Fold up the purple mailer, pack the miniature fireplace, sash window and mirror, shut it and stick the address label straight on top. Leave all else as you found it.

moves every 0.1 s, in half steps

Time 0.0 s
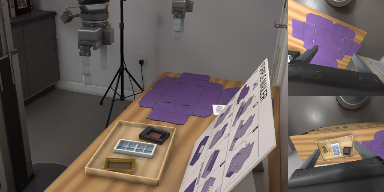C523 R468574459500600500523500597110e424479428 L532570563500600500523500597110e466531601

hold
L502498501
L508490499501504493500
L519474496504508483500
L532456490505514473500
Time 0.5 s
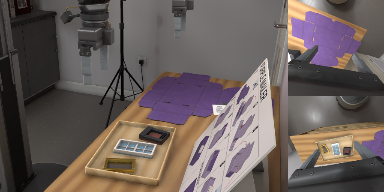C523 R468574459500600500523500597110e424479428 L534567562506600501526497597110e467531602

L543436484505520460500
L548420475506524450500
L545406459505528441500
L541398443502532436500
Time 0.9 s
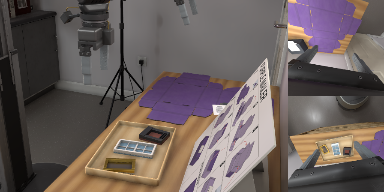C523 R468574459500600500523500597110e424479428 L543551557540592502538482591110e471529607

L530394428496536434500e536478538
L511400415491542437500e543468545
L487418407487550444500e550460553
L460452411488556458500e547458559
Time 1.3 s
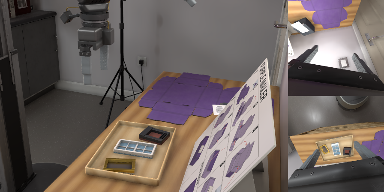C523 R468574459500600500523500597110e424479428 L546531540573565481551465579110e480523616

L431490423491560474500e546454563
L408534451496560492500e542450567
L391576489508558509500e541446569
L385610534519552524500e536444569
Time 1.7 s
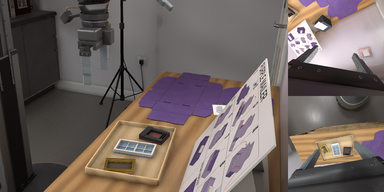C523 R468574459500600500523500597110e424479428 L528536529565557450575460552110e489512630

L384632578528542535500e530444570
L389638621536530544500e526444569
L399630656544518547500e521446568
L410610678546508547500e515446560
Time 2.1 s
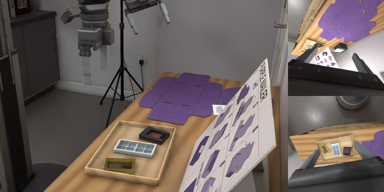C523 R468574459500600500523500597110e424479428 L505564552534583455594475525110e494502645

L420588684548498543500e512450554
L428566680547492540500e508456546
L441544660542490533500e505464538
L452526635536488525500e502470528
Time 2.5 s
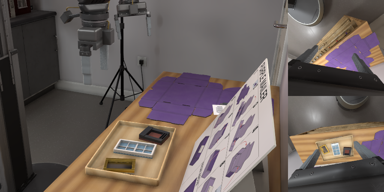C523 R468574459500600500523500597110e424479428 L490578588510598485597494523110e495493656

L463516605529490519500e500478521
L476506569520492514500e501486511
L491502532510496506500
L498500509
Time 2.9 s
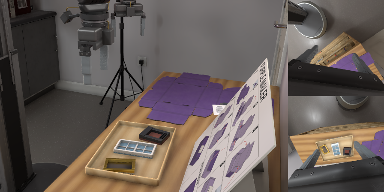C523 R468574459500600500523500597110e424479428 L484580604500600499596500528110e495490659

hold
hold
hold
R487508549500472500460
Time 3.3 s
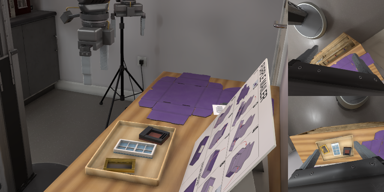C523 R468574459500600500523500597110e424479428 L484580604500600500596500528110e495490659

R477518596500442500460
R469524620500428500460
R470524619500428500460e558522546
R471522617500428500460
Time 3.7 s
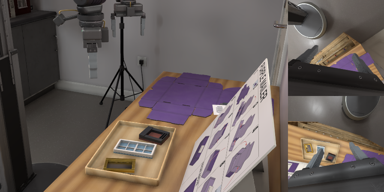C523 R463578481500600500478500597076e433483435 L484580604500600500596500528110e495490659

R470522619500428500469
R470524616500430500500
R471522609502434501500
R482514568502458501500
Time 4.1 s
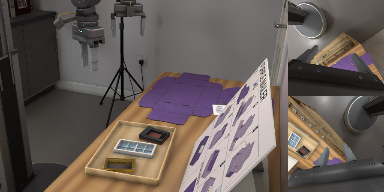C523 R456583505500600500432500574045e447490450 L484580604500600500596500528110e495490659

R495504525
R499500502
hold
R500500497500500500500
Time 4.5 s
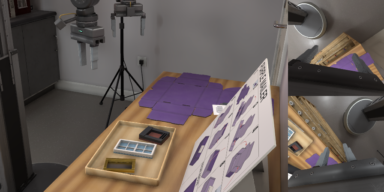C523 R456584508500600500428500569045e448491453 L484580604500600500596500528110e495490659

B500500504
B501500512
B501500521
L500500503 B501500530
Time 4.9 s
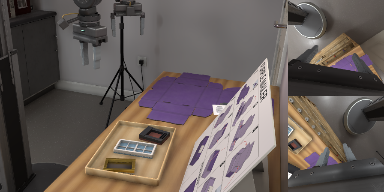C523 R458584510500600500425500566045e452491455 L483580607500600500595500531110e493490663

B502500537
R500498503 B503500545
B503500552
L500500503 B503500559
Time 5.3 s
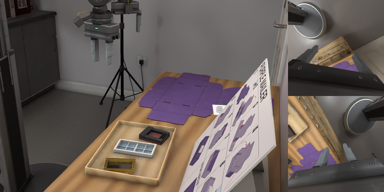C523 R467584521500600500418500557045e468491466 L480580621500600500590500543110e482490677

B503500565
R499500502 B503500570
R499500502 L499500502 B504500574
B504500580
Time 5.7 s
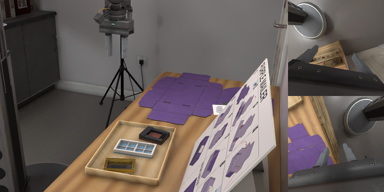C523 R477584541500600500408500539045e490491487 L470580641500600500580500560110e461490696

B504500582
B504500584
L497500500500498500500 B505500585
B505500585
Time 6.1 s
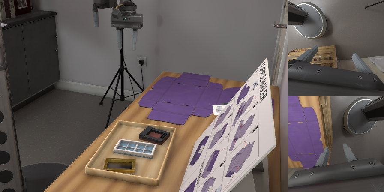C523 R485584567500600500401500515045e510491517 L453580662500600500562500578110e431490714

B505500585
B504500583
B504500582
B504500579
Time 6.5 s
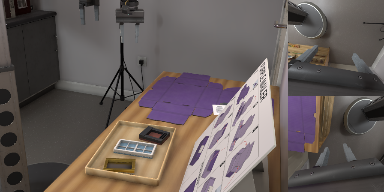C523 R486584594500600500400500491045e522491552 L431580678500600500541500591110e397490723

B504500574
B504500569
B504500564
B503500557
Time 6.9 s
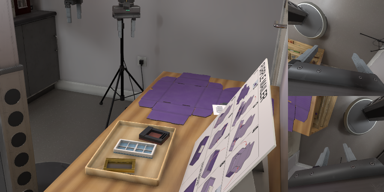C523 R481584616500600500404500471045e525491583 L411580688500600500522500598110e369490725

B502500551
L501500498 B502500543
B502500536
R501500498 B502500526
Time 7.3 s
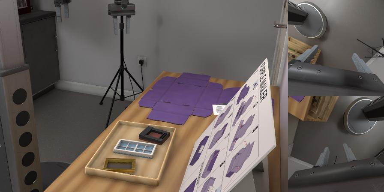C523 R476584630500600500409500458045e524491602 L397581691500600500509500600110e350490722

L503498500500502500500 B501500518
R503500497 B501500510
B504500503
L501500498 B516500500
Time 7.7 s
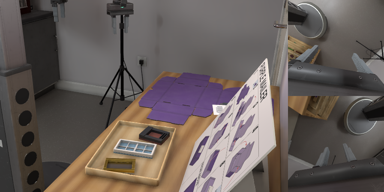C523 R474584633500600500411500455045e524491608 L393580692500600500506500600110e346490722

B532500500
B545500501
B552500502
B552500502
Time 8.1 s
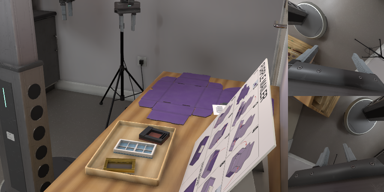C523 R484584647500600500411500455045e533491621 L403580706500600500506500600110e355490736

B544500501
L495496493500500500500 B528500501
B512500500
B503500495
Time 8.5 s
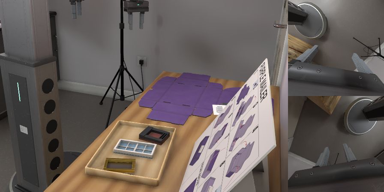C523 R492584660499600499411499455045e540491633 L411581719500600499505501600110e362490746

L490494487 B500500487
B500500479
B501500471
R509506508 B502500463
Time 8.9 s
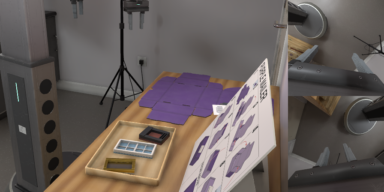C523 R493583653500600500409500459045e541491626 L415580716500600500511500599110e369490748

R506504502 L507502504 B502500456
B502500450
B503500445
B503500439
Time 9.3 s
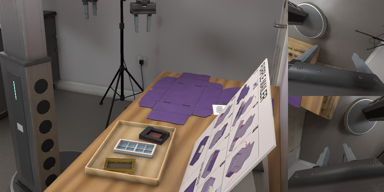C523 R499584643500600500404500471045e544491606 L430580715500600500523500597110e391490752

B503500434
R503502503 B504500428
L503502500 B504500423
B504500419
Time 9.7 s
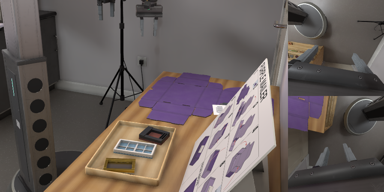C523 R507584620500600500400500493045e542491577 L455581706500600500544500590110e423490752

B504500418
R498498496 B504500415
B504500414
B505500414
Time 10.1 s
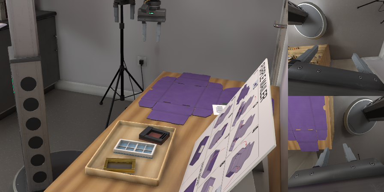C523 R508584594500600500402500518045e532491544 L479580690500600500565500576110e459490742

B505500414
B504500416
B504500417
B504500417
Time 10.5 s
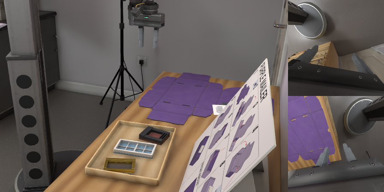C523 R503584569500600500409500542045e514491514 L499581669500600500582500558110e492490725

B504500421
B504500427
B504500431
B504500436
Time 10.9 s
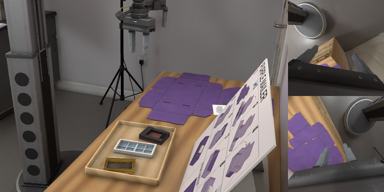C523 R495584550500600500419500559045e492491492 L511580649500600500591500541110e518490702

B503500442
B503500447
R500500503 B502500453
L500500503 B502500462
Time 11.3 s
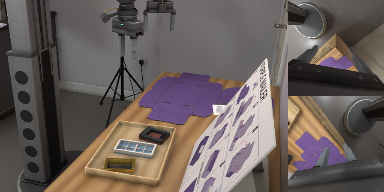C523 R485584535500600500431500573045e474491480 L518580629500600500597500523110e532490683

B502500469
B502500477
B501500484
R502498501 L499500502 B500500492
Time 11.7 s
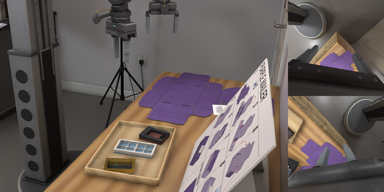C523 R480584529500600500437500577045e465491476 L520581621500600500599500516110e538490674

hold
hold
hold
hold
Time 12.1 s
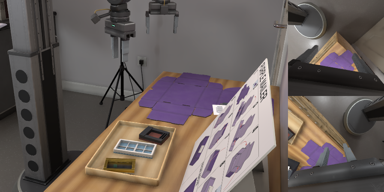C523 R479584529500600500437500578045e465491475 L520581621500600500599500515110e538490674

hold
L500498500
hold
hold
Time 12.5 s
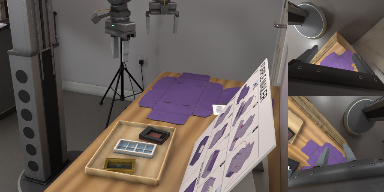C523 R479584529500600500437500578045e465491475 L520580621500600500599500516110e538490674

hold
hold
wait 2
R500498500e501502498 Le503502500
Re503504497 L500498500
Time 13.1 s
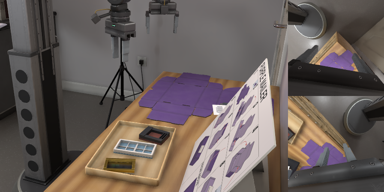C523 R479584529500600500437500578045e465491475 L520580621500600500599500516110e538490674

Re504504498 Le503506500
Re504504498 Le503506500
Re504506498 Le503508500
Re504508498 Le504508501
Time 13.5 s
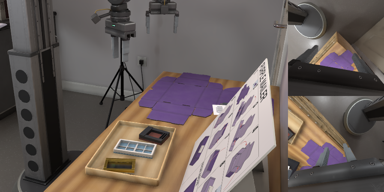C523 R480584529500600500437500578045e466493475 L520580621500600500599500516110e539491674

Re505508497 Le506508500
Re505508497 Le506508500
Re505508497 Le506510500
R500498500e504508498 Le504510501
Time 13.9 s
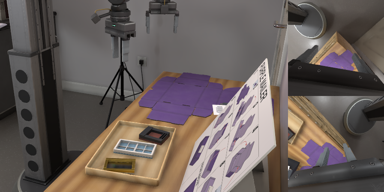C523 R480584529500600500437500578045e467494474 L520580621500600500599500516110e540493674

Re504508498 Le504510501
Re504508498 Le503508500
Re504508498 Le503510500
Re504508498 L500498500e503510500
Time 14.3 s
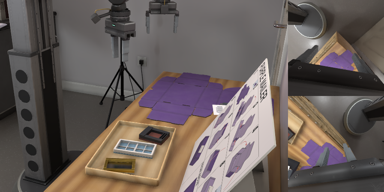C523 R479584529500600500437500578045e467496474 L520580621500600500599500515110e541495674

Re503508497 Le503510500
Re501508498 Le503510503
Re501508498 Le502510501
Re501508498 Le502510501
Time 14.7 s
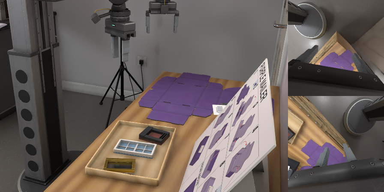C523 R479583529500600500437500578045e468498473 L520580621500600500599500516110e541497674

Re498508499 Le499508502
Re498506499 Le499506502
Re498506499 Le497506503
Re496506499 Le497506503
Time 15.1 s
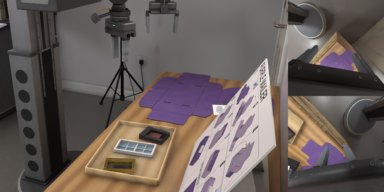C523 R480583529500600500437500578045e467499473 L520580621500600500599500516110e541499675

Re496508499 Le496506505
Re493508499 Le495504503
Re493508499 Le495506503
Re493506499 Le495506503
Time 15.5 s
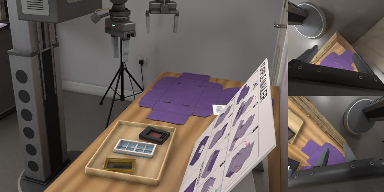C523 R479583529500600500437500578045e466501473 L520580621500600500599500516110e540500676

Re494506500 L500502500e495506503
R500502500e494506500 Le496504502
Re494506500 Le496504502
Re496504499 Le496504502
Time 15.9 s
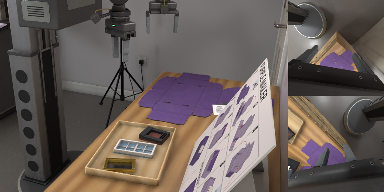C523 R480584529500600500437500578045e465502473 L520580621500600500599500516110e539501676

Re497504500 Le496504502
hold
hold
hold
hold
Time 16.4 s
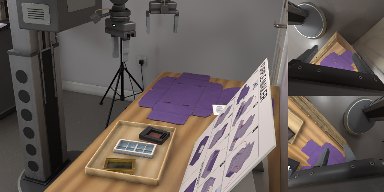C523 R480584529500600500437500578045e464502473 L520580621500600500599500516110e539501677

hold
R537516479497490495487e496488502 L535518480500510494460e499490483
R574530456492480488500e495476503 L572532459499518486460e497476463
R596536440489478485500e497484503 L594538448497522482460e498476456
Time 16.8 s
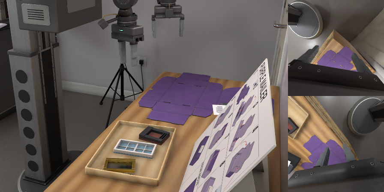C523 R489588524505600496431506572035e464500473 L529584616506600499600494507099e539499673

R597534438489478485500e503506500 L596538445497524482460
R596534442490476484500e502524494 L595538447497524482463
R595534444490476484500e504530495 L592540450498524480500
R596534442490476484500e505532497 L592538450497522479500
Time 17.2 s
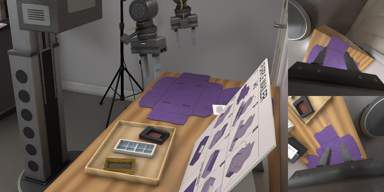C523 R509595511516598491421518558032e464503473 L549593605518598496598482490055e540502664

R596534442489476482500e507532498 L594538448496522481500
R594536441487476484500e507534498 L592538447497524482500
R593536443489476485500e509532502 L592538447498524480500
R593536445490478484500e512536505 L592540447497522479500
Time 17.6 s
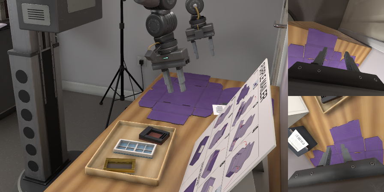C523 R529602499527595488414530542032e466510473 L568601594529595491592470475055e541509656

R591542449490480484500e512538508 L588546452497520482500
R576560460493486489500 L575562461498514487500
R559574471495492493500 L557574473498508493500
R533554486498496496500 L531552485498504496500
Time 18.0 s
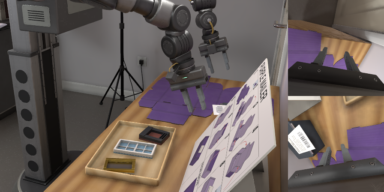C523 R543615492534593487413537533032e470520476 L582614587534593488587464467055e541520648

hold
R499500502
hold
hold
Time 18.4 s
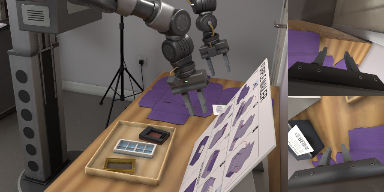C523 R543615492535593487413537533032e471522477 L582614586535593487587462467055e541522647

R503502500 L503502500
R500508500 L500508500
R496514502 L496516502
R493522502 L493522502
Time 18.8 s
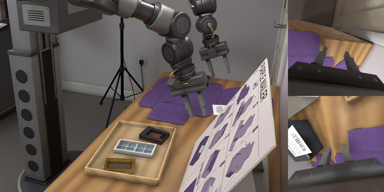C523 R543618492535593487413537533032e471523477 L582617587535593487587462467055e541523647

R496524502 L494524500
R488520505 L489520504
R475510511 L477510509
R463506513 L464504514
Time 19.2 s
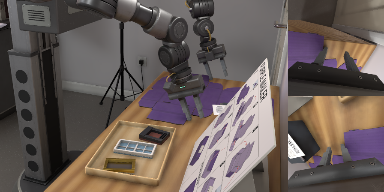C523 R541620493536592487414538533031e470525476 L580619587536592487587462467053e541525648

R457506516 L457504516e503494518
R459506515 L460504516e503492515
R467506511 L468504513
R478490508 L474484506
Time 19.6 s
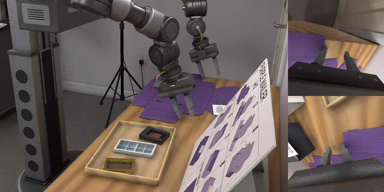C523 R534620495536592487414538533032e467524473 L572619590536593487587462467054e542523652

R490464505 L474446496
R504450517506500502500 L460432482500500503500
R505462541515498507500e508474509 L429456469
R504480564522496511500e517486517 L404486458502500504500
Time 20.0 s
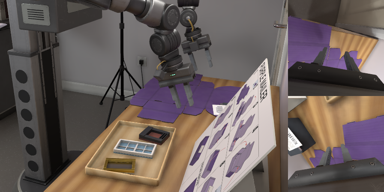C523 R534612501532594493412533534032e467520473 L560609586534593487587463467055e541517650

R503496571524496512500e515500516 L398498456
R503500574525496511500 L399500459502500504500
R501500577525496511500 L396498459502500504500e481494424
R499500575525496511500 L396498459502500504500e475488418
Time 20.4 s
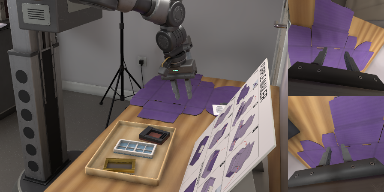C523 R534612517524596511409519536032e470521476 L539609577532594488588466467055e539516637

R501500577527496512500 L396496456502500504500e467474412
R501500577527496512500 L396500459e461478410
R500502574525496511500 L398504463e454478409
R501514567522496508500 L399518477498500496500e445488404
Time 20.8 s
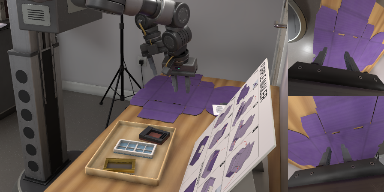C523 R534613533516594529407505536032e474525480 L517609569531594488588467467055e530511618

R500532547516498506500 L409536499494500485500e438514400
R500536528509498505500 L433538508494500482500
L466520506
L493504502497500497500
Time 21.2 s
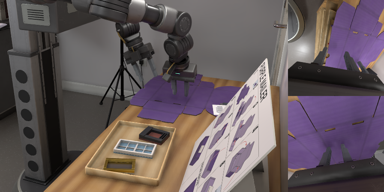C523 R534618538513593535406500535032e476530484 L506615569540591485585458468055e520515602

R500500500
hold
L500500500
hold
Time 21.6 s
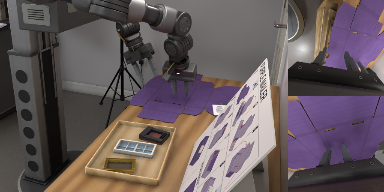C523 R534618538513593535406500535032e476530483 L506615570539591484585458468055e521515602

R500502500 L500502500
R502506501 L500514500501500498500
R502512501 L500526500500500494500
R500514500 L501530498498500493500
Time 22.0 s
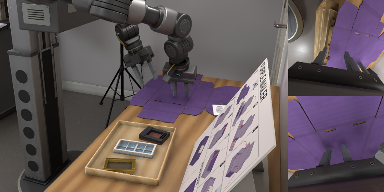C523 R534620538513593535406500535032e476531484 L506619570541590484584456468055e520517601

R500514500 L504528498496500492500
R500514500 L508526499495500488500
R500514500 L513520498494500485500
R500514500 L512500495496500489500
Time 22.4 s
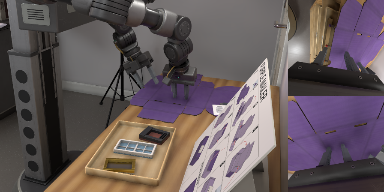C523 R534621538513593535406500535032e476532484 L508623569549585481580448470055e517523597

L514478493
L514460496
L511450496502500504500
L519448493504500508500
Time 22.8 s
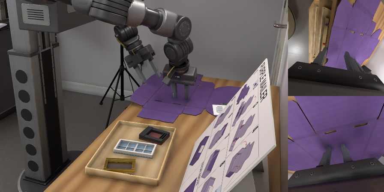C523 R535621538513593535406500535032e476532484 L510615568548586482580449469055e517517598

L529450488504500514500
R499516502500500500500 L540458484506500518500e540450561
L548468480506500521500
R497514500 L552478479508500525500
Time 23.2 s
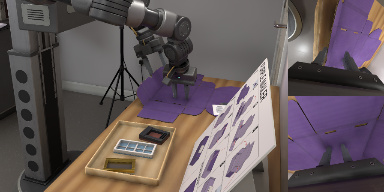C523 R535621538514593535406501535032e476533484 L517607566536592487586462467055e525508609

L555490478509500526500
L555502478509500526500
L554510480509498526500
L554520480508498525500
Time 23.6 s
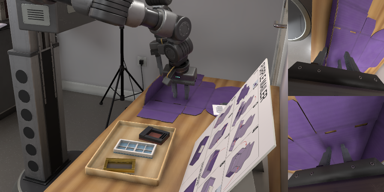C523 R535621538514593535406501535032e476533484 L527607562517598494592482465055e530509617

L550530482508500522500
L539540485504500517500
L530546489504500511500
L519552493502500507500
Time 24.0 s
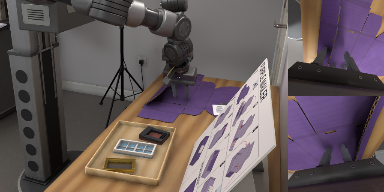C523 R535621538514593535406501535032e476533484 L534614559505600498593494465055e530516615

L511556496
L507554498
L508546499500500497500
hold
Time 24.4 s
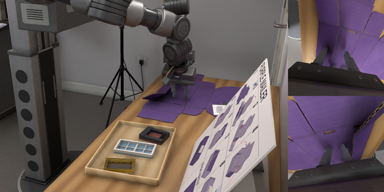C523 R534621538514593535406501535032e476533484 L534616559502600498594497465055e529519614

hold
L506538500500500494500
hold
hold
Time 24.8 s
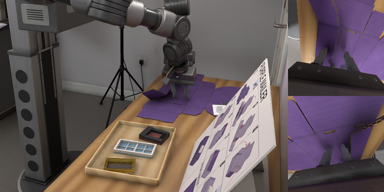C523 R534621538514593535406501535032e476533484 L534617559503600498594497465054e529520614

hold
hold
hold
hold
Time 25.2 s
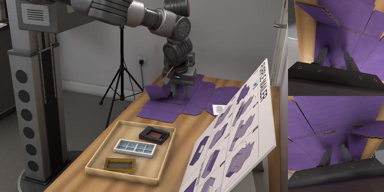C523 R534621538514593535406500535032e476533484 L535618559504600498594496465054e529520614

L502518501
L499496502500500497500e503484503
L493472505500500494500
L480460512498500496500
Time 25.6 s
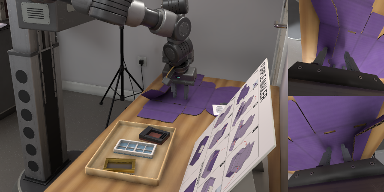C523 R534621538514593535406500535032e476532484 L533614560506600498594494465055e529517614

R501514498 L465462520496500499500
L459482536492502506500
L459504549487502512500
L462516557483500517500
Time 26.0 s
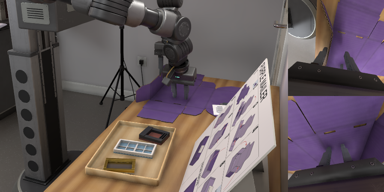C523 R534621538514592536406500535032e476532484 L525611566502600492593495465055e534514625

L465516554483500517500
L477510533488500511500
L491504511
hold
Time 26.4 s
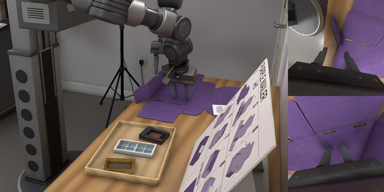C523 R534621538513593535406500535032e476532484 L520613574495598483594499465055e539518638

hold
hold
hold
L503504500
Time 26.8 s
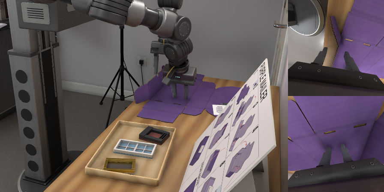C523 R534621538513593535406500535032e476532484 L520613574494598483594499465055e539518638

L506506500
hold
hold
hold
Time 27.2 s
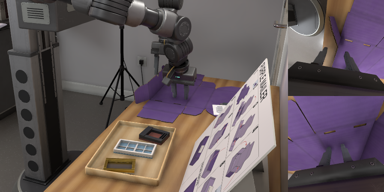C523 R534621538513593535406500535032e476532484 L521613574494598484594500465055e539518638

R502472491497492497523 L504502498500502500460
R506434481495480493500 L506502500500502500460
R510428464493458484500 L506500500500502500460
R510454448490440478500 L503498500500500500464
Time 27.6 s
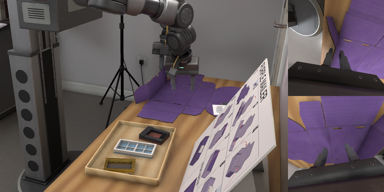C523 R536611532513593534401509514055e475525482 L522613574494598484593500464015e539518638

R512474439487430476500 L503498500500500500500
R515482436487428476500e497458497 L504500498
R512490439489428475500e495462496 L506502500500502500500
R512492442489428473500e494474498 L504502501
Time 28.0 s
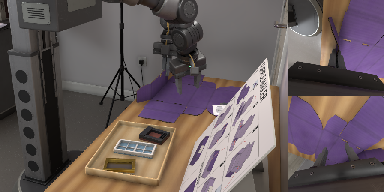C523 R538607520513593533411525463055e474516481 L523613573494598484593500463003e539518639

R510498445489428473500e495480496 L504500501
R510504448491428474500 L504500501
R512514452492428472500 L504496501499500502500
R509526458496432471500e493524489 L502494501496500502500
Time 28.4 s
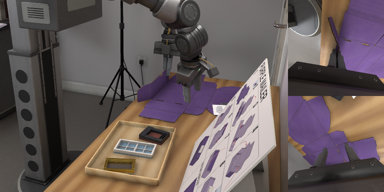C523 R541609509514593534448536423055e474513480 L523613574493598483593500463003e539518639

R509544477506452474500e491550482 L502490501495500503500
R508558494514474480500 L499490502495500503500
R503544503511488491500 L500490503495500503500
R503516503 L502490501493500502500
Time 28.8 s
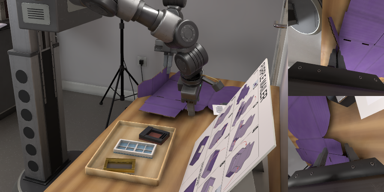C523 R542617507517588544467547418055e472523478 L524611574492598480593500463003e540517643

R505504512501500498500 L500494503
R506502521
R506492518 L498504499503500500500
R505482512 L498512496506500500500
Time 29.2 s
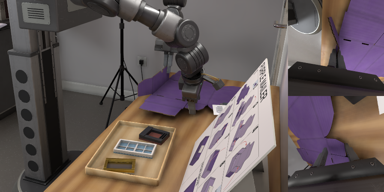C523 R543617510517588544467547418055e473524479 L524611574492598480593500463003e540517644

R505472512 L498516496507500498500
R508468522 L497514497508502496500
R513464534 L498508499
R518466547
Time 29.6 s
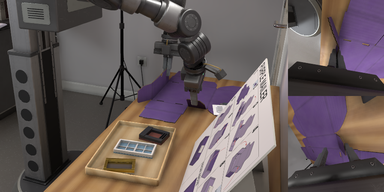C523 R545610516517588544467547418055e474520480 L523613573494598484593500463003e539518639

R522478555
R524490562
R523506559
R519520558
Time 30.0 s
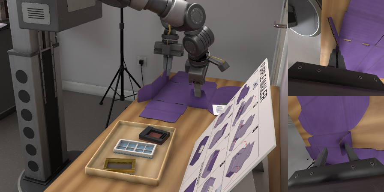C523 R550609528517588544467547418055e479519487 L523613574493598484593500463003e539518639

R514532554
R508540546
R504538527
R499530510
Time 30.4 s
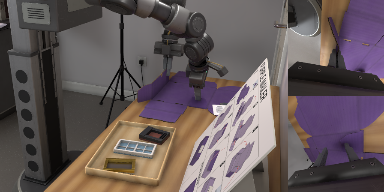C523 R552616536517588544467547418055e483525493 L523613574493598484593500463003e539518639

R500516500
hold
hold
R491474471490500505500
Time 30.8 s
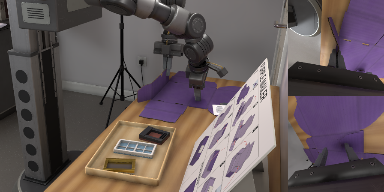C523 R551616535517589543467546417054e483526493 L523613574494598484593500463003e539518639

R476438445481504510500
R450424445476520516500e481408476
R425438465478538523500
R418458485486558525500
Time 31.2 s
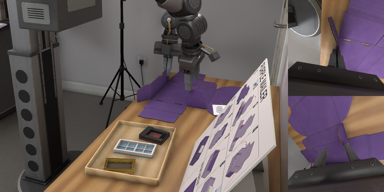C523 R540603526511596526447528420055e480511489 L523613574493598484593500462003e539518639

R420474498496572523500
R422484502502578523500
R422486505503578521500e469494463
R416486513503580521500
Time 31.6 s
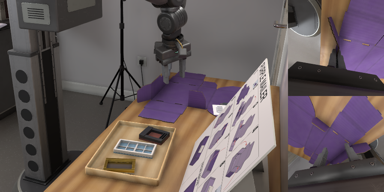C523 R524600527510597521409517462055e472508480 L523613573493598484593500463003e539518639

R407490520503580521500
R397500528503572518500
R392506534501564517500
R390510540501560514500e492508491
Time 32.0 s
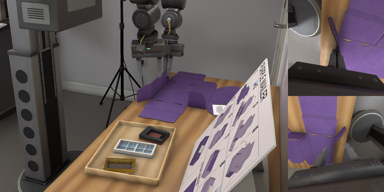C523 R503600533508598518401506512055e467510473 L523613573493598484593500463003e539518639

R395518540500554513500e503510500
R415546520501540511500e500534494
R447570492502524507500e487554481
R487562460
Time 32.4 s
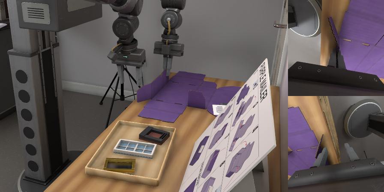C523 R488610536507598516407500536055e466516472 L523613574493598484593500463003e539518639

R524536441
R552514447500500500500
R568504466
R578498495 L500500503500500500500
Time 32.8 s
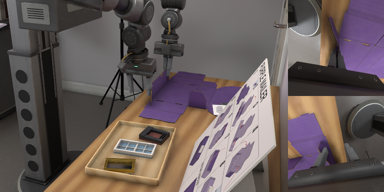C523 R499613526506598517407500537055e462520468 L523613573494598484593500463003e539518639

R576498522
R564500549
R549498560
R525498545e533496536
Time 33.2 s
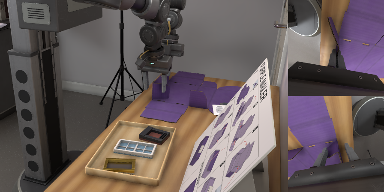C523 R510613534506598516407499537055e472520478 L524613574494598484593500463003e539518639

R509498518
hold
hold
hold
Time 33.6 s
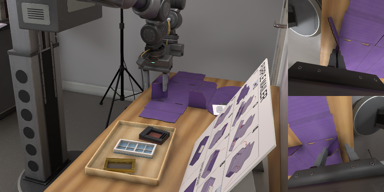C523 R511613536506598516407500537055e474520480 L523613573494598484593500463003e539518639

hold
R501500511500500500460
R503500518500500500460
R500500521500500500460
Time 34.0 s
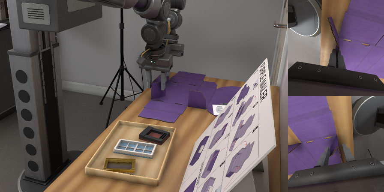C523 R512613539507598516407500537034e475520481 L523613574493598484593500463003e539518639

R496500517500500500460
R492500512
R492500506
hold
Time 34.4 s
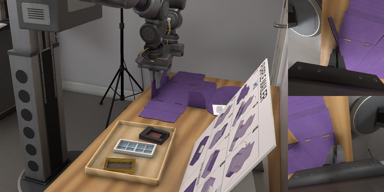C523 R511613541507598516407501537008e476520483 L523613574493598484593501463003e539518639

hold
hold
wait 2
L501500498498500499540
L501500498498500499540
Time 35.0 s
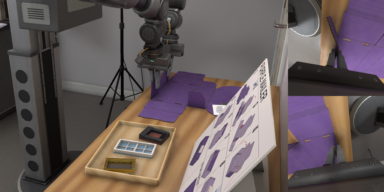C523 R511613541507598516407500537008e476520483 L523613574493598483593500463015e539518639

L500500500500500500540
L500500500500500500533
hold
hold
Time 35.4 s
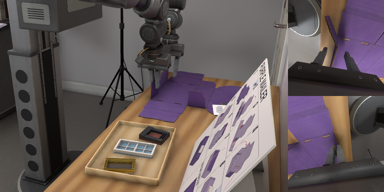C523 R511613541507598516407500537008e476520483 L523613574493598483593500463055e539519639

hold
hold
L499476502
L496434505
L479424522e499438520
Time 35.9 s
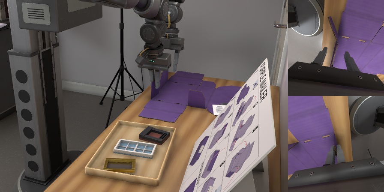C523 R511613541506598516407500537008e476520483 L523605574494598483593500463055e539514640

L452454551e501458533
L435492573e508492546
L434514581e508512543
L459536570502500501500e509530539
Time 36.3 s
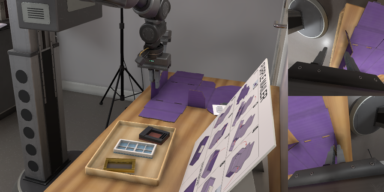C523 R511613541507598516407500537008e476520483 L512603587494598483593499463055e541510649

L496560551e509546536
L533558533e508544541
L560536522
L573514504
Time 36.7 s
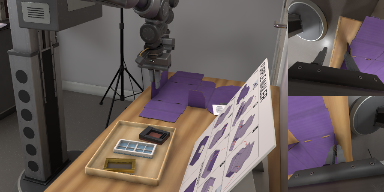C523 R511613541507598516407500537008e476520483 L518613595493598484593500463055e542518657

L570504483
L558500460
L542498438
L520498427
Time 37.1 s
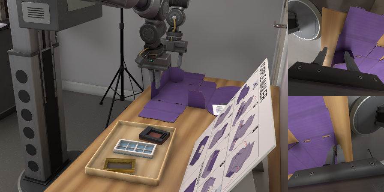C523 R511613541507598516407500538008e476520483 L528613588493598484593501463055e542518653

L497498424
L486500439
L492500469
hold
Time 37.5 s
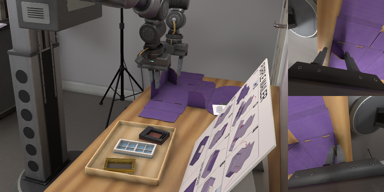C523 R510613541507598516407500537008e476520483 L528613576493599484593500463055e540519642

hold
hold
hold
L498498499
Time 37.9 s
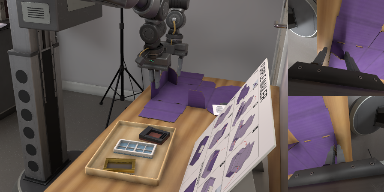C523 R511613541507598516407500537008e476520483 L528613576493598484593500463055e540519642

L496496499e498490496
hold
hold
hold
L494500492500500500460
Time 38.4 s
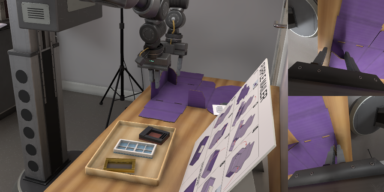C523 R511613541507598516407500537008e476520483 L527613576493598484593500463055e540518642

L489500485500500500460
L485500484500500500460
L485500490
L487500497500500500460
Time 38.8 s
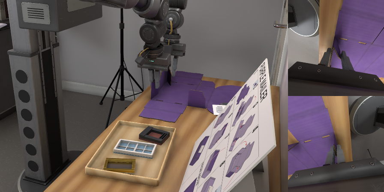C523 R510613541507598516407500537008e476520483 L525613573494599484593500463026e539519639

L492500501
L497498500
hold
L498500499
hold
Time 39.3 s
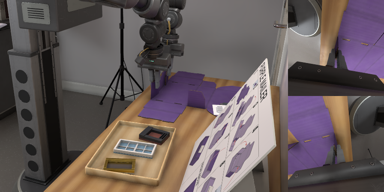C523 R511613541507598516407500538008e476520483 L523613573494599484593500463008e539519639

L498500499500502500540
L498500499500502500540
L498500499500502500540
L500500500500500500528
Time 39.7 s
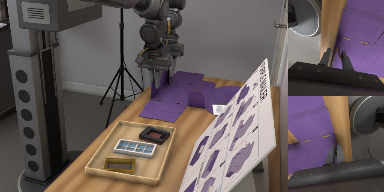C523 R511613541507598516407500537008e476520483 L523613573494599484593500463041e539519638

hold
hold
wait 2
L502492501500502500500
L513456503498508499500
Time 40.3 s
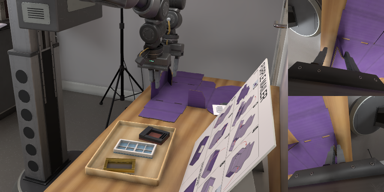C523 R511613541507598516407500537008e476520483 L523613573494599484593500463055e539518639

L530422505497518497500
L553436506492542494500
L570474507491564489500e500468521
R500496500503500500500 L581498506490576487500e500480513
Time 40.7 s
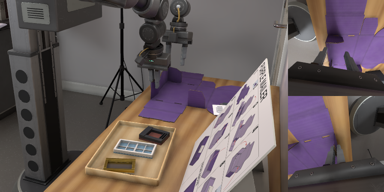C523 R510613541507598516407500537008e476520483 L533601574493598481578494438054e540509644

R500492497504500498500 L581502503489578485500e499486507
R500490497505500497500 L577506505486578486500
R498488499507500498500 L579508506485580484500
R498488499507500498500 L579514509483578483500
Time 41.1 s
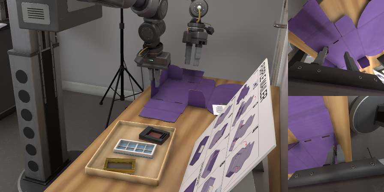C523 R510611541508598519407500537008e474520480 L550602575491597477531480407054e540508646

R498490499507500498500 L579522509480576483500
L579532512476574482500
R500498500 L575540511473570485500
L548554502471548491500
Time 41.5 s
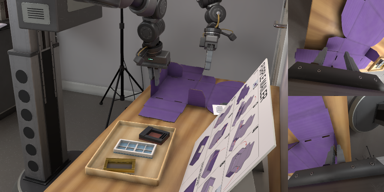C523 R510610540509597522407500537008e472520478 L566609577487593467478464409054e541513646

L520564488472526500500
L500550482482510503500
R500500500 L492518478
R500504500497500500500 L491492482
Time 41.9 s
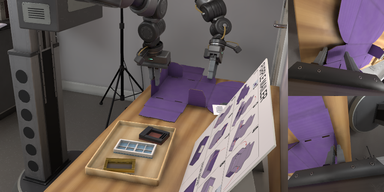C523 R510610540509597522407500537008e472520478 L569618574482588457467453418055e541524646

R499510502495500503500 L493480486
R500514506493500502500 L493472486
R502514507493498502500 L491470479
R500510503 L486466467
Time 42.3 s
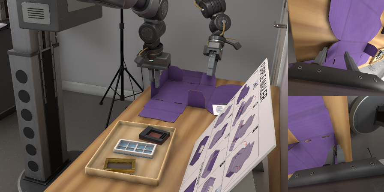C523 R511612541507598517407500537008e475520482 L567613571482588457467453418055e541521645

R500504500499498502500 L480466452
L475476442
L475490440
L475506442
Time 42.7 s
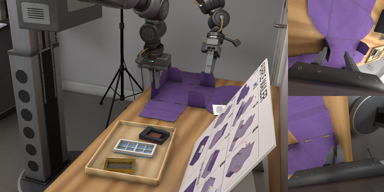C523 R511613541507598517407500537008e476521482 L563608560482588457467453418055e539519638

L476520445
L475532452
L474540460498500499500
L483538477
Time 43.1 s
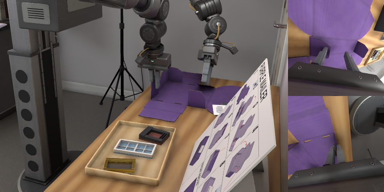C523 R511613541506598516407500537008e476520483 L558614550482588457467453418055e536524629

L494528492
L500516500
L502508504501500498500
L510486519507500498500
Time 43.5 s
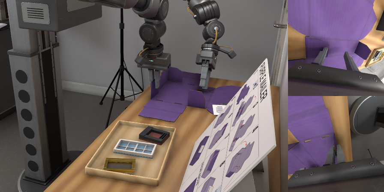C523 R510613541507598516407500537008e476520482 L557616549483588456467453418054e536526627

R500500500 L519466540518500494500
R500500500500500500500 L522470558533500489500
L520492566547500485500e477466449
L518524565556502487500e457512414
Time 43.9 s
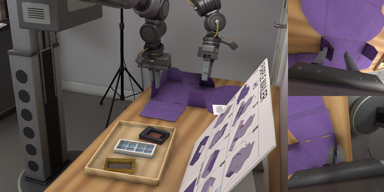C523 R511613541507598516407500537008e476521482 L561612560490597476464474410054e534518624

L516542555556502493500e438548387
L507532532537500497500e450546416
L502510510
L500500506504500498500
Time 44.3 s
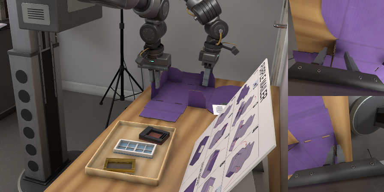C523 R511613541506598516407500537008e476520483 L563618567493600502464499407054e526525609

hold
hold
L500500497
R498500499500500500540 L497500503500500500460
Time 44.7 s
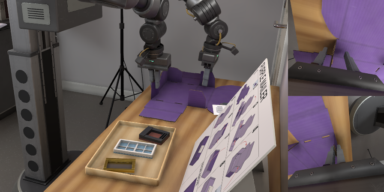C523 R511613541507598516407500537008e476521482 L563618567493600503463500407054e525525608

R500500500500500500540 L495500512500496500460
R500500500500500500540 L496498515500496500460
R499500502500500500540 L498500509500498500460
R500500500500500500533 L499500502500500500471
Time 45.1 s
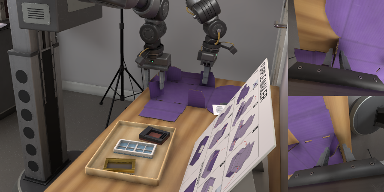C523 R510613541507598516407500537049e476521482 L562618569493600503465500406015e527523611

R505500497
R514500496
R521500494
R525498492
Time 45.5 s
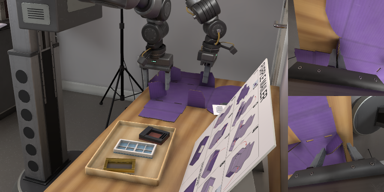C523 R512613540507598516407500537068e476521483 L562618569493600503465500406002e527523611

R526498491
R521498491
R511494496
R503482500 L497500503498500493500e515500523
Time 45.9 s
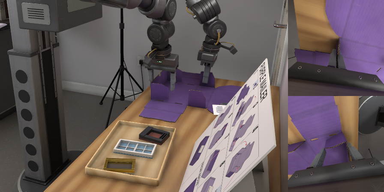C523 R517612539506598516407500537068e477520484 L562618569493600503465500406002e527523611

R496464502e498470499 L496498505493500481500e536488557
R496450502 L493494505489500470500
R497446503 L493494505486500467500
R505458494497484500500 L493494502484502466500
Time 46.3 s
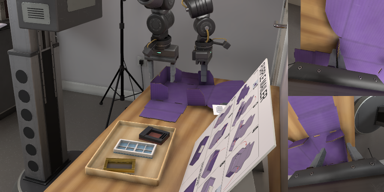C523 R516604539507598516407500537068e476514483 L561617570511599496466501406002e534520623

R516472482496452499500 L494494500486502464500
R525486474494430498500 L493496499487500466500
R529488469493422496500e514468527 L493496502487500466500
R529490469491422498500e515466531 L492496504487500466500
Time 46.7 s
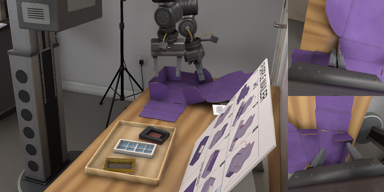C523 R520599535502599515400502501068e477507486 L560616570532594488465500406002e537518630

R530490471493422496500e515472531 L492498504487500466500
R533496470494422498500e519478537 L492498504487500466500
R537500471496422499500e524480546 L492498504489500464500
R545508472497420500500 L493500502491500471500
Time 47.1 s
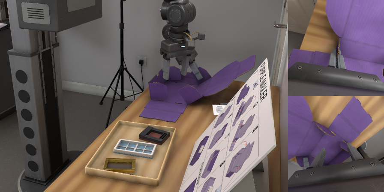C523 R528598528496599509420502441068e481502494 L558615571556580479466500406002e537519630

R550514472496420502500 L497500500494502485500
R548528475497430503500e533526560
R540544481499444502500e529550546
R523558488499464502500e523564532
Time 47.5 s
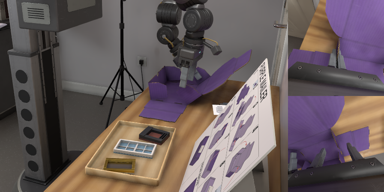C523 R536602523491599505454500411068e488507506 L557615571561576477465499406002e536520629

R510566495e515568513
R501554498e507556501
R498528499e501526498 L500500500
hold
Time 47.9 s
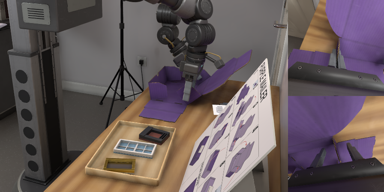C523 R539614522490599504465500406068e490518508 L557615571561576477465500406002e536520629

hold
hold
R500498500500500500460
R500498500500500500460
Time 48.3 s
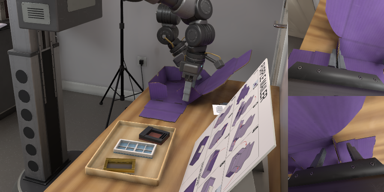C523 R539614522490599504465500406060e490518508 L557615571561576477465500406002e536520629

R500500500500500500460
R500500500500500500460
R500500500500500500462
hold
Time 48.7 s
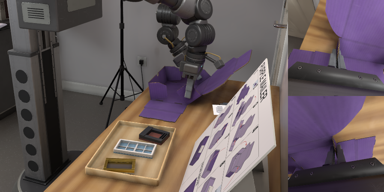C523 R539614522490599504465500406004e490518508 L557615571561576477465500406002e536520629

hold
hold
hold
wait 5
L500500500498500499540
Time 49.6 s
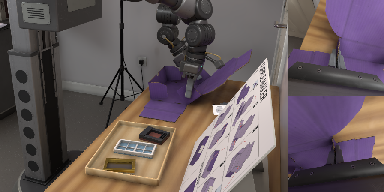C523 R539614522490599503465499406003e490518509 L557615571561576477465500406002e536520629

L500500500498500499540
L500500500500500497540
L500500500501500498529
hold
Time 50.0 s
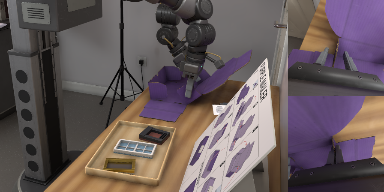C523 R539614522489599504465500406003e490518509 L557615571561576477465500406048e536521629

hold
hold
hold
L485482506
L457450516
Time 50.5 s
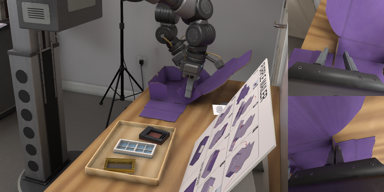C523 R539614522489599504465500406003e490518509 L555612572561575477465500406048e536520629

R497500500498500490500 L455434538500500503500
R494500500492500478500 L477442567502500504500
R493500502491500471500 L507464590504500508500
R493502505489500470500 L527478601504500511500e522464613
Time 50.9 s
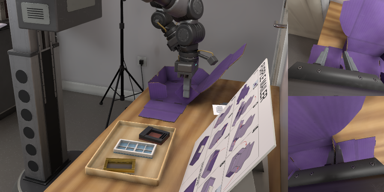C523 R537614522504600498465500406003e487515501 L552602586558578478465500406048e539510639

R494502508489500470500 L536488603501498511500e518476630
R492502506487500468500 L540496602499500510500
R492502504490500468500 L543510594494500510500
R490504502490500468500 L548526588487500510500
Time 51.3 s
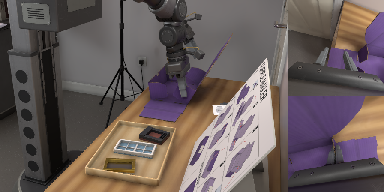C523 R536614523523597491465500406003e483514493 L559601604553581477465496406048e541509668

R492504504489500470500 L549542578482500509500
R492506504487500468500 L547554566481500507500e474562630
R493506505487500468500 L530558541485500506500e480554580
R492506501487500468500 L513562516e491548529
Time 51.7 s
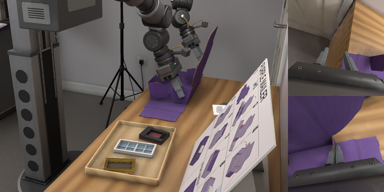C523 R534615524546587482465500406003e482516491 L569613618549581467466483408048e537520694

R492506501489500470500 L501550496
R492508501489500470500 L498528493
R494504500492500475500e500538497
R497494500500500484500 L499500502
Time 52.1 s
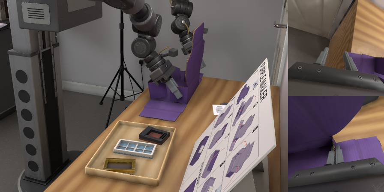C523 R533615525560577478465500406003e482521492 L569618617549581467466483408048e537525694

R498492496506500490500e482512469
R500490494508500494500e480506468
R500492497508500496500e481502476
R500494500
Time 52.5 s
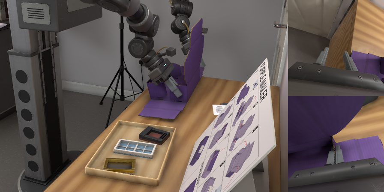C523 R532614524564575482465507407003e479522487 L568618617549581467466483408048e537525694

hold
hold
hold
hold
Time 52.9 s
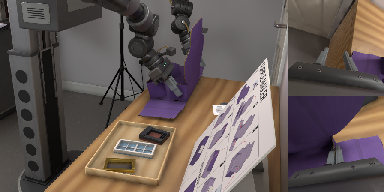C523 R532613524563575482465507407003e478522486 L569618617549581467466483408048e537525694

L494500485
R500502500 L488498471
R502506501497500500500 L489494470
R502510501493500502500 L492490478
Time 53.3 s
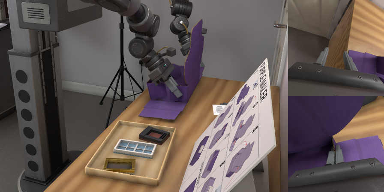C523 R532614523563575480464505407003e479522487 L567618613549581467466483407047e538525690

R501512508493498502500 L494486482501500498500
R501512511494498500500 L491484477
R499510510498498499500 L483482462497502500500
L476482445493502502500
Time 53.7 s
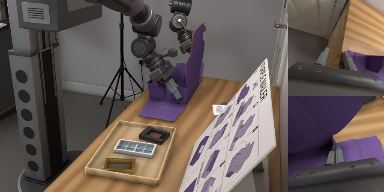C523 R532616523559577476463500407003e482523491 L565614608549580467466483408046e539524686

R504504508 L469490434481500507500e507506477
L469496437468500513500
L473496448462502517500
L478488455457502516500
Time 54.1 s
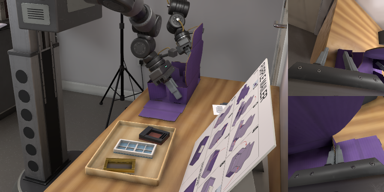C523 R532616524560577477464500407003e482523491 L559612597543576452468463413048e539527687

R503502503498498493500 L482482459455500517500
R502504501 L481482455455500517500
L479484451455500517500
L479486448459500515500e487550510
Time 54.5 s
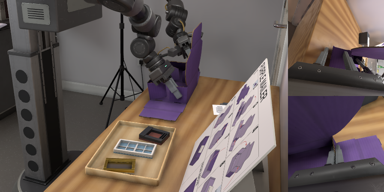C523 R532615524561576477465500406003e482523491 L554608587534560427475431432048e535537695

L476490445471500509500e498534487
L473492443
L473498443505502497500
L476504448521502494500
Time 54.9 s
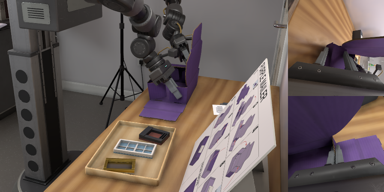C523 R532616524560576477465500406003e482523491 L550607577533555423477426437048e536542689

L483510462533500489500
L490514478541500485500
L495518488545500483500
L498518493547500485500e516438380
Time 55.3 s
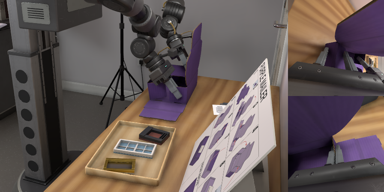C523 R532616524560576477465500406003e482523491 L547610571540571442469451419048e541533670

L500518494548500483500e506442366
L501516496550500482500e493454360
L503516497547500482500e480466365
L503514497544498482500
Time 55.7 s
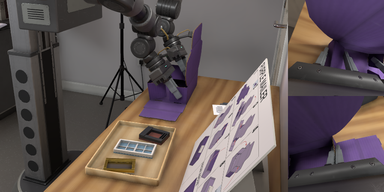C523 R532616524560577477465500407003e482523491 L546613570548581467465483408048e540524643

L503508500529498488500
hold
hold
hold
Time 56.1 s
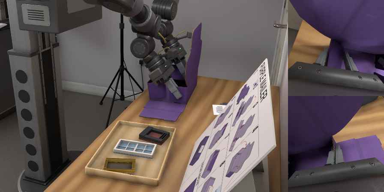C523 R532615525561576477465500406003e482524491 L546613570552582474465492407048e538522633

hold
L503502500
L503506503504500498490
L503512505510500498490
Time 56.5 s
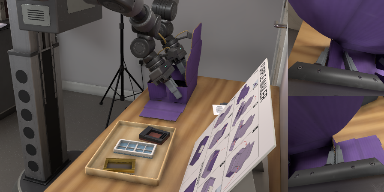C523 R532616524561576477465500406003e482524491 L547614571552582476465495406040e537523632

L507516511511500496460
L505516512508500496490
L507514516504500498461
L507512519
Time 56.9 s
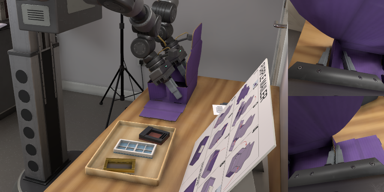C523 R532616525560576477465500406003e482524491 L547616572553582479465498406039e537524630

L507512519503500500500
hold
hold
hold
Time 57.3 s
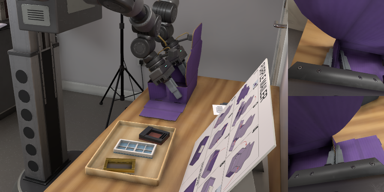C523 R532616525560577478465500406003e482524491 L548616573553582480466499406020e537524631

hold
hold
hold
L503506503501502498500
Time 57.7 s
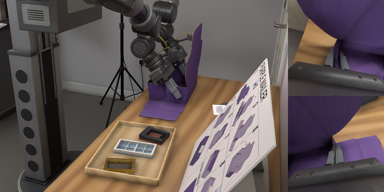C523 R532616525560577478465500406003e482524491 L548616574553582480466499406015e537524631

L503506503
hold
hold
hold
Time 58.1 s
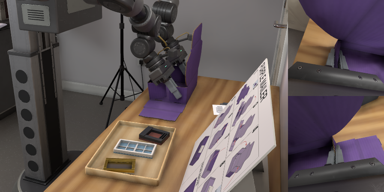C523 R532616525560577478465500406003e482524491 L548616574554582480466499406011e537524631

hold
hold
hold
hold
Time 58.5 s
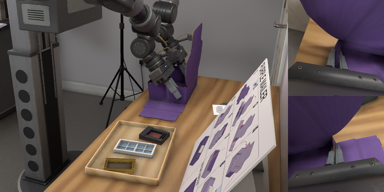C523 R532616525560577477465500406003e482524491 L548616574554582481466500406009e537524631

hold
hold
hold
hold
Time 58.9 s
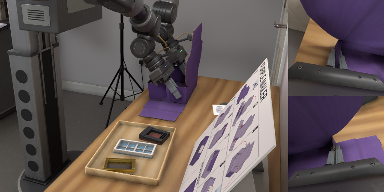C523 R532616525560577477465500406003e482524491 L548616574554582481466500406008e537524631

hold
hold
hold
hold
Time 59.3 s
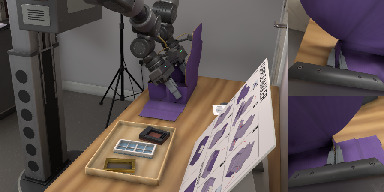C523 R532616525560577477465500406003e482524491 L548616575554582481466500406008e537524631

L498502499
L498498499
L500496497
hold
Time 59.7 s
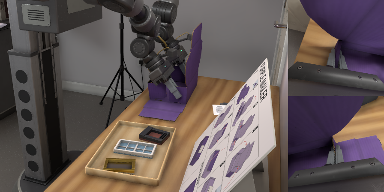C523 R532616525561576477465500406003e482524491 L549616574554582481466501406008e537524630

L498496499
hold
hold
hold
R504504498498500496540 L498504499
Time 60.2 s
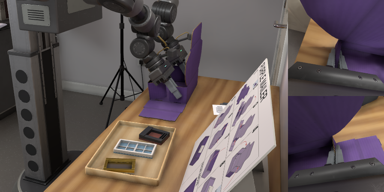C523 R532616525561576478465501406003e482524491 L549616574555582481466501406008e537523630

R504504498498500496540 L498508499
R504504498498500496540 L497510500
R497498500498500499527 L498510499
R474466509 L498512499
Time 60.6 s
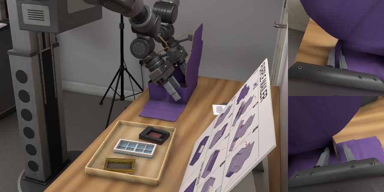C523 R532615525561576477465500406048e482524491 L549617574553582481466500406008e537524631

R449432523500500500500 L497516500
R431426541505500510500e518412544 L499520502
R419440555507500519500e523396569 L499524502
R415462567504500517500e534398618
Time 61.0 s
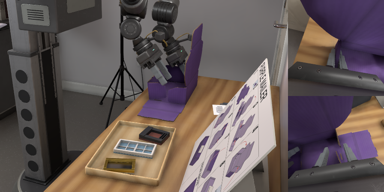C523 R518602533557580480465502406048e485508499 L549617574553582481466500406008e537524632

R418482572e539414664
R426504571499502504500e536456677
R437522568e528502665
R462548551e522544616
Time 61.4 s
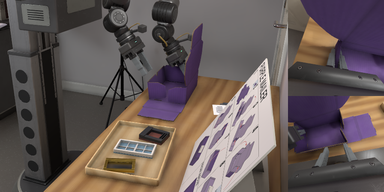C523 R502602548554582480465501406048e492499533 L549617574553582480466500406008e537524631

R488564532e517564564
R511556512
R523534498
R527514489
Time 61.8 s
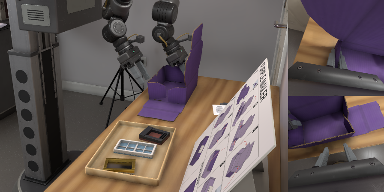C523 R502611552554582480464500407048e495509538 L549617574554582481466500406008e537524631

R532504487
R533498489
R529498491e497504458
R519500493e498508472
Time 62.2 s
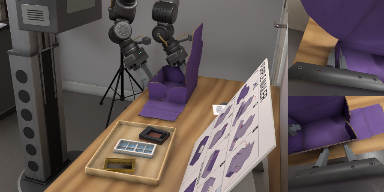C523 R508612550553582480465500406048e494510530 L549617574554582481467500406008e537524631

R514500493e499504486
hold
hold
L497528500500506500508
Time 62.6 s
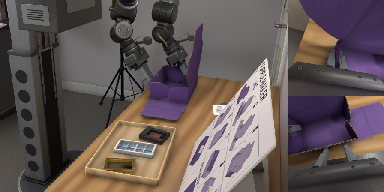C523 R508612550553582481465500406048e494510528 L549617574554582481467499405008e537525631

L497534500
L497536500
L500534500500504494508
hold
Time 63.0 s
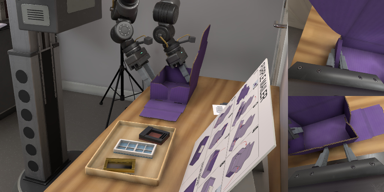C523 R509612549554582480465500406048e494510528 L548618574551584482467500406010e537525631

hold
hold
hold
hold
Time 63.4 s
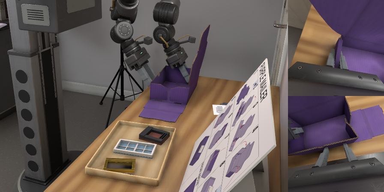C523 R509612549554582480465500406048e494510528 L548619574550584482466500406010e537525632

hold
hold
hold
hold
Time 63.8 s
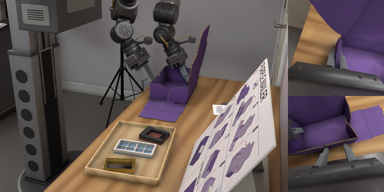C523 R509612549554582480465500406048e494510528 L548619574550584482466500406010e537525632

R483468486500498500500
R469436469500494500500
R500438445
R543462424
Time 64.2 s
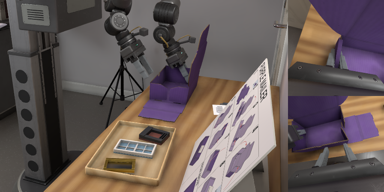C523 R506602543555582481467500405048e491501521 L548619574550584481466499406010e537526632

R576496420502502504500
R589518426502500507500e453524373
R588538443502500507500e467540415
R582548459503498505500
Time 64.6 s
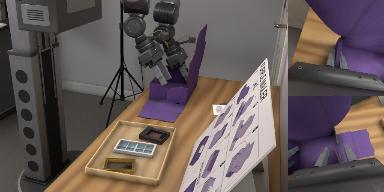C523 R522604528551584482467500406048e482505495 L548619574550585482465500406010e537525632

R565558476e491570464
R550560482502500501500e497576476
R527542489500500500500
hold
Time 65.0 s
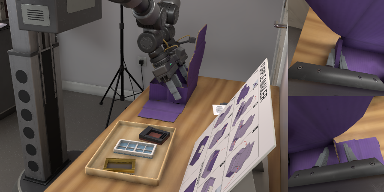C523 R533615524550585483467500406048e481517490 L548619574550585482465500406010e537525632

hold
hold
hold
hold
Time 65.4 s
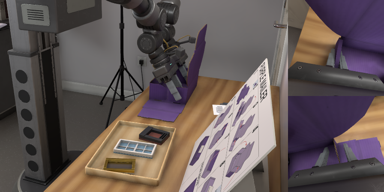C523 R533615524550585483467500406048e481517490 L548619574550585481465500406010e537525632

R504504501
R506506502
hold
hold
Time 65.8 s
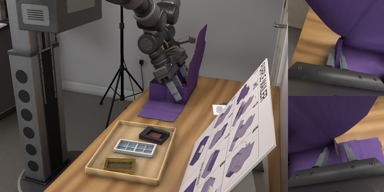C523 R533615524550585483467500406048e481518490 L548619574550585481465500406010e537525632

hold
R501502498500500500460 L505524504496500489500
R500502500500502497460
R500502500498502496460
R500502500498500496461
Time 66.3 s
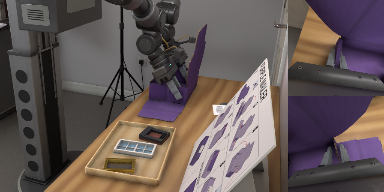C523 R533615524552583482466500406018e481518490 L548619574550585481465499406010e537525632

R498502499
R500504497498502496500
R500504503498502493500
R499504504496500489500
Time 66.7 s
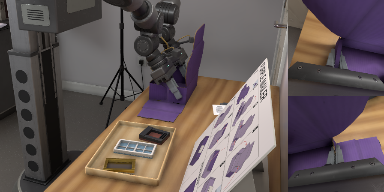C523 R532616524555581479466500406003e481519491 L548619574550585481465499406010e537525632

R499504504496498486500
R499504504496498486500
hold
R502504504500500494500
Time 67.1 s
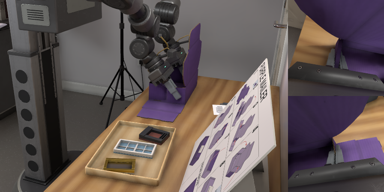C523 R531616524560577478466500406003e482521491 L547619574549585481465500406010e537525632

hold
hold
R502504504500498497540 L502512501498500493490
R502504504500498497540 L498504499501500498500
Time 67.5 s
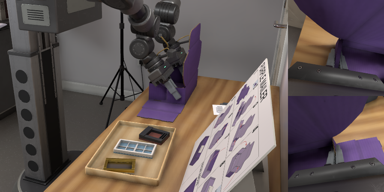C523 R531616524561576478466500406011e482521492 L547619574549585481465500406009e537525632

R502504504500498497540 L500500497
R497496500500500497530
R478474508
R460450510 L502502501
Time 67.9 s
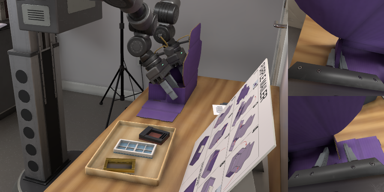C523 R530614525562576478466500406048e482520492 L547619573549585482465500406009e537525631

R463440495500500503500e494442498 L512502508497498500500
R479444469500500506500 L522502514494498500500
R501460440502502507500 L530500515493500502500
R516476422504502508500 L532500514493500502500
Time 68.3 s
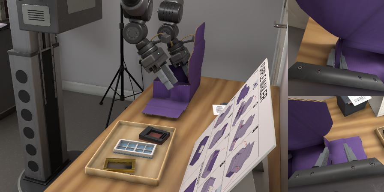C523 R526603517559578478466500406048e477510486 L552619576548585479465497406009e539525637

R523486414505502510500 L530500515493500502500
R521490413506500508500 L528500516494500500500e507498538
R516502416509500502500 L528500516494500500500e509498536
R507516417513500498500 L527500515493500502500e509496536
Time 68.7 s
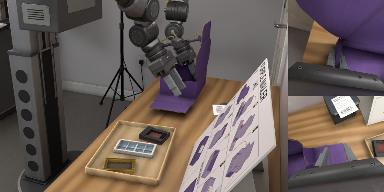C523 R529601502555581482465503406048e463510470 L557619579548585477466493406009e541525645

R499530418517500496500 L518500510e501500527
R495538422518500494500
R494546440515500494500
R497552461512500495500e464538477
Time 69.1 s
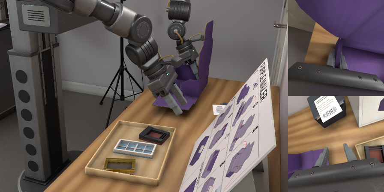C523 R529610485558581492465515407048e448519458 L559618580547585475466491407009e541525648

R500552487e492534494
R502548501
R500534506
hold
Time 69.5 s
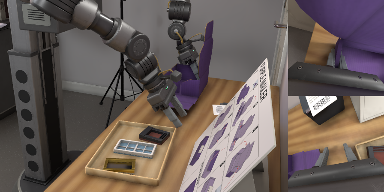C523 R529619485559581493466517408048e447525458 L559619580546585475466491406009e541525648

hold
hold
hold
hold
R499498502
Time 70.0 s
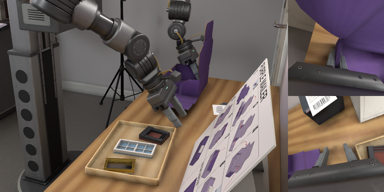C523 R529619485559581493466517408048e447525458 L559619580546585475466491406009e541525648

L500502500
hold
hold
R506500515
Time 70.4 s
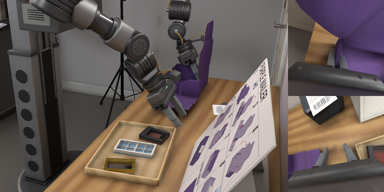C523 R529618485559581493465517408048e447525458 L559619580546585475466491406009e541525648

R509498529
R509494529 L500502500503500497500
R507490519 L500502500507500495500
R507486519500500500500 L498502496509500492500
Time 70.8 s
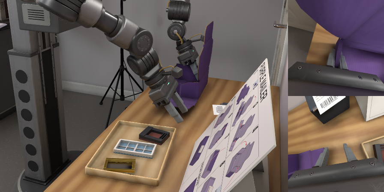C523 R531617489559581493465517408047e450524460 L559619581547586479466496406009e541524646

R508486525499500502500 L498502493508502494500
R511484543500498500500
R516482561507498498500 L500502494497502497500
R519488574519498493500
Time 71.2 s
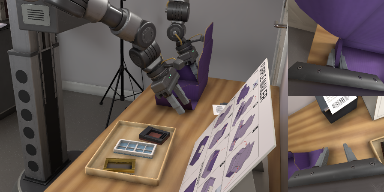C523 R533613498560580495466520408047e454523462 L559619581548586483466500406009e540524642

R519498571533498489500e495520496
R513498556540500487500e476530485 L499500492
R511492549544498485500e464540480
R512484547545498483500e460544479
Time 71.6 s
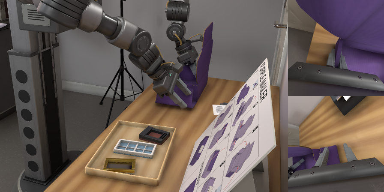C523 R536611509567572517469549418048e450528460 L559619580548586482465500406009e540524642

R512480547545498481500e465540483
R514484551544500482500e475548492
R514488554543500484500e483552499
R516488558529498488500e505538510
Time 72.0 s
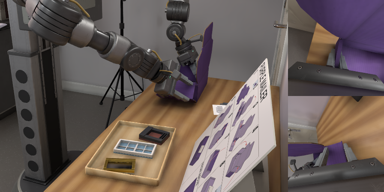C523 R539608519575555536476574437048e445538458 L559619580548586482465500406009e540524642

R517490564512498495500
R518496562495498503500
R516504555479498509500
R512510539467500511500
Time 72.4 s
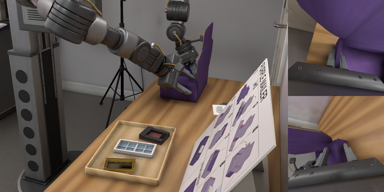C523 R542607530574558534475571434048e453538463 L559619580548586482465500406009e540524642

R506516524460500516500
R504518514456500518500
R504518508453500518500e581448571
R503518505452500520500e584450584
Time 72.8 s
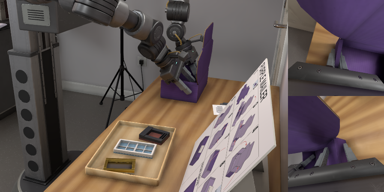C523 R543610534567573515469546417048e468529474 L559619580548586482465500406009e540524642

R502518504452500520500e584456592
R503518503453500518500e578466600
R504516501455500517500
R503510500470500511500
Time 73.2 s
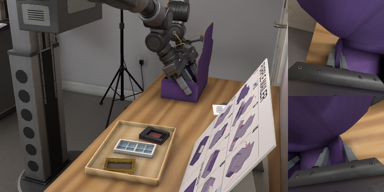C523 R543613535556582487465509407049e483522493 L559619580548586482465500406009e540524642

hold
hold
hold
hold
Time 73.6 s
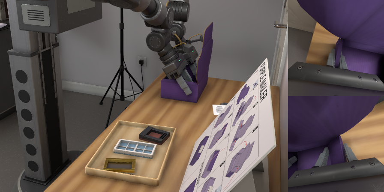C523 R543614535556582486465507407048e485522497 L559619580548586482465500406009e540524642

R501510496493500502490
R499518492489500504490
R496516486490500502460
R493510484495500503490
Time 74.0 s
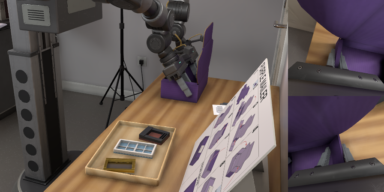C523 R543616534554582481465502406038e486523499 L559619580548586482465500406009e540524642

R493506481496500502462
R493504481
R496502483
hold
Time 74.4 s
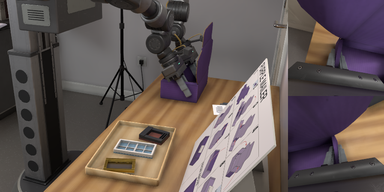C523 R542616530553582480465500406011e486523498 L559619580548586482465500406009e540524642

hold
hold
hold
hold
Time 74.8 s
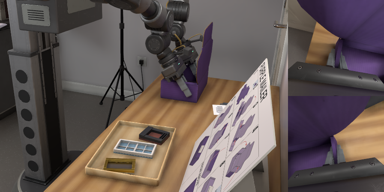C523 R542616530554582480465500406009e485523497 L559619580548586482465500406009e540524642

hold
hold
R502510501501500498508
R502520501
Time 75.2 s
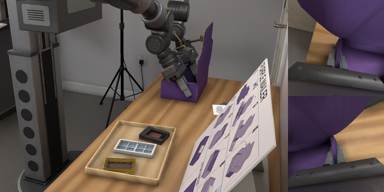C523 R542616530553582480465500406009e485523497 L559619580548586482465500406009e540524642

R502526501
R502528501
R502530501
R502530501
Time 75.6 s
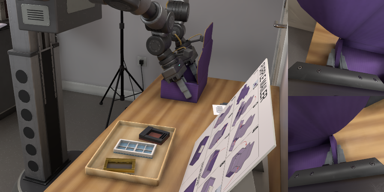C523 R542618531552583481465500406010e485524497 L559619580548586482466500406009e540524642

R503532500
R503532500498500496508
hold
hold
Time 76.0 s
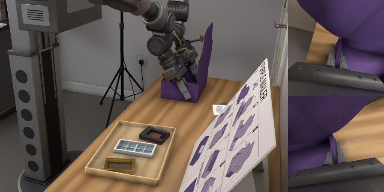C523 R541618531550584481465500406010e485524497 L559619580548586482466500406009e540524641

hold
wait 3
R504526498496500489540 L504500495498502496516
R504526498496500489540
R504528498495500490540
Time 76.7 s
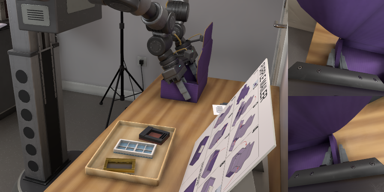C523 R541619531550585482465501406027e485525497 L559619580548586482466500406011e540524641

R504526498495500490539 L504502498
hold
hold
hold
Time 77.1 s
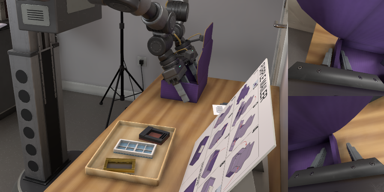C523 R541619531550585482465501406066e485525497 L559618580549585481465500406025e540524642

hold
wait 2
R492506501495500493500 L489488507502500501500
R465472507497500500500e500472500 L463458519504500508500
R444436513500500506500e495440496 L445432527505498512500
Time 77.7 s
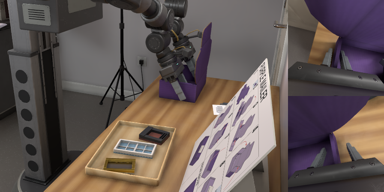C523 R537615532547587483466500406066e485522497 L555613582546587483465500406025e540521642

R433410517504500511500e491424492 L436418532504498514500
R427418496508500522500e475428471 L440422543509504518500
R431434457513502537500 L458424556513516522500
R435462419518504550500 L476440572521528525500
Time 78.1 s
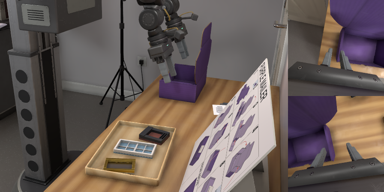C523 R522600528528595489465500406066e479508490 L544597592533593486459501409025e540506649

R446484391520504554500 L493448583524538528500
R460498374517506545500 L504458585524544528500
R472504369512508529500 L511466580521548525500e491470576
R481506368506508515500 L517474572517552523500e490474562
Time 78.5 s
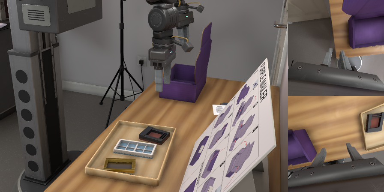C523 R515599503502600500461501408066e467507475 L545589609513599494431505428025e539498667

R486508365502508507500 L524480562514556517500
R490512366500510503500e456502463 L526486553511556515500
R490520366500510500500 L527490552510554513500
R488538377498508499500 L522494542507544511500
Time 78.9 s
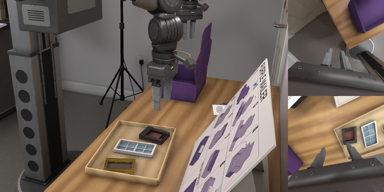C523 R512603474500600501455501411066e458508466 L550586620501600499408501460025e537495676

R483570399498506499500 L510498519
R483572430
R490540465 L500500500501500498500
L500500500
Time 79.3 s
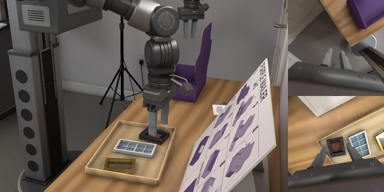C523 R510614462500600501453501412066e455516463 L551585621500600500406500465025e537495678

hold
hold
hold
R501504498
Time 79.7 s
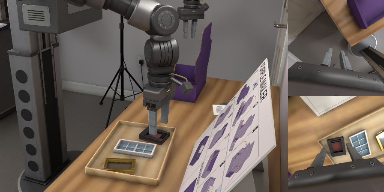C523 R510613463500600500453500412066e455516463 L551586622500600500406500465025e537495677

L500500497
hold
hold
hold
hold
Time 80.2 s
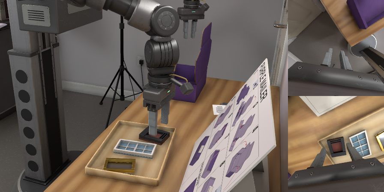C523 R510614462500600500453500412066e455516463 L551586621500600500406500465025e537495677

R498516499500504500500
R498530499499506502500
R498534499
R500528500
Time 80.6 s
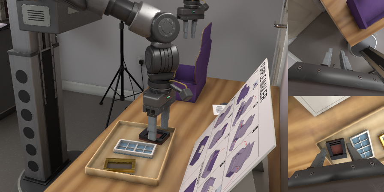C523 R510618462500600500451500413066e456519464 L551586621500600500406500465025e537495677

R500518500
hold
hold
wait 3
R500498500
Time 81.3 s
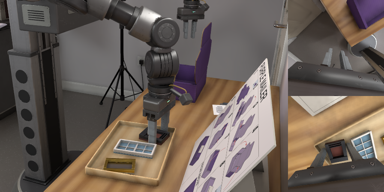C523 R510621462500600500451499413066e457521464 L551586621500600500406500465025e537495677

hold
R499498502
hold
hold
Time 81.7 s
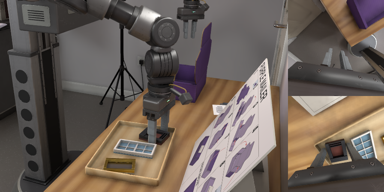C523 R510620462500600500451499413066e456520464 L551586621500600500406500465025e537495677

R498500499500500500487
hold
R500500500
hold
hold
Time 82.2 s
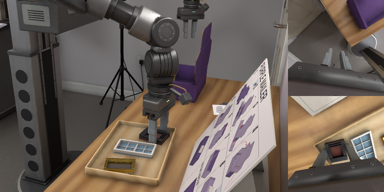C523 R510620462500600500451499413058e456520464 L551586621500600500406500465025e537495677

R500500500500500500495
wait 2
R500494500
R500462500
R500426506500496500500
R506406534500476500500
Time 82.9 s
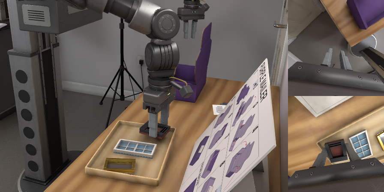C523 R510615462500600500451500413058e455516463 L551586621500600500406500465025e537495677

R514412567500454500500e511434518
R521442596500432500500e529448530
R524474617502418501500e542462541
R524494623502412501500
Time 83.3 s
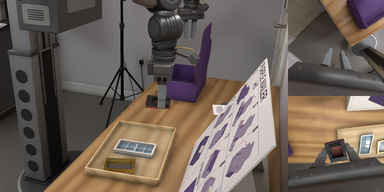C523 R513601478500600499487499401058e459505468 L551585621500600500406500465025e537495677

R526494621502412501500
R524494623502412501500 L500498500
R525494626500412500500
R526494630500412500500
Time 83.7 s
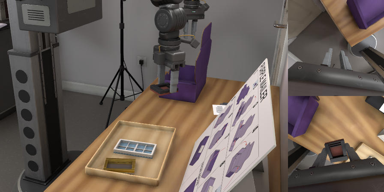C523 R519599507500600500556500417058e471501481 L551585621500600500406500465025e537495677

R532494629500416500500
R546496631502430501500
R556500629503448500500e561498614
R563514627501466498500
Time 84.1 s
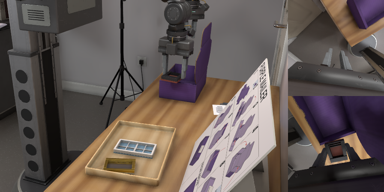C523 R528599534499600500590501456058e484499502 L551586621500600500406500465025e537495677

R558524614500480497500
R536518569500490500500
R515508526
hold
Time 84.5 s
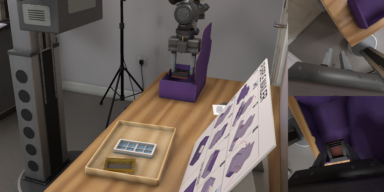C523 R536602550499600500594501466058e491503519 L551586622500600500406500465025e537495677

hold
hold
hold
R500534500
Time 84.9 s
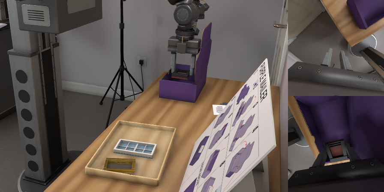C523 R536602550499600500594500465058e491504518 L551586621500600500406500465025e537495677

R498568499
R498578499
R503560500
R500548500
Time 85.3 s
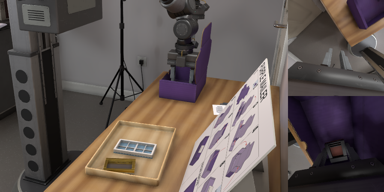C523 R536616550499600500594501465058e493514520 L551586621500600500406500465025e537495677

R499534502
R497518500
hold
hold
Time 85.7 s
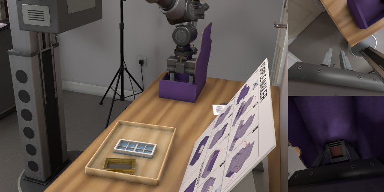C523 R536621550500600500594500465058e493517520 L551585621500600500406500465025e537495677

hold
R500502500500500500513
hold
hold
hold
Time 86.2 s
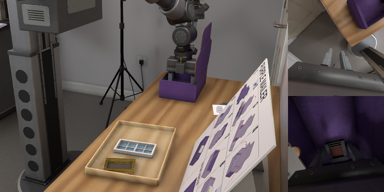C523 R536621550500600500594500465071e493517520 L551586621500600500406500465025e537495677

hold
R500498500
R500488500
R500442497
R495394490
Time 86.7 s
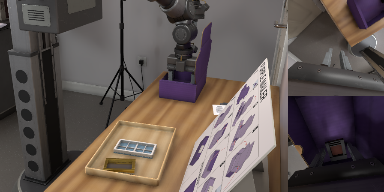C523 R536617550500600500594500465071e493514519 L551586621500600500406500465025e537495677

R478388461
R456416426
R441454393500506500500
R436484375502514501500
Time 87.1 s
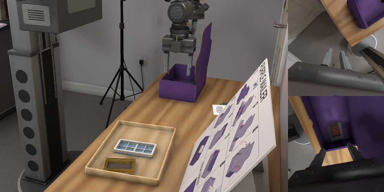C523 R529598536501600499593499464071e485499504 L551586622500600500406500465025e537495677

R438502369502530501500
R444506368500546503500e433496399
R445506367499560502500e430506404
R450504371500566500500e424524404
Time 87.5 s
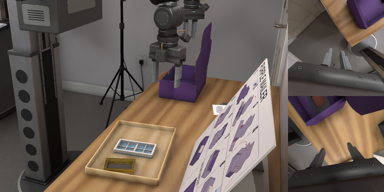C523 R516599508500600500578500437071e470499481 L551586621500600500406500465025e537495677

R451504366500570500500e420528412
R451506366499570502500e421522426
R451506366499570502500
R451506369500568500500
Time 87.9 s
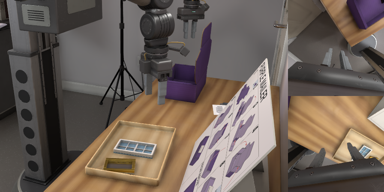C523 R506600480500600500537500407071e454504464 L551586621500600500406500465025e537495677

R452508368500570500500
R452520371497570500500
R458550386497564500500
R465576408499554502500e476562479
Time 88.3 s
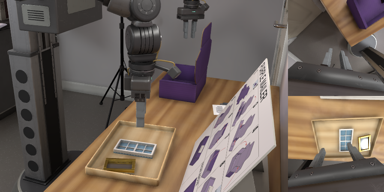C523 R496605454500600500488500401071e441510456 L551585621500600500406500465025e537495677

R480558446500534500500e486548488
R494524482e495520496
hold
hold
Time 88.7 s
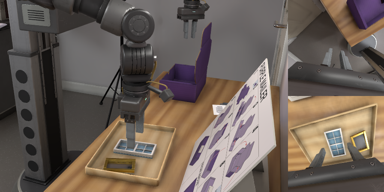C523 R494613447500600501473500404071e439516454 L551585621500600500406500465025e537495677

hold
hold
hold
R502500501
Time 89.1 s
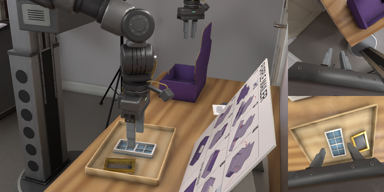C523 R494613447500600500473500404071e439516454 L551586621500600500406500465025e537495677

R502500501
hold
hold
hold
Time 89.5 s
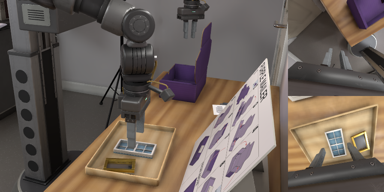C523 R494613447500600500473500404071e440517454 L551586621500600500406500465025e537495677

R498516499
R497530497500498500500
R498536499
R500530500
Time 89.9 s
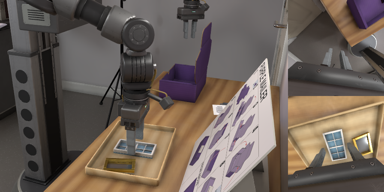C523 R494619447500600500474500403071e440520454 L551586621500600500406500465025e537495677

R500516500
hold
hold
hold
hold
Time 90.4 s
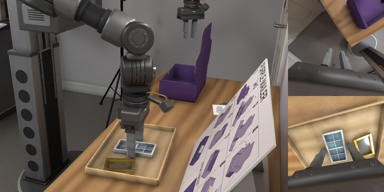C523 R494620447500600500474500403071e441521455 L551586621500600500406500465025e537495677

hold
R498500499
hold
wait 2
R500498500500500500480
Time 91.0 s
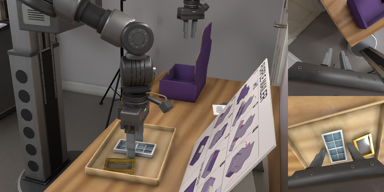C523 R494620446500600500474500403071e441521454 L551586621500600500406500465025e537495677

hold
hold
R499500502
hold
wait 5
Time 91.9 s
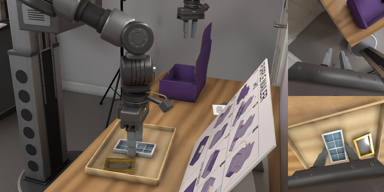C523 R493620447500600500474500403056e441521454 L551586621500600500406500465025e537495677

R500482500
R500450500
R505422512500494500500
R513406537500484500500
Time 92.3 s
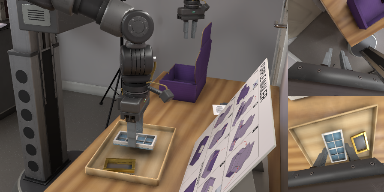C523 R494611447500600500476500403056e439516454 L551586621500600500406500465025e537495677

R526422569499470502500
R538456600499456502500
R545484620502446501500
R546496625502444501500e564482539
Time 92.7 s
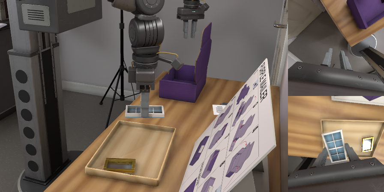C523 R501600466500600499505499400056e445509458 L551586621500600500406500465025e537495677

R546496625502444501500e571482547
R544494624500446500500e571484552
R543494626501446498500
R546494625501444498500
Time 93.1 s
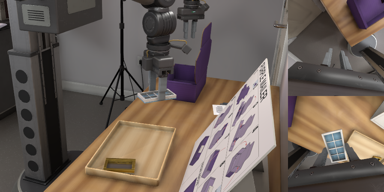C523 R510600492500600499544499410056e460505469 L551586621500600500406500465025e537495677

R546496623502444501500
R546496625502444501500
R546496625500448500500
R547496624500456500500
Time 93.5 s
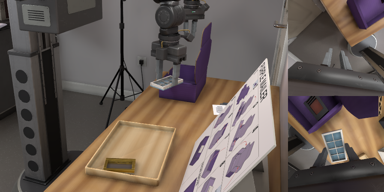C523 R520599518499600500576500435056e476504485 L551586621500600500406500465025e537495677

R551498622500464500500e562494603
R553498621501470498500
R555498620501474498500
R555500620500478500500
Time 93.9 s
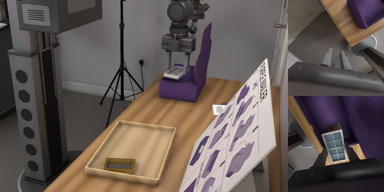C523 R531599544499600500589501454056e488504508 L551586621500600500406500465025e537495677

R554508619500482500500
R552522618501484498500
R539524590501488498500
R518514544
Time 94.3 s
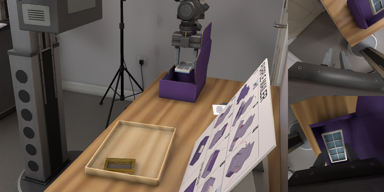C523 R541601566499600500593501464056e495510534 L551586622500600500406500465025e537495677

hold
hold
hold
hold
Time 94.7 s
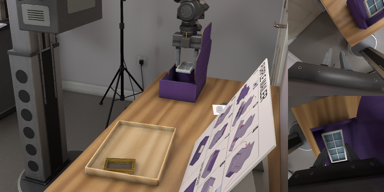C523 R542602568499600500594501465056e495510536 L551585621500600500406500465025e537495677

R500534500
R498568499
R500578497
R501560498
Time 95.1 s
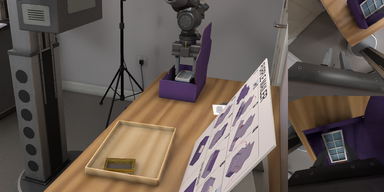C523 R542613568499600500594501465056e495518537 L551586621500600500406500465025e537495677

R500548500
R499534502
R497520500
R500506500
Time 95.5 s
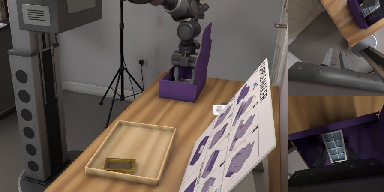C523 R542621569499600500594500465056e496523538 L551585622500600500406500465025e537495677

hold
hold
R501502498500500500510
R501502498500500500509
hold
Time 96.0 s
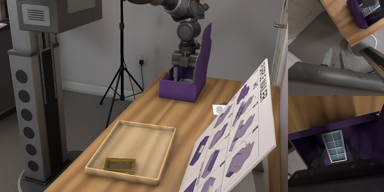C523 R542621568499600500594501465066e496524538 L551586621500600500406500465025e537495677

hold
hold
hold
R498470499
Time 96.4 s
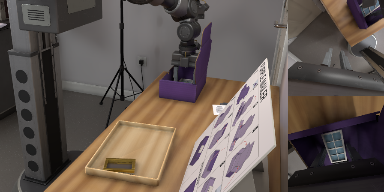C523 R542621568499600500594501465065e496524538 L551586621500600500406500465025e537495677

R498416499
R490388478
R473398443
R458432407
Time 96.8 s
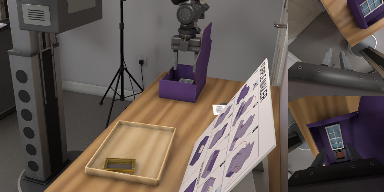C523 R539602564500600500594500465065e494509529 L551586622500600500406500465025e537495677

R448470382
R443494373
R441500371500502500500
R443498373500508500500
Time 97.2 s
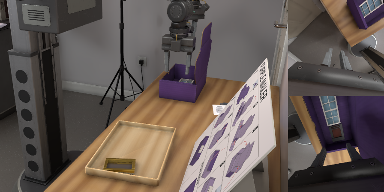C523 R528599538500600500594500465065e485503502 L551586621500600500406500465025e537495677

R444500371499516502500e439486396
R448502369499528502500
R452504371499538502500
R452504368502546501500
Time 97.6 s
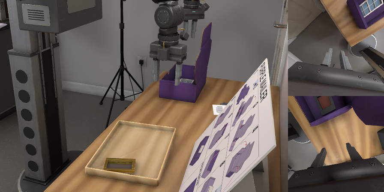C523 R519599514500600500587500451065e472502481 L551586621500600500406500465025e537495677

R452504371500546500500
R452504371500548500500
R452504368499548502500
R452504368499548502500
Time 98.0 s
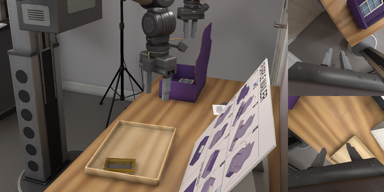C523 R508600484500600500563500422065e455504465 L551586621500600500406500465025e537495677

R454504369499548502500e431506455
R454504372498548499500e437506463
R452502371498548499500
R454506369498548499500
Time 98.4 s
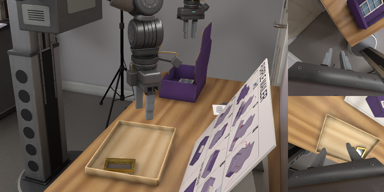C523 R498601456500600500532500405065e441506456 L551586621500600500406500465025e537495677

R454512369499546502500
R457534380499542502500
R463566398500536500500e495560490
R471570429497524500500
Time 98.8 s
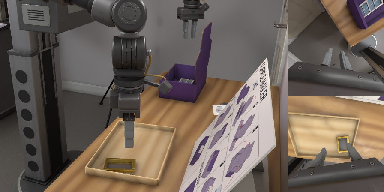C523 R489608431500600501501501400065e437514453 L551585621500600500406500465025e537495677

R487540468497510500500
R500512494
hold
hold
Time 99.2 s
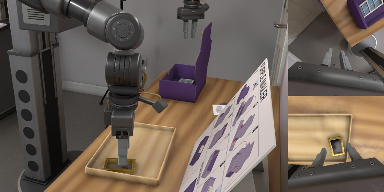C523 R487613427499600500497500400065e437518453 L551586621500600500406500465025e537495677

hold
hold
hold
R502500501
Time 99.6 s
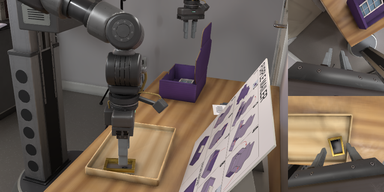C523 R487613427499600500497500400065e437518453 L551586621500600500406500465025e537495677

hold
hold
hold
R500504500500502500496
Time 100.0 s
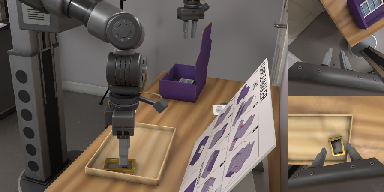C523 R487613427499600500497500400065e437518453 L551586621500600500406500465025e537495677

R502508501500504500500
R502508501500504500500
R502510501
R502516501500502500500
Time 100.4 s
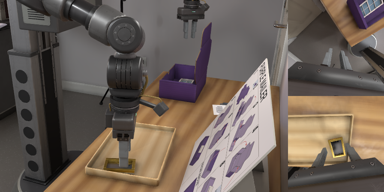C523 R488616427499600500495500400061e438520453 L551586621500600500406500465025e537495677

R499522502
R499524502
R500522500
R500512500
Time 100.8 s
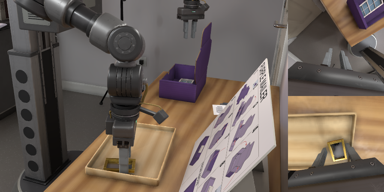C523 R488620427499600500494500400061e439523454 L551586621500600500406500465025e537495677

hold
R500500500
hold
R500500500500500500484
hold
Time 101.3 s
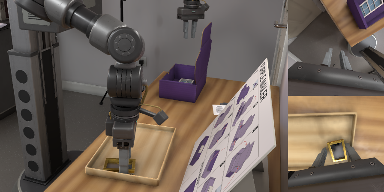C523 R488620427499600500494500400061e439523454 L551586621500600500406500465025e537495677

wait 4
R500500500500500500495
hold
hold
hold
R500494500
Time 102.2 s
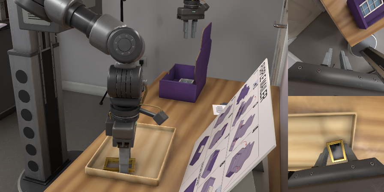C523 R488620427499600500494500400050e439523454 L551586621500600500406500465025e537495677

R500464500
R500430506
R509410529501490498500
R521410559500480500500
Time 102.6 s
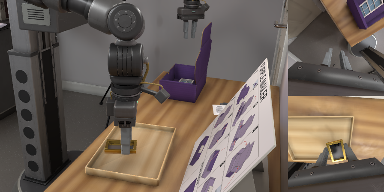C523 R488609429500600500497500400050e436516453 L551586621500600500406500465025e537495677

R533442594502468501500
R543476620502460501500
R546494631502458501500
R548496632500456500500e550482527
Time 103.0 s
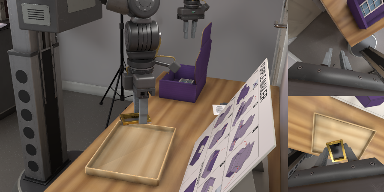C523 R498600455500600499526499403050e440510455 L551586621500600500406500465025e537495677

R546496631500456500500
R547496634502456501500
R547496634502456501500
R546498631502456501500
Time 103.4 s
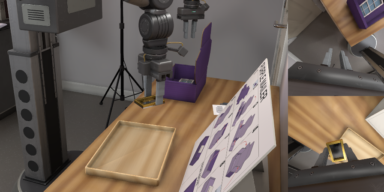C523 R507600483499600499556500417050e453507463 L551585621500600500406500465025e537495677

R546498631503456500500
R548496629501458498500e577488570
R546494631501458498500
R546494631500458500500
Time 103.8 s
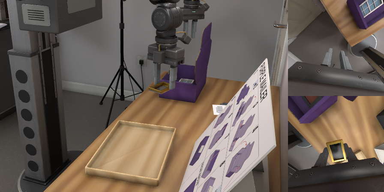C523 R517599510500600500579500438050e469505477 L551586621500600500406500465025e537495677

R548496629502462501500
R550498629500468500500
R555500627501476498500
R555500627501482498500
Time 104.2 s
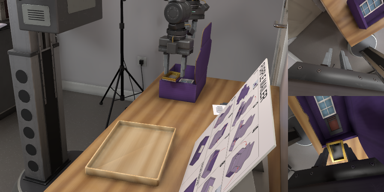C523 R528599537499600500590501456050e484506498 L551586621500600500406500465025e537495677

R557500627500486500500
R556502626500488500500
R556514623501490498500
R549524612500492497500
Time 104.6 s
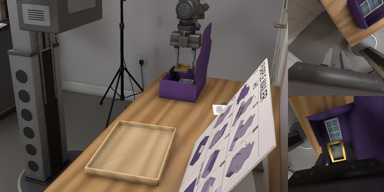C523 R539600561499600500593501463050e493509525 L551586622500600500406500465025e537495677

R531520571
R512508526
hold
hold
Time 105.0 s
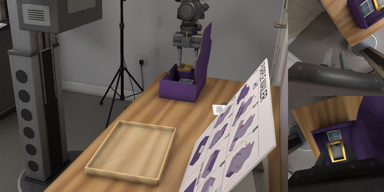C523 R542602570500600500594500465050e495512537 L551586621500600500406500465025e537495677

hold
hold
R500542500
R498580499
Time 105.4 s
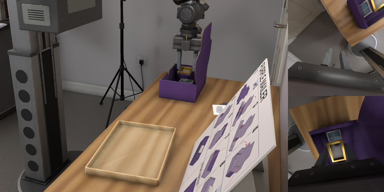C523 R542608570500600500594500465050e495514537 L551586622500600500406500465025e537495677

R497582497
R501554498
R501526498
R499508502
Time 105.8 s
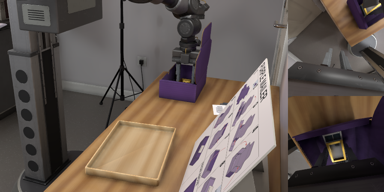C523 R543618570500600500594500465050e496523538 L551586621500600500406500465025e537495677

hold
R498502499
R498502499500500500536 L500500500500500500540
L500500500500500500540
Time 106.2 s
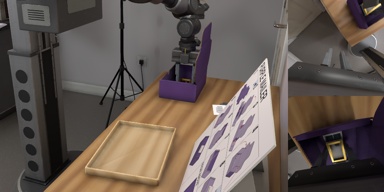C523 R542618570500600500594500465052e496523538 L551586622500600500406500465025e537495677

L500500500500500500540
L498500499500500500540
L498500499500500500540
L500498500500500500530
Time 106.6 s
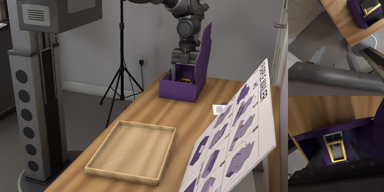C523 R542618570500600500594500465086e496523538 L551586621500600500406500465076e537495677

hold
L500500500
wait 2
R500492500 L498498496500502500500
R496454502 L496490481500516500500
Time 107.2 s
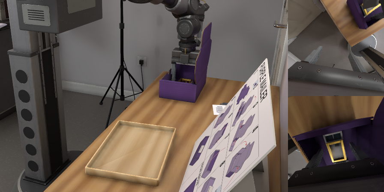C523 R542618570500600500594500465086e496523538 L551586621500600500406500466085e537495677

R490414499 L492482459500530500500
R482398484 L490476450500536500500
R472404465 L489476448500536500500
R467422440 L491476448500536500500
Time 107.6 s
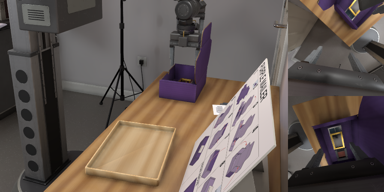C523 R540601568501600500594499465086e494509530 L550582613500600500401500486085e537492669

R462440421 L494478448500536500500
R460448408 L501478446500534500500
R457454406 L507480448500532500500
R455454404e453446416 L519484453500528500500e491482448
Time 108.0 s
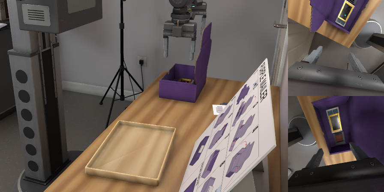C523 R532588552501600500594499465086e487499510 L549577602500600500401500511085e536488658

R458456407e449438428 L528488458500524500500
R464454406 L538490461498518499500
R478456408 L544494467498512499500
R524464426 L547496469500510500500
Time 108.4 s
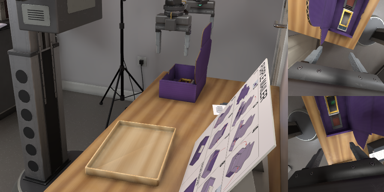C523 R523578530501600500594499465086e476488495 L557575593500600500404500528085e534487648

R569476446 L547496469500510500500
R600486469 L549498470500508500500
R602492482499500502500 L546498476500508500500
R568496494 L529498485
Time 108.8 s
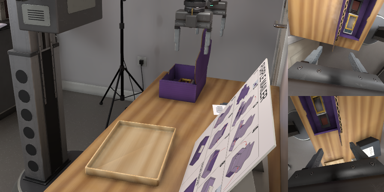C523 R541574521499600500594501465086e482490505 L567574587499600500406499534085e532489637

R524500499
L497498497
hold
hold
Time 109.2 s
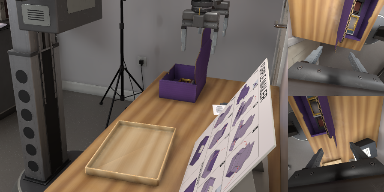C523 R543574521500600500594500465086e484491508 L567574586500600500406500535085e532489635

hold
R503500503 L503502503
L500500503
hold
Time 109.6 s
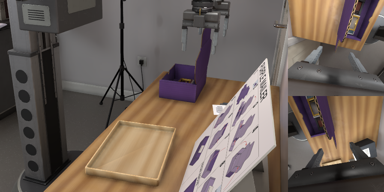C523 R544574521500600500594500465086e484491509 L568574586499600500406499535085e532489635

hold
hold
R502520501500500500460 L500520500500500500460
R502538501502500501460 L500538500500500500460
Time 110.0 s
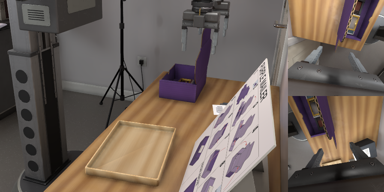C523 R544575521500600500594500465086e484491509 L568575586500600500406500535085e532490635

R501550498500500503460 L500550500502500501460
R501546498500500503460 L502546501500500503460
R500528500500500500460 L500528500502500501460
R500508500500500500460 L500508500500500500460
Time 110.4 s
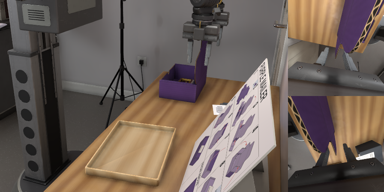C523 R544584521498600500594502465046e486497508 L568584586498600501406498535046e534495635

R497498500500500500462 L497498500498500499461
L499498502
L500500500500500500500
R500500500500504500500 L500500500500496500500
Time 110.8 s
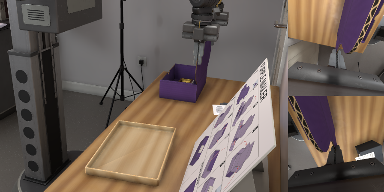C523 R544584521498600500594502465002e486497508 L568584586499600500406499535002e534495635

R495500503500522500500 L492500501500478500500
R486500507498542499500 L485500503500458500500
R482500511498550499500 L480500502500450500500
R484500513500554500500 L479500500500446500500
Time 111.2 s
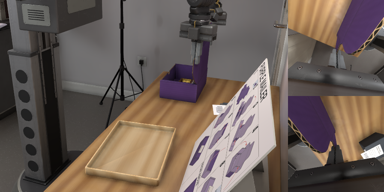C523 R542584522499600500582501443002e485498505 L565584587499600500401499510002e535496638

R486500514500554500500e495492493 L480500499500446500500
R486500517500554500500 L479500498500446500500e502500507
R487500518500554500500 L480500496500446500500e499494502
R490500518500554500500e498500499 L480500493502446501500e498498499
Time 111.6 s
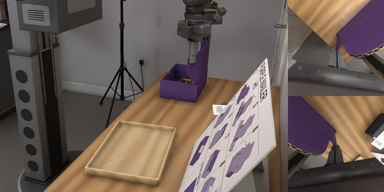C523 R539584525499600500555501416002e484498503 L561584587500600500404500472002e536496640

R492500519500554500500e499492504 L481500492502446501500e500500497
R493500520498554499500e502496504 L482500490500446500500e497494495
R495500522498552499500e502496507 L482500490500448500500e498496493
R496500520500552500500e504496508 L482500487500448500500e498502493
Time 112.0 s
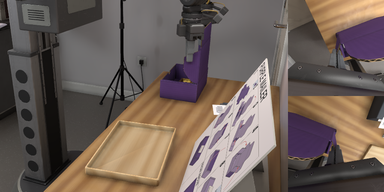C523 R538584528499600500523500403002e484496504 L558584585500600500419500441002e535496639

R499500520500554500500e505502510 L485500484502446501500e496498486
R499500520500554500500e505500512 L486500483500446500500e496498483
R502500520500552500500e506496515 L489500482500448500500e498504487
R502502520497550497500 L487502484498450499500e501510493
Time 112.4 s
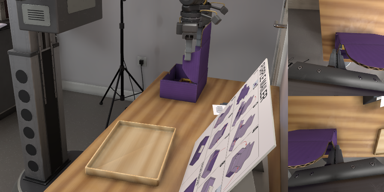C523 R537584533500600500480500402002e485496506 L555584582500600500452500412002e535496637

R492508519494540485500 L481508492493462486500
R479516519491524471500 L473516501489478473500
R467526517485510459500 L465526510484490460500
R463532516482502453500 L463532513482496453500
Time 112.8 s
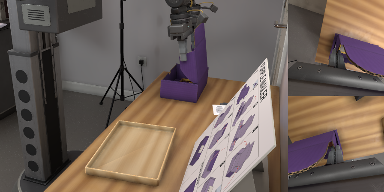C523 R535586536514599494460500408002e483497500 L551586581515599495470500405002e537497642

R466540513482500450500 L466538513482500450500
R470544511482500450500 L470544511482500450500e495522459
R472550508482500450500e535528564 L474548509483500449500e480516415
R475548508481498455500e545522601 L478546508485500453500e465512381
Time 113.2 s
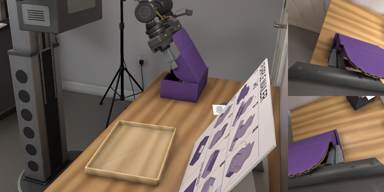C523 R528593539550584481460503408002e486501505 L544594583551584481470497405002e536501635

R485532506489498473500e532514582 L485530506492502472500e468510408
hold
L500502500502500501500
hold
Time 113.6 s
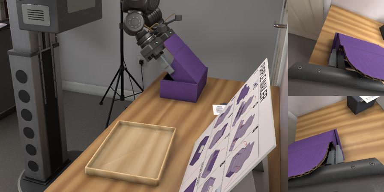C523 R526598539565572476461504408002e490503515 L542598584565573476469496405002e531503623

L500502500502500501540
L500502500502500501540
L501502498502500501540
L503500500500500500540
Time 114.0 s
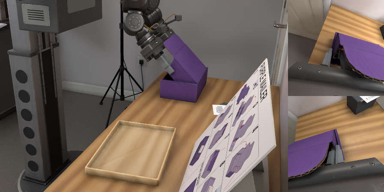C523 R526598539565572476462504408002e490503516 L542599584564573477469497405033e531503623

L502500501500500500540
L499500502500500500540
L500500500500500500534
hold
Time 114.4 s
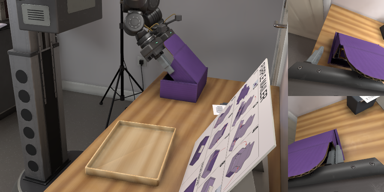C523 R526598539565572476462504408002e490503516 L542599584564573476469496405077e531503623

hold
hold
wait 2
L499496504500500503500
L488480521496502515500
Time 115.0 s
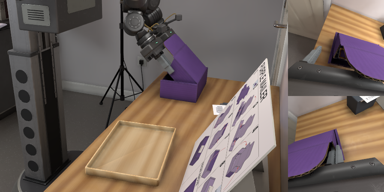C523 R526598539565572476462504408002e490503516 L541598585563574476469496405090e532502624

L479464540492506528500
L496468551487508537500e541470690
L519486552481510541500e535510731
L534494547478512544500e515540736
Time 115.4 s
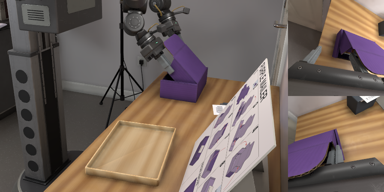C523 R526598539565572476462504408002e490503516 L542593595540585465468478408090e539498658

L543492536477514549500e493548706
L547490516478518554500e483542640
L550488487482522558500
L543490455486524554500
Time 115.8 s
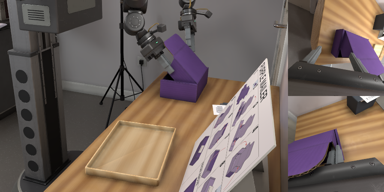C523 R526598540564573476461504408002e490503516 L551591596501587451469454417090e537506687

L528496424487520544500
L505510405490514531500
L486520396490508518500
L478530411492502506500
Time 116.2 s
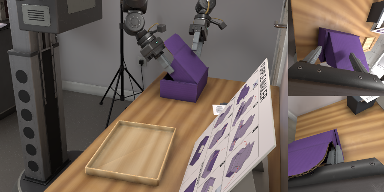C523 R526598540565573476462504408002e490503516 L552594577479581446472442424090e541513671

L485534450
L493530484
L500516497
hold
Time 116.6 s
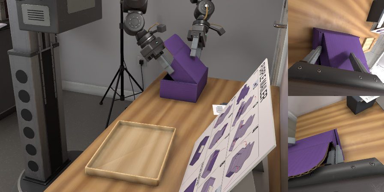C523 R526598539565572476461504408002e490503516 L550597573480581445472441424089e542518666

hold
R500504500500500503520
hold
L500508500
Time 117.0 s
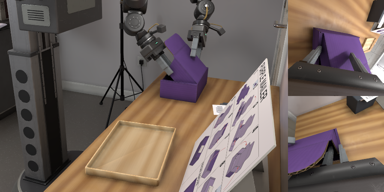C523 R526598540564573476461504408022e490503516 L550597573480581445472441424089e542518666

hold
hold
hold
R493490499503498500500
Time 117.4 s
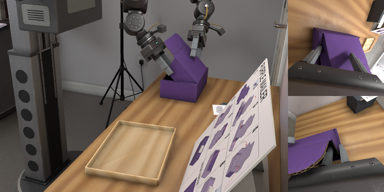C523 R526598540564573476461504408022e490503515 L550597573480581445472441424089e542518666

R469462500514496499500
R458444494528496498500e456448418
R466448482541494498500e422468350
R481460470548494496500
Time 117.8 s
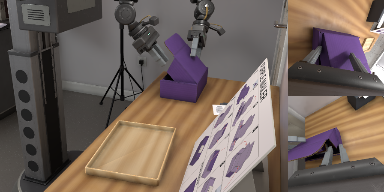C523 R519588538565575495465524410022e481495499 L550597573480581445472441424089e542518666

R489466470555494497500 L500514497504500498500
R491472477561494502500 L500520494511500496500
R492478488567494507500 L498524496515500494500
R496486499572494511500 L498528496516502493500
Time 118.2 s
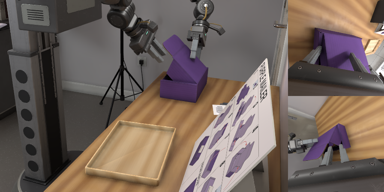C523 R516583534563572530466560428022e452510461 L550599572483586452471449419089e542516662

R498492506572494514500 L498532496515502494500
R498494509574496515500e416564457 L498534496515502494500e498494462
R498496509574496518500 L500532497e498500472
R496498507574496518500 L498530499
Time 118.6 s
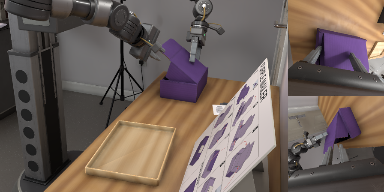C523 R514581537554554565458584465022e434524452 L550600571486591460469458415089e541512654

R499498507574496518500
R499496507574496518500
R498496506574494521500
R499494504573494520500
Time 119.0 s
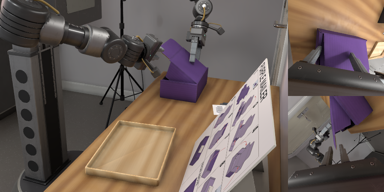C523 R513580538546521586447584508022e428538451 L550600571486591460469458415089e541511653

R502498501549496513500
R503502500522500505500
R504502498
R504504498502500501500
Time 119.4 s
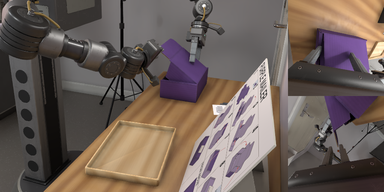C523 R513579539545509589444580521022e427545452 L550600571486591460469458415089e541511653

hold
R506504500
R513508516500500497500
R521512537498500496500e531510513
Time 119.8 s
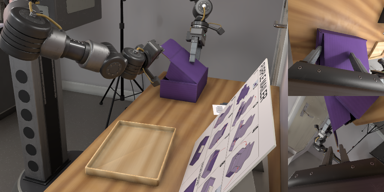C523 R514580541545508589445581520022e428546453 L550600571486591460469458415089e541511653

R527514549498502496500e543512518
R527514549498502496500
R520510532498500496500
R511506512
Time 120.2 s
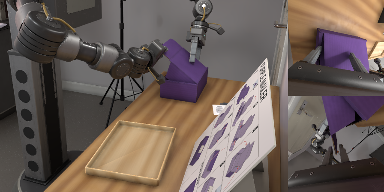C523 R518582549545508589447583519022e436549456 L550600571486591460469458415089e541511653

hold
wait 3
R505504497
R507504495
hold
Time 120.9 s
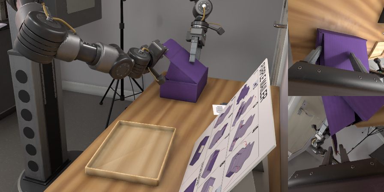C523 R518582549545508589447583519022e436549456 L550600571486591460469458415089e541511653

hold
R504504498500500500478
hold
hold
hold
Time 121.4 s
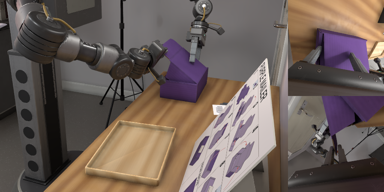C523 R518582549545508589448583519007e436549456 L550600571486591460469458415089e541511653

hold
hold
hold
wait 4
R503506500495500488500
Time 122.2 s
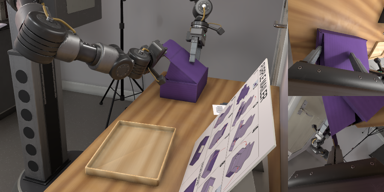C523 R518582549546508589448584519002e436549456 L550600571486591461469458415089e541511653

R500512500487500468500
R499518502483500455500
R500520500482500450500
R501520498482500450500 L498526499496500502500
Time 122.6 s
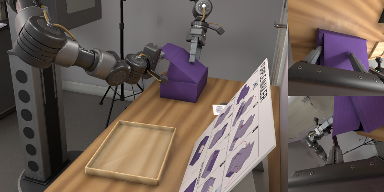C523 R516585549547504588473596510002e435552457 L550600571486591461469459414089e541511653

R503520500480500449500
R504520498480500449500e506512508
R507520498482500450500e511510509
R508520496480500452500
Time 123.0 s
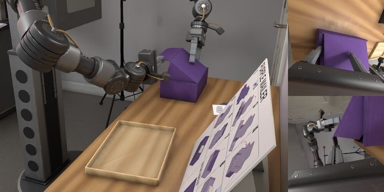C523 R516588549548498588509600497002e436555459 L550600571487591461469459414089e541511653

R510520498480500452500
R511520496480500452500
R512520495480500452500
R515518494480500452500
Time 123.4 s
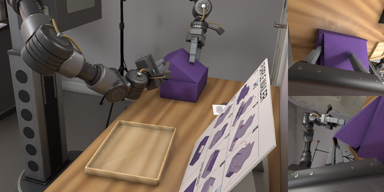C523 R517592549546494588543589484002e438558461 L550600571487591461469459414089e541511653

R515518494480500452500
R518518494480500452500
R518516494480502452500
R515512494487502466500
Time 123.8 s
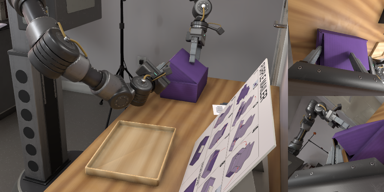C523 R519595548543489590574562472002e441561464 L550600571487591461469459414089e541511653

hold
R503500500506502515500e501492496
R496494502515502544500
R495488503522500561500
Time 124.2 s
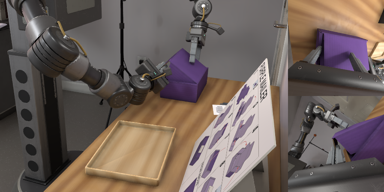C523 R519594548544490589566570475002e441560463 L550600571487591461469459414089e541511653

R495486503525500563500
R496484502524500565500
R499482502524500562500
R500488500518500544500
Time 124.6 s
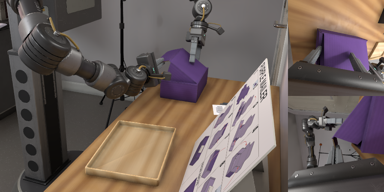C523 R517590549547497588523597491002e437557460 L550600571487591461469459414089e541511653

R503496500
R504502498500500506500 L500526500
hold
hold
R506502500500500500512
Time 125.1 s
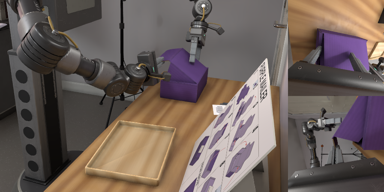C523 R516589549547497588519598493002e436556459 L550600571487591461469459414089e541511653

hold
hold
hold
hold
R503504500
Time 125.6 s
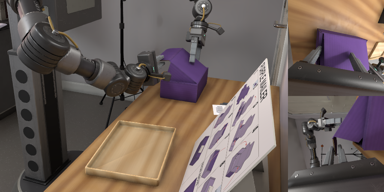C523 R517589549547497588519598493014e436556459 L550600571487591461469459414089e541511653

hold
R493502481493502496500
R479500456481502492500
R481498463466504484500e475442471
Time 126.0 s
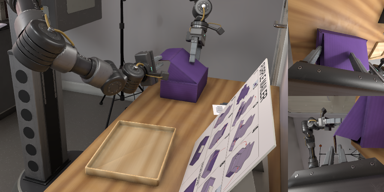C523 R515589547548500588521597489014e433553456 L550600571487591461469459414089e541511653

R492494491453504478500
R504492514445504475500
R507492516443506475500
R506492515443506475500
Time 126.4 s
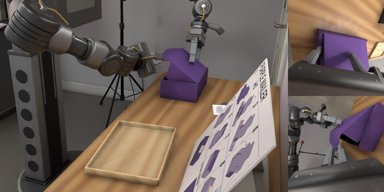C523 R513588546553521582535583456014e433541453 L550600571487591461469459414089e541511653

R506490515443504475500
R509490518443504475500
R510490519444506473500e544458513
R517486530444506473500e563464525
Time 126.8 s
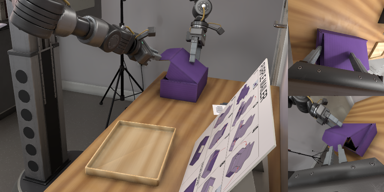C523 R512585548564544563546544423015e438532454 L550600571487591461469458415089e541511654

R523486543445504475500e586470541
R537492571463502482500e607486559
R545506593484502491500e617498578
R547510603
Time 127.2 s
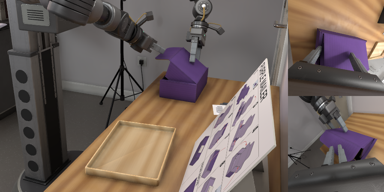C523 R518583562571550549548515414014e459528465 L550600571486591460469458415089e541511653

R544508606500500500500
R537518589
R530530567
R524542536e526538538
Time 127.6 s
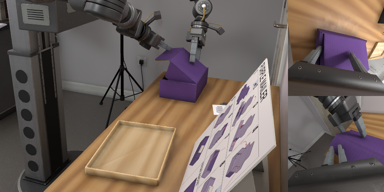C523 R525587581571550549548515414014e475531482 L550600571486591461469458415088e541511653

R524546512
R531548497
R539544491
R535532490 L498528499502502501500
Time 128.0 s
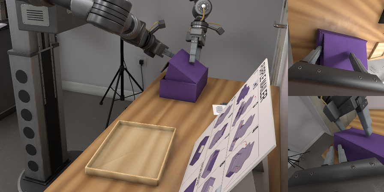C523 R530595582572550549548515414014e476539485 L550600571487591461469459414089e541511653

R524522494 L498532496510502498500
R514520496 L497534495515500497500
R507524498 L497532495515500497500
R506524500 L497534495515500497500
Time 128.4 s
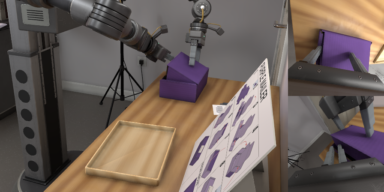C523 R531599581571551549549515414014e475542485 L550602571490595472467470410089e540509645

R506522500 L498534496514500496500
R508516499 L498532496511500496500
hold
hold
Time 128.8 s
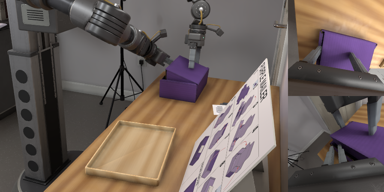C523 R531603582571551549548515414014e475545485 L550603571493598480467479408090e538508638

hold
hold
R469478484503502500510e485488477
R434460463507504501500e460488448
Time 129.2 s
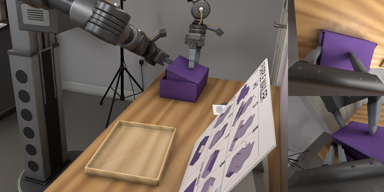C523 R528601581571551549548516414014e474544484 L550603570492598480467479408089e538508638

R445466419523512504500e419504413 L498530499507500498500
R479482383540522508500 L498534496515500494500
R508492357551528511500 L498536496518500494500
R521498355552530513500 L498536496515500494500
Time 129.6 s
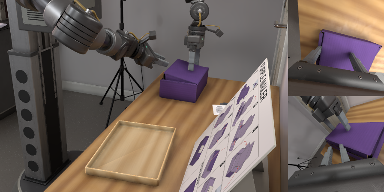C523 R521596560576543550535538414024e454546465 L549604570496599490466489407090e535507631

R526500352555532512500e390498435 L498536499514500496500
R526500355555532512500 L498536499514498496500
R526502355553530511500 L500534497510498498500
R526502352552530513500
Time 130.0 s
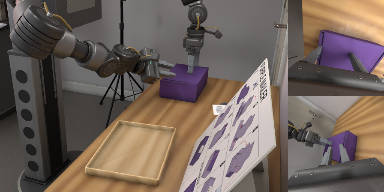C523 R526595534582532547514568428024e433546454 L549605570500600498465498406090e532507623

R526502352552530513500e439494480
R528500356552532513500 L501524498
R528504356554532514500 L501502498
R526506352554532514500 L506476502494498500500
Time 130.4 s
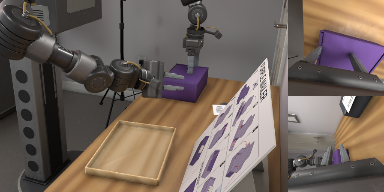C523 R531595500590523537492592463024e421545451 L549605570500600500465500406090e532507622

R526504352553532511500 L527446515481498494500
R527506366551530511500e496508502 L542428531471498488500
R550524416535522508500e535522514 L534448528477498491500
R572542464519512506500e566538527 L514480514490500497500
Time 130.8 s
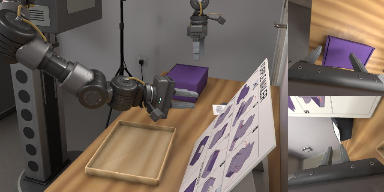C523 R536596474594520527481598496024e421548451 L555595573505599487466489407090e536499638

R557540491509506502500e553532524
hold
R500502500500502500500
hold
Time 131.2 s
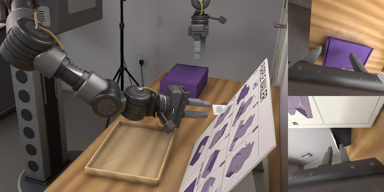C523 R545602471595519525479598503024e427552454 L556594573506599485465488407090e536499639

hold
hold
R502504501 L504504498
hold
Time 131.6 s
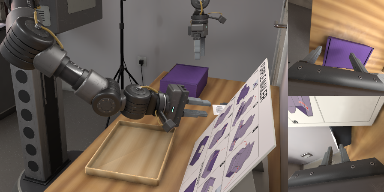C523 R545602472595520525479598503024e427552454 L556594574506599485466488407090e536499639

R497498503
hold
hold
hold
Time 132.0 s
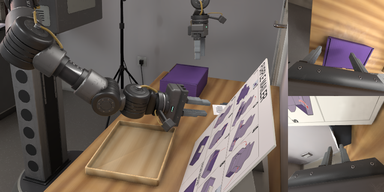C523 R545602472595520525479598503024e427552454 L556594574506599485465488407090e536499639

R516506506
R531508510
R541510514
R538510511
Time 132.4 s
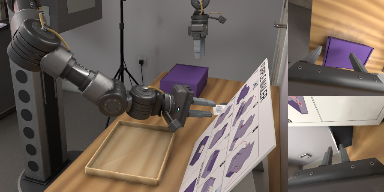C523 R549603473595519525479598503024e432554456 L556594574506599485465488407090e536499639

R523508509
hold
hold
hold
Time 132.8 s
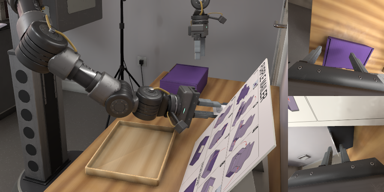C523 R553604475595520525479598503024e435555458 L556594574506599485465488407090e536499639

hold
hold
R498498499
hold
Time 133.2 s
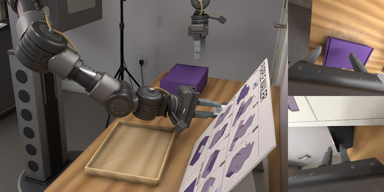C523 R553604475595520525479598503024e435555458 L556594574506599485465488407090e536499639

hold
hold
R500500500500500500476 L500500500500500500460
L500500500500500500460
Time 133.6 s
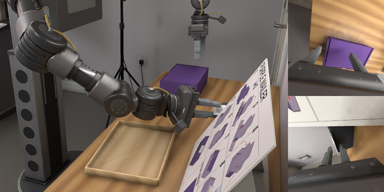C523 R553604475595520525479598503023e435555458 L556594574506599485465488407087e536499639

L499500502500500500460
L499500502500500500460
L500500500500500500460
L501502498500500500460
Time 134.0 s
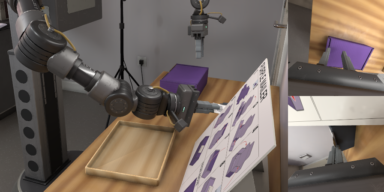C523 R553603475595519525480598503000e435555458 L556594574506599485465488407037e536499639

L501502498500500500470
hold
hold
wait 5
R497506500
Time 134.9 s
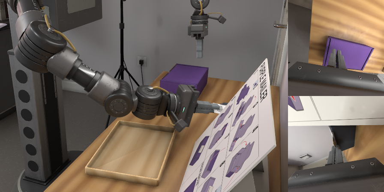C523 R553603475595518524480598503000e434555458 L556594574506599485465488407004e536499639

R497492500
R493476502
R486462501
R479462503
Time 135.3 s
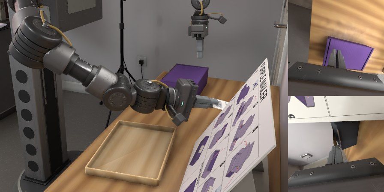C523 R551598475595520524479598503000e432552456 L556594574506599485465488407004e536499639

R479464503
R478466508
R466468534
R452472566500504500500e463480485
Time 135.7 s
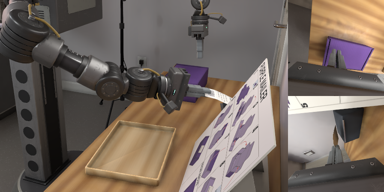C523 R545591480595520524479598503000e426547452 L556594574506599485465488407004e536499639

R458482596500508500500e485496496 L499498502
R474494617500508500500e514518509
R486504627500508500500e531536519
R489506627500510500500e544550529
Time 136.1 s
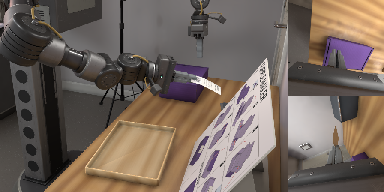C523 R540590500596520519479598504000e427549453 L556594574506599485465488407004e536499639

R488504626500510500500e551558538
R483502625500510500500e558566549
R483502625500510500500e561582565
R486504627500510500500e563600587
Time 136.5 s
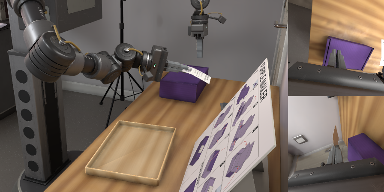C523 R536591530597520511479598505000e438563463 L556594574506599485465488407004e536499639

R488504626501510498500e559614610
R486504625501510498500e551622638
R485504626498510499500e525636668
R486502619498510499500e491638687
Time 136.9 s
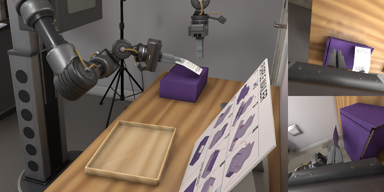C523 R533591557598520505479598507000e448588490 L556594574506599485465488407004e536499639

R490502573e480592632
R495502525501506498500e486538556
hold
hold
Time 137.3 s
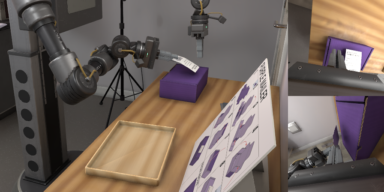C523 R532592563598520502480598508000e446600507 L556594574506599485465488407004e536499639

R501500498498500499500
hold
L499498502
L497496500
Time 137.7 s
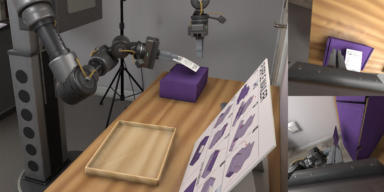C523 R532592563598520501480598507000e446600507 L556594574506599485465488407004e536499639

hold
hold
hold
R506512500e487506500 L497504479
R507526498e476512498 L493506455
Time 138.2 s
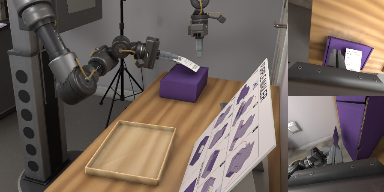C523 R533592563598519501481598507000e445600507 L555594573506599485466487407004e536499638

R505534497e475512495 L491508440500502500500
R501532496 L492508441
R498534499 L493514447
R496532502 L495518454
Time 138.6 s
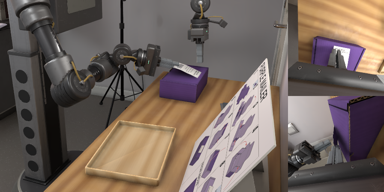C523 R534599562598519501481598508000e441602506 L554596561505599485465488407004e533503626

R497520503 L494528464500502500500
L496534473
L498532487
L500524497
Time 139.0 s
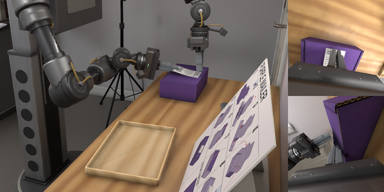C523 R533602562598519501480598508000e440602506 L553602555505599485464488408004e531508620

L500518500
L500518500
hold
L500508500
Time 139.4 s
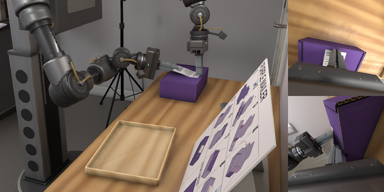C523 R533602562598519501481598507000e440602506 L553605555505599485464488408004e531510619

hold
hold
R498500499500500500510
R498500499500500500509
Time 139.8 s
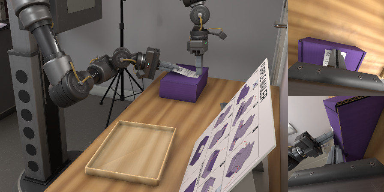C523 R533602562598519502481598507010e440602506 L553605555505599485464488408004e531510619

hold
hold
hold
hold
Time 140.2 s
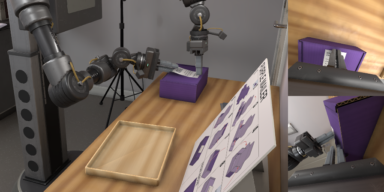C523 R533602562598519502481598507009e439602506 L553605555505599485464488408004e531510619

R492498501
R472494500
R456496502506490505500
R449502507515474516500e485466416
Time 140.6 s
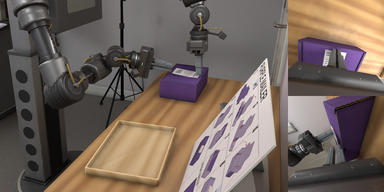C523 R526601563597522507477597509009e436603504 L553605555505599485464488408004e531510619

R457512511523464522500e504424372
R471522507525462524500
R483530501523464525500
R495536496520470522500
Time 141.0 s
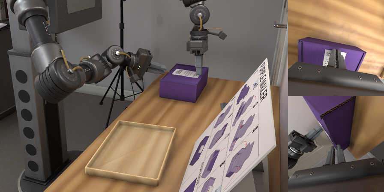C523 R521605564588533535459590517009e438586480 L553605555505599485464488408004e531510619

R502534494515478516500 L496506502
R503520497508488509500 L482508509
R501508498 L466508513
L452510520e506488515
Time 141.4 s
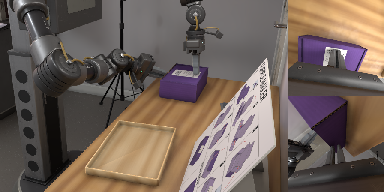C523 R521609564583535543453587518009e439578473 L549605556507599484464488408004e532509621

L450510518e506490515
L450510518
L450510518
R506500500500500500500 L450508518
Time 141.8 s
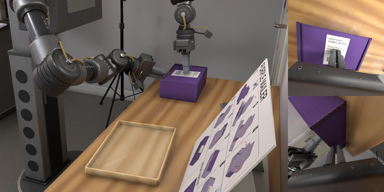C523 R520609564583536543453586518009e439577473 L540605560507599484464488408004e533507624

L452508520
L452508520
L457508516
L473508511
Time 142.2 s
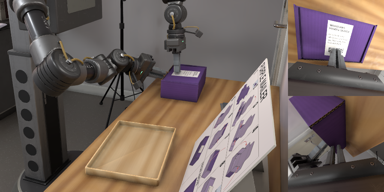C523 R520609564583536544453586518008e439577473 L533606563507599484464488408004e534506627

hold
hold
hold
R487490497502500501532 L496476505500500503536
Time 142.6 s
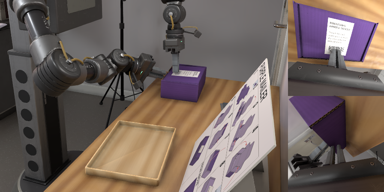C523 R520609564583536544453586518008e439577473 L531606563506599485464488408004e534506627

R467476490503498503500 L498448514
R456462468505494504500 L508430546
R454454446508492506500e460424432 L512434581
R458448433509492508500 L518440602
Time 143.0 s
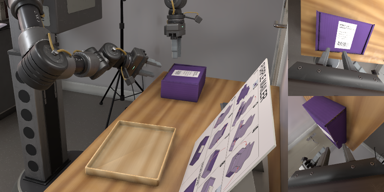C523 R511600555580536548449584520041e433569464 L533592575506599484464487408040e535497638

R462452436508492506500 L520450601e504452600
R475470461505494504500 L511470564e499468562
R489488482503496503500 L503488524e499488523
R498500496
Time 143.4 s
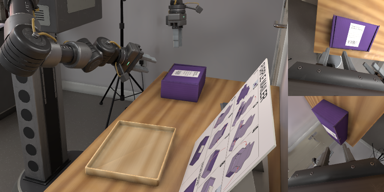C523 R507595549577537552447582521041e425557455 L535587586505599484464487408040e536491652

hold
L500500500
hold
R499498502
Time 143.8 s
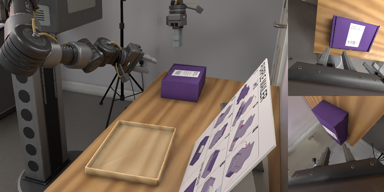C523 R507595548577537552446582521041e425557455 L535587586505599485464487408040e536491652

R499498502
hold
L500500500
hold
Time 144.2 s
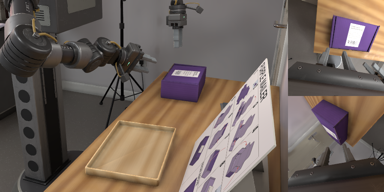C523 R507595549577537552446582521041e425557455 L535587586505599485464487408040e536491652

hold
hold
hold
hold
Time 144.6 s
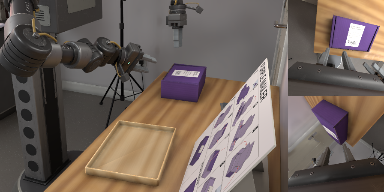C523 R507595548577537552446582521041e425557455 L535587586505599485464487408040e536491652

hold
hold
hold
hold
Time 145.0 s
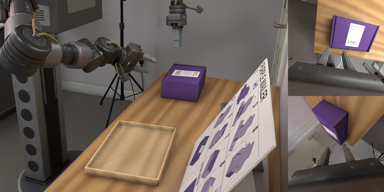C523 R507595549577537552446582521041e425557455 L535587586505599485464487408040e536491652

done
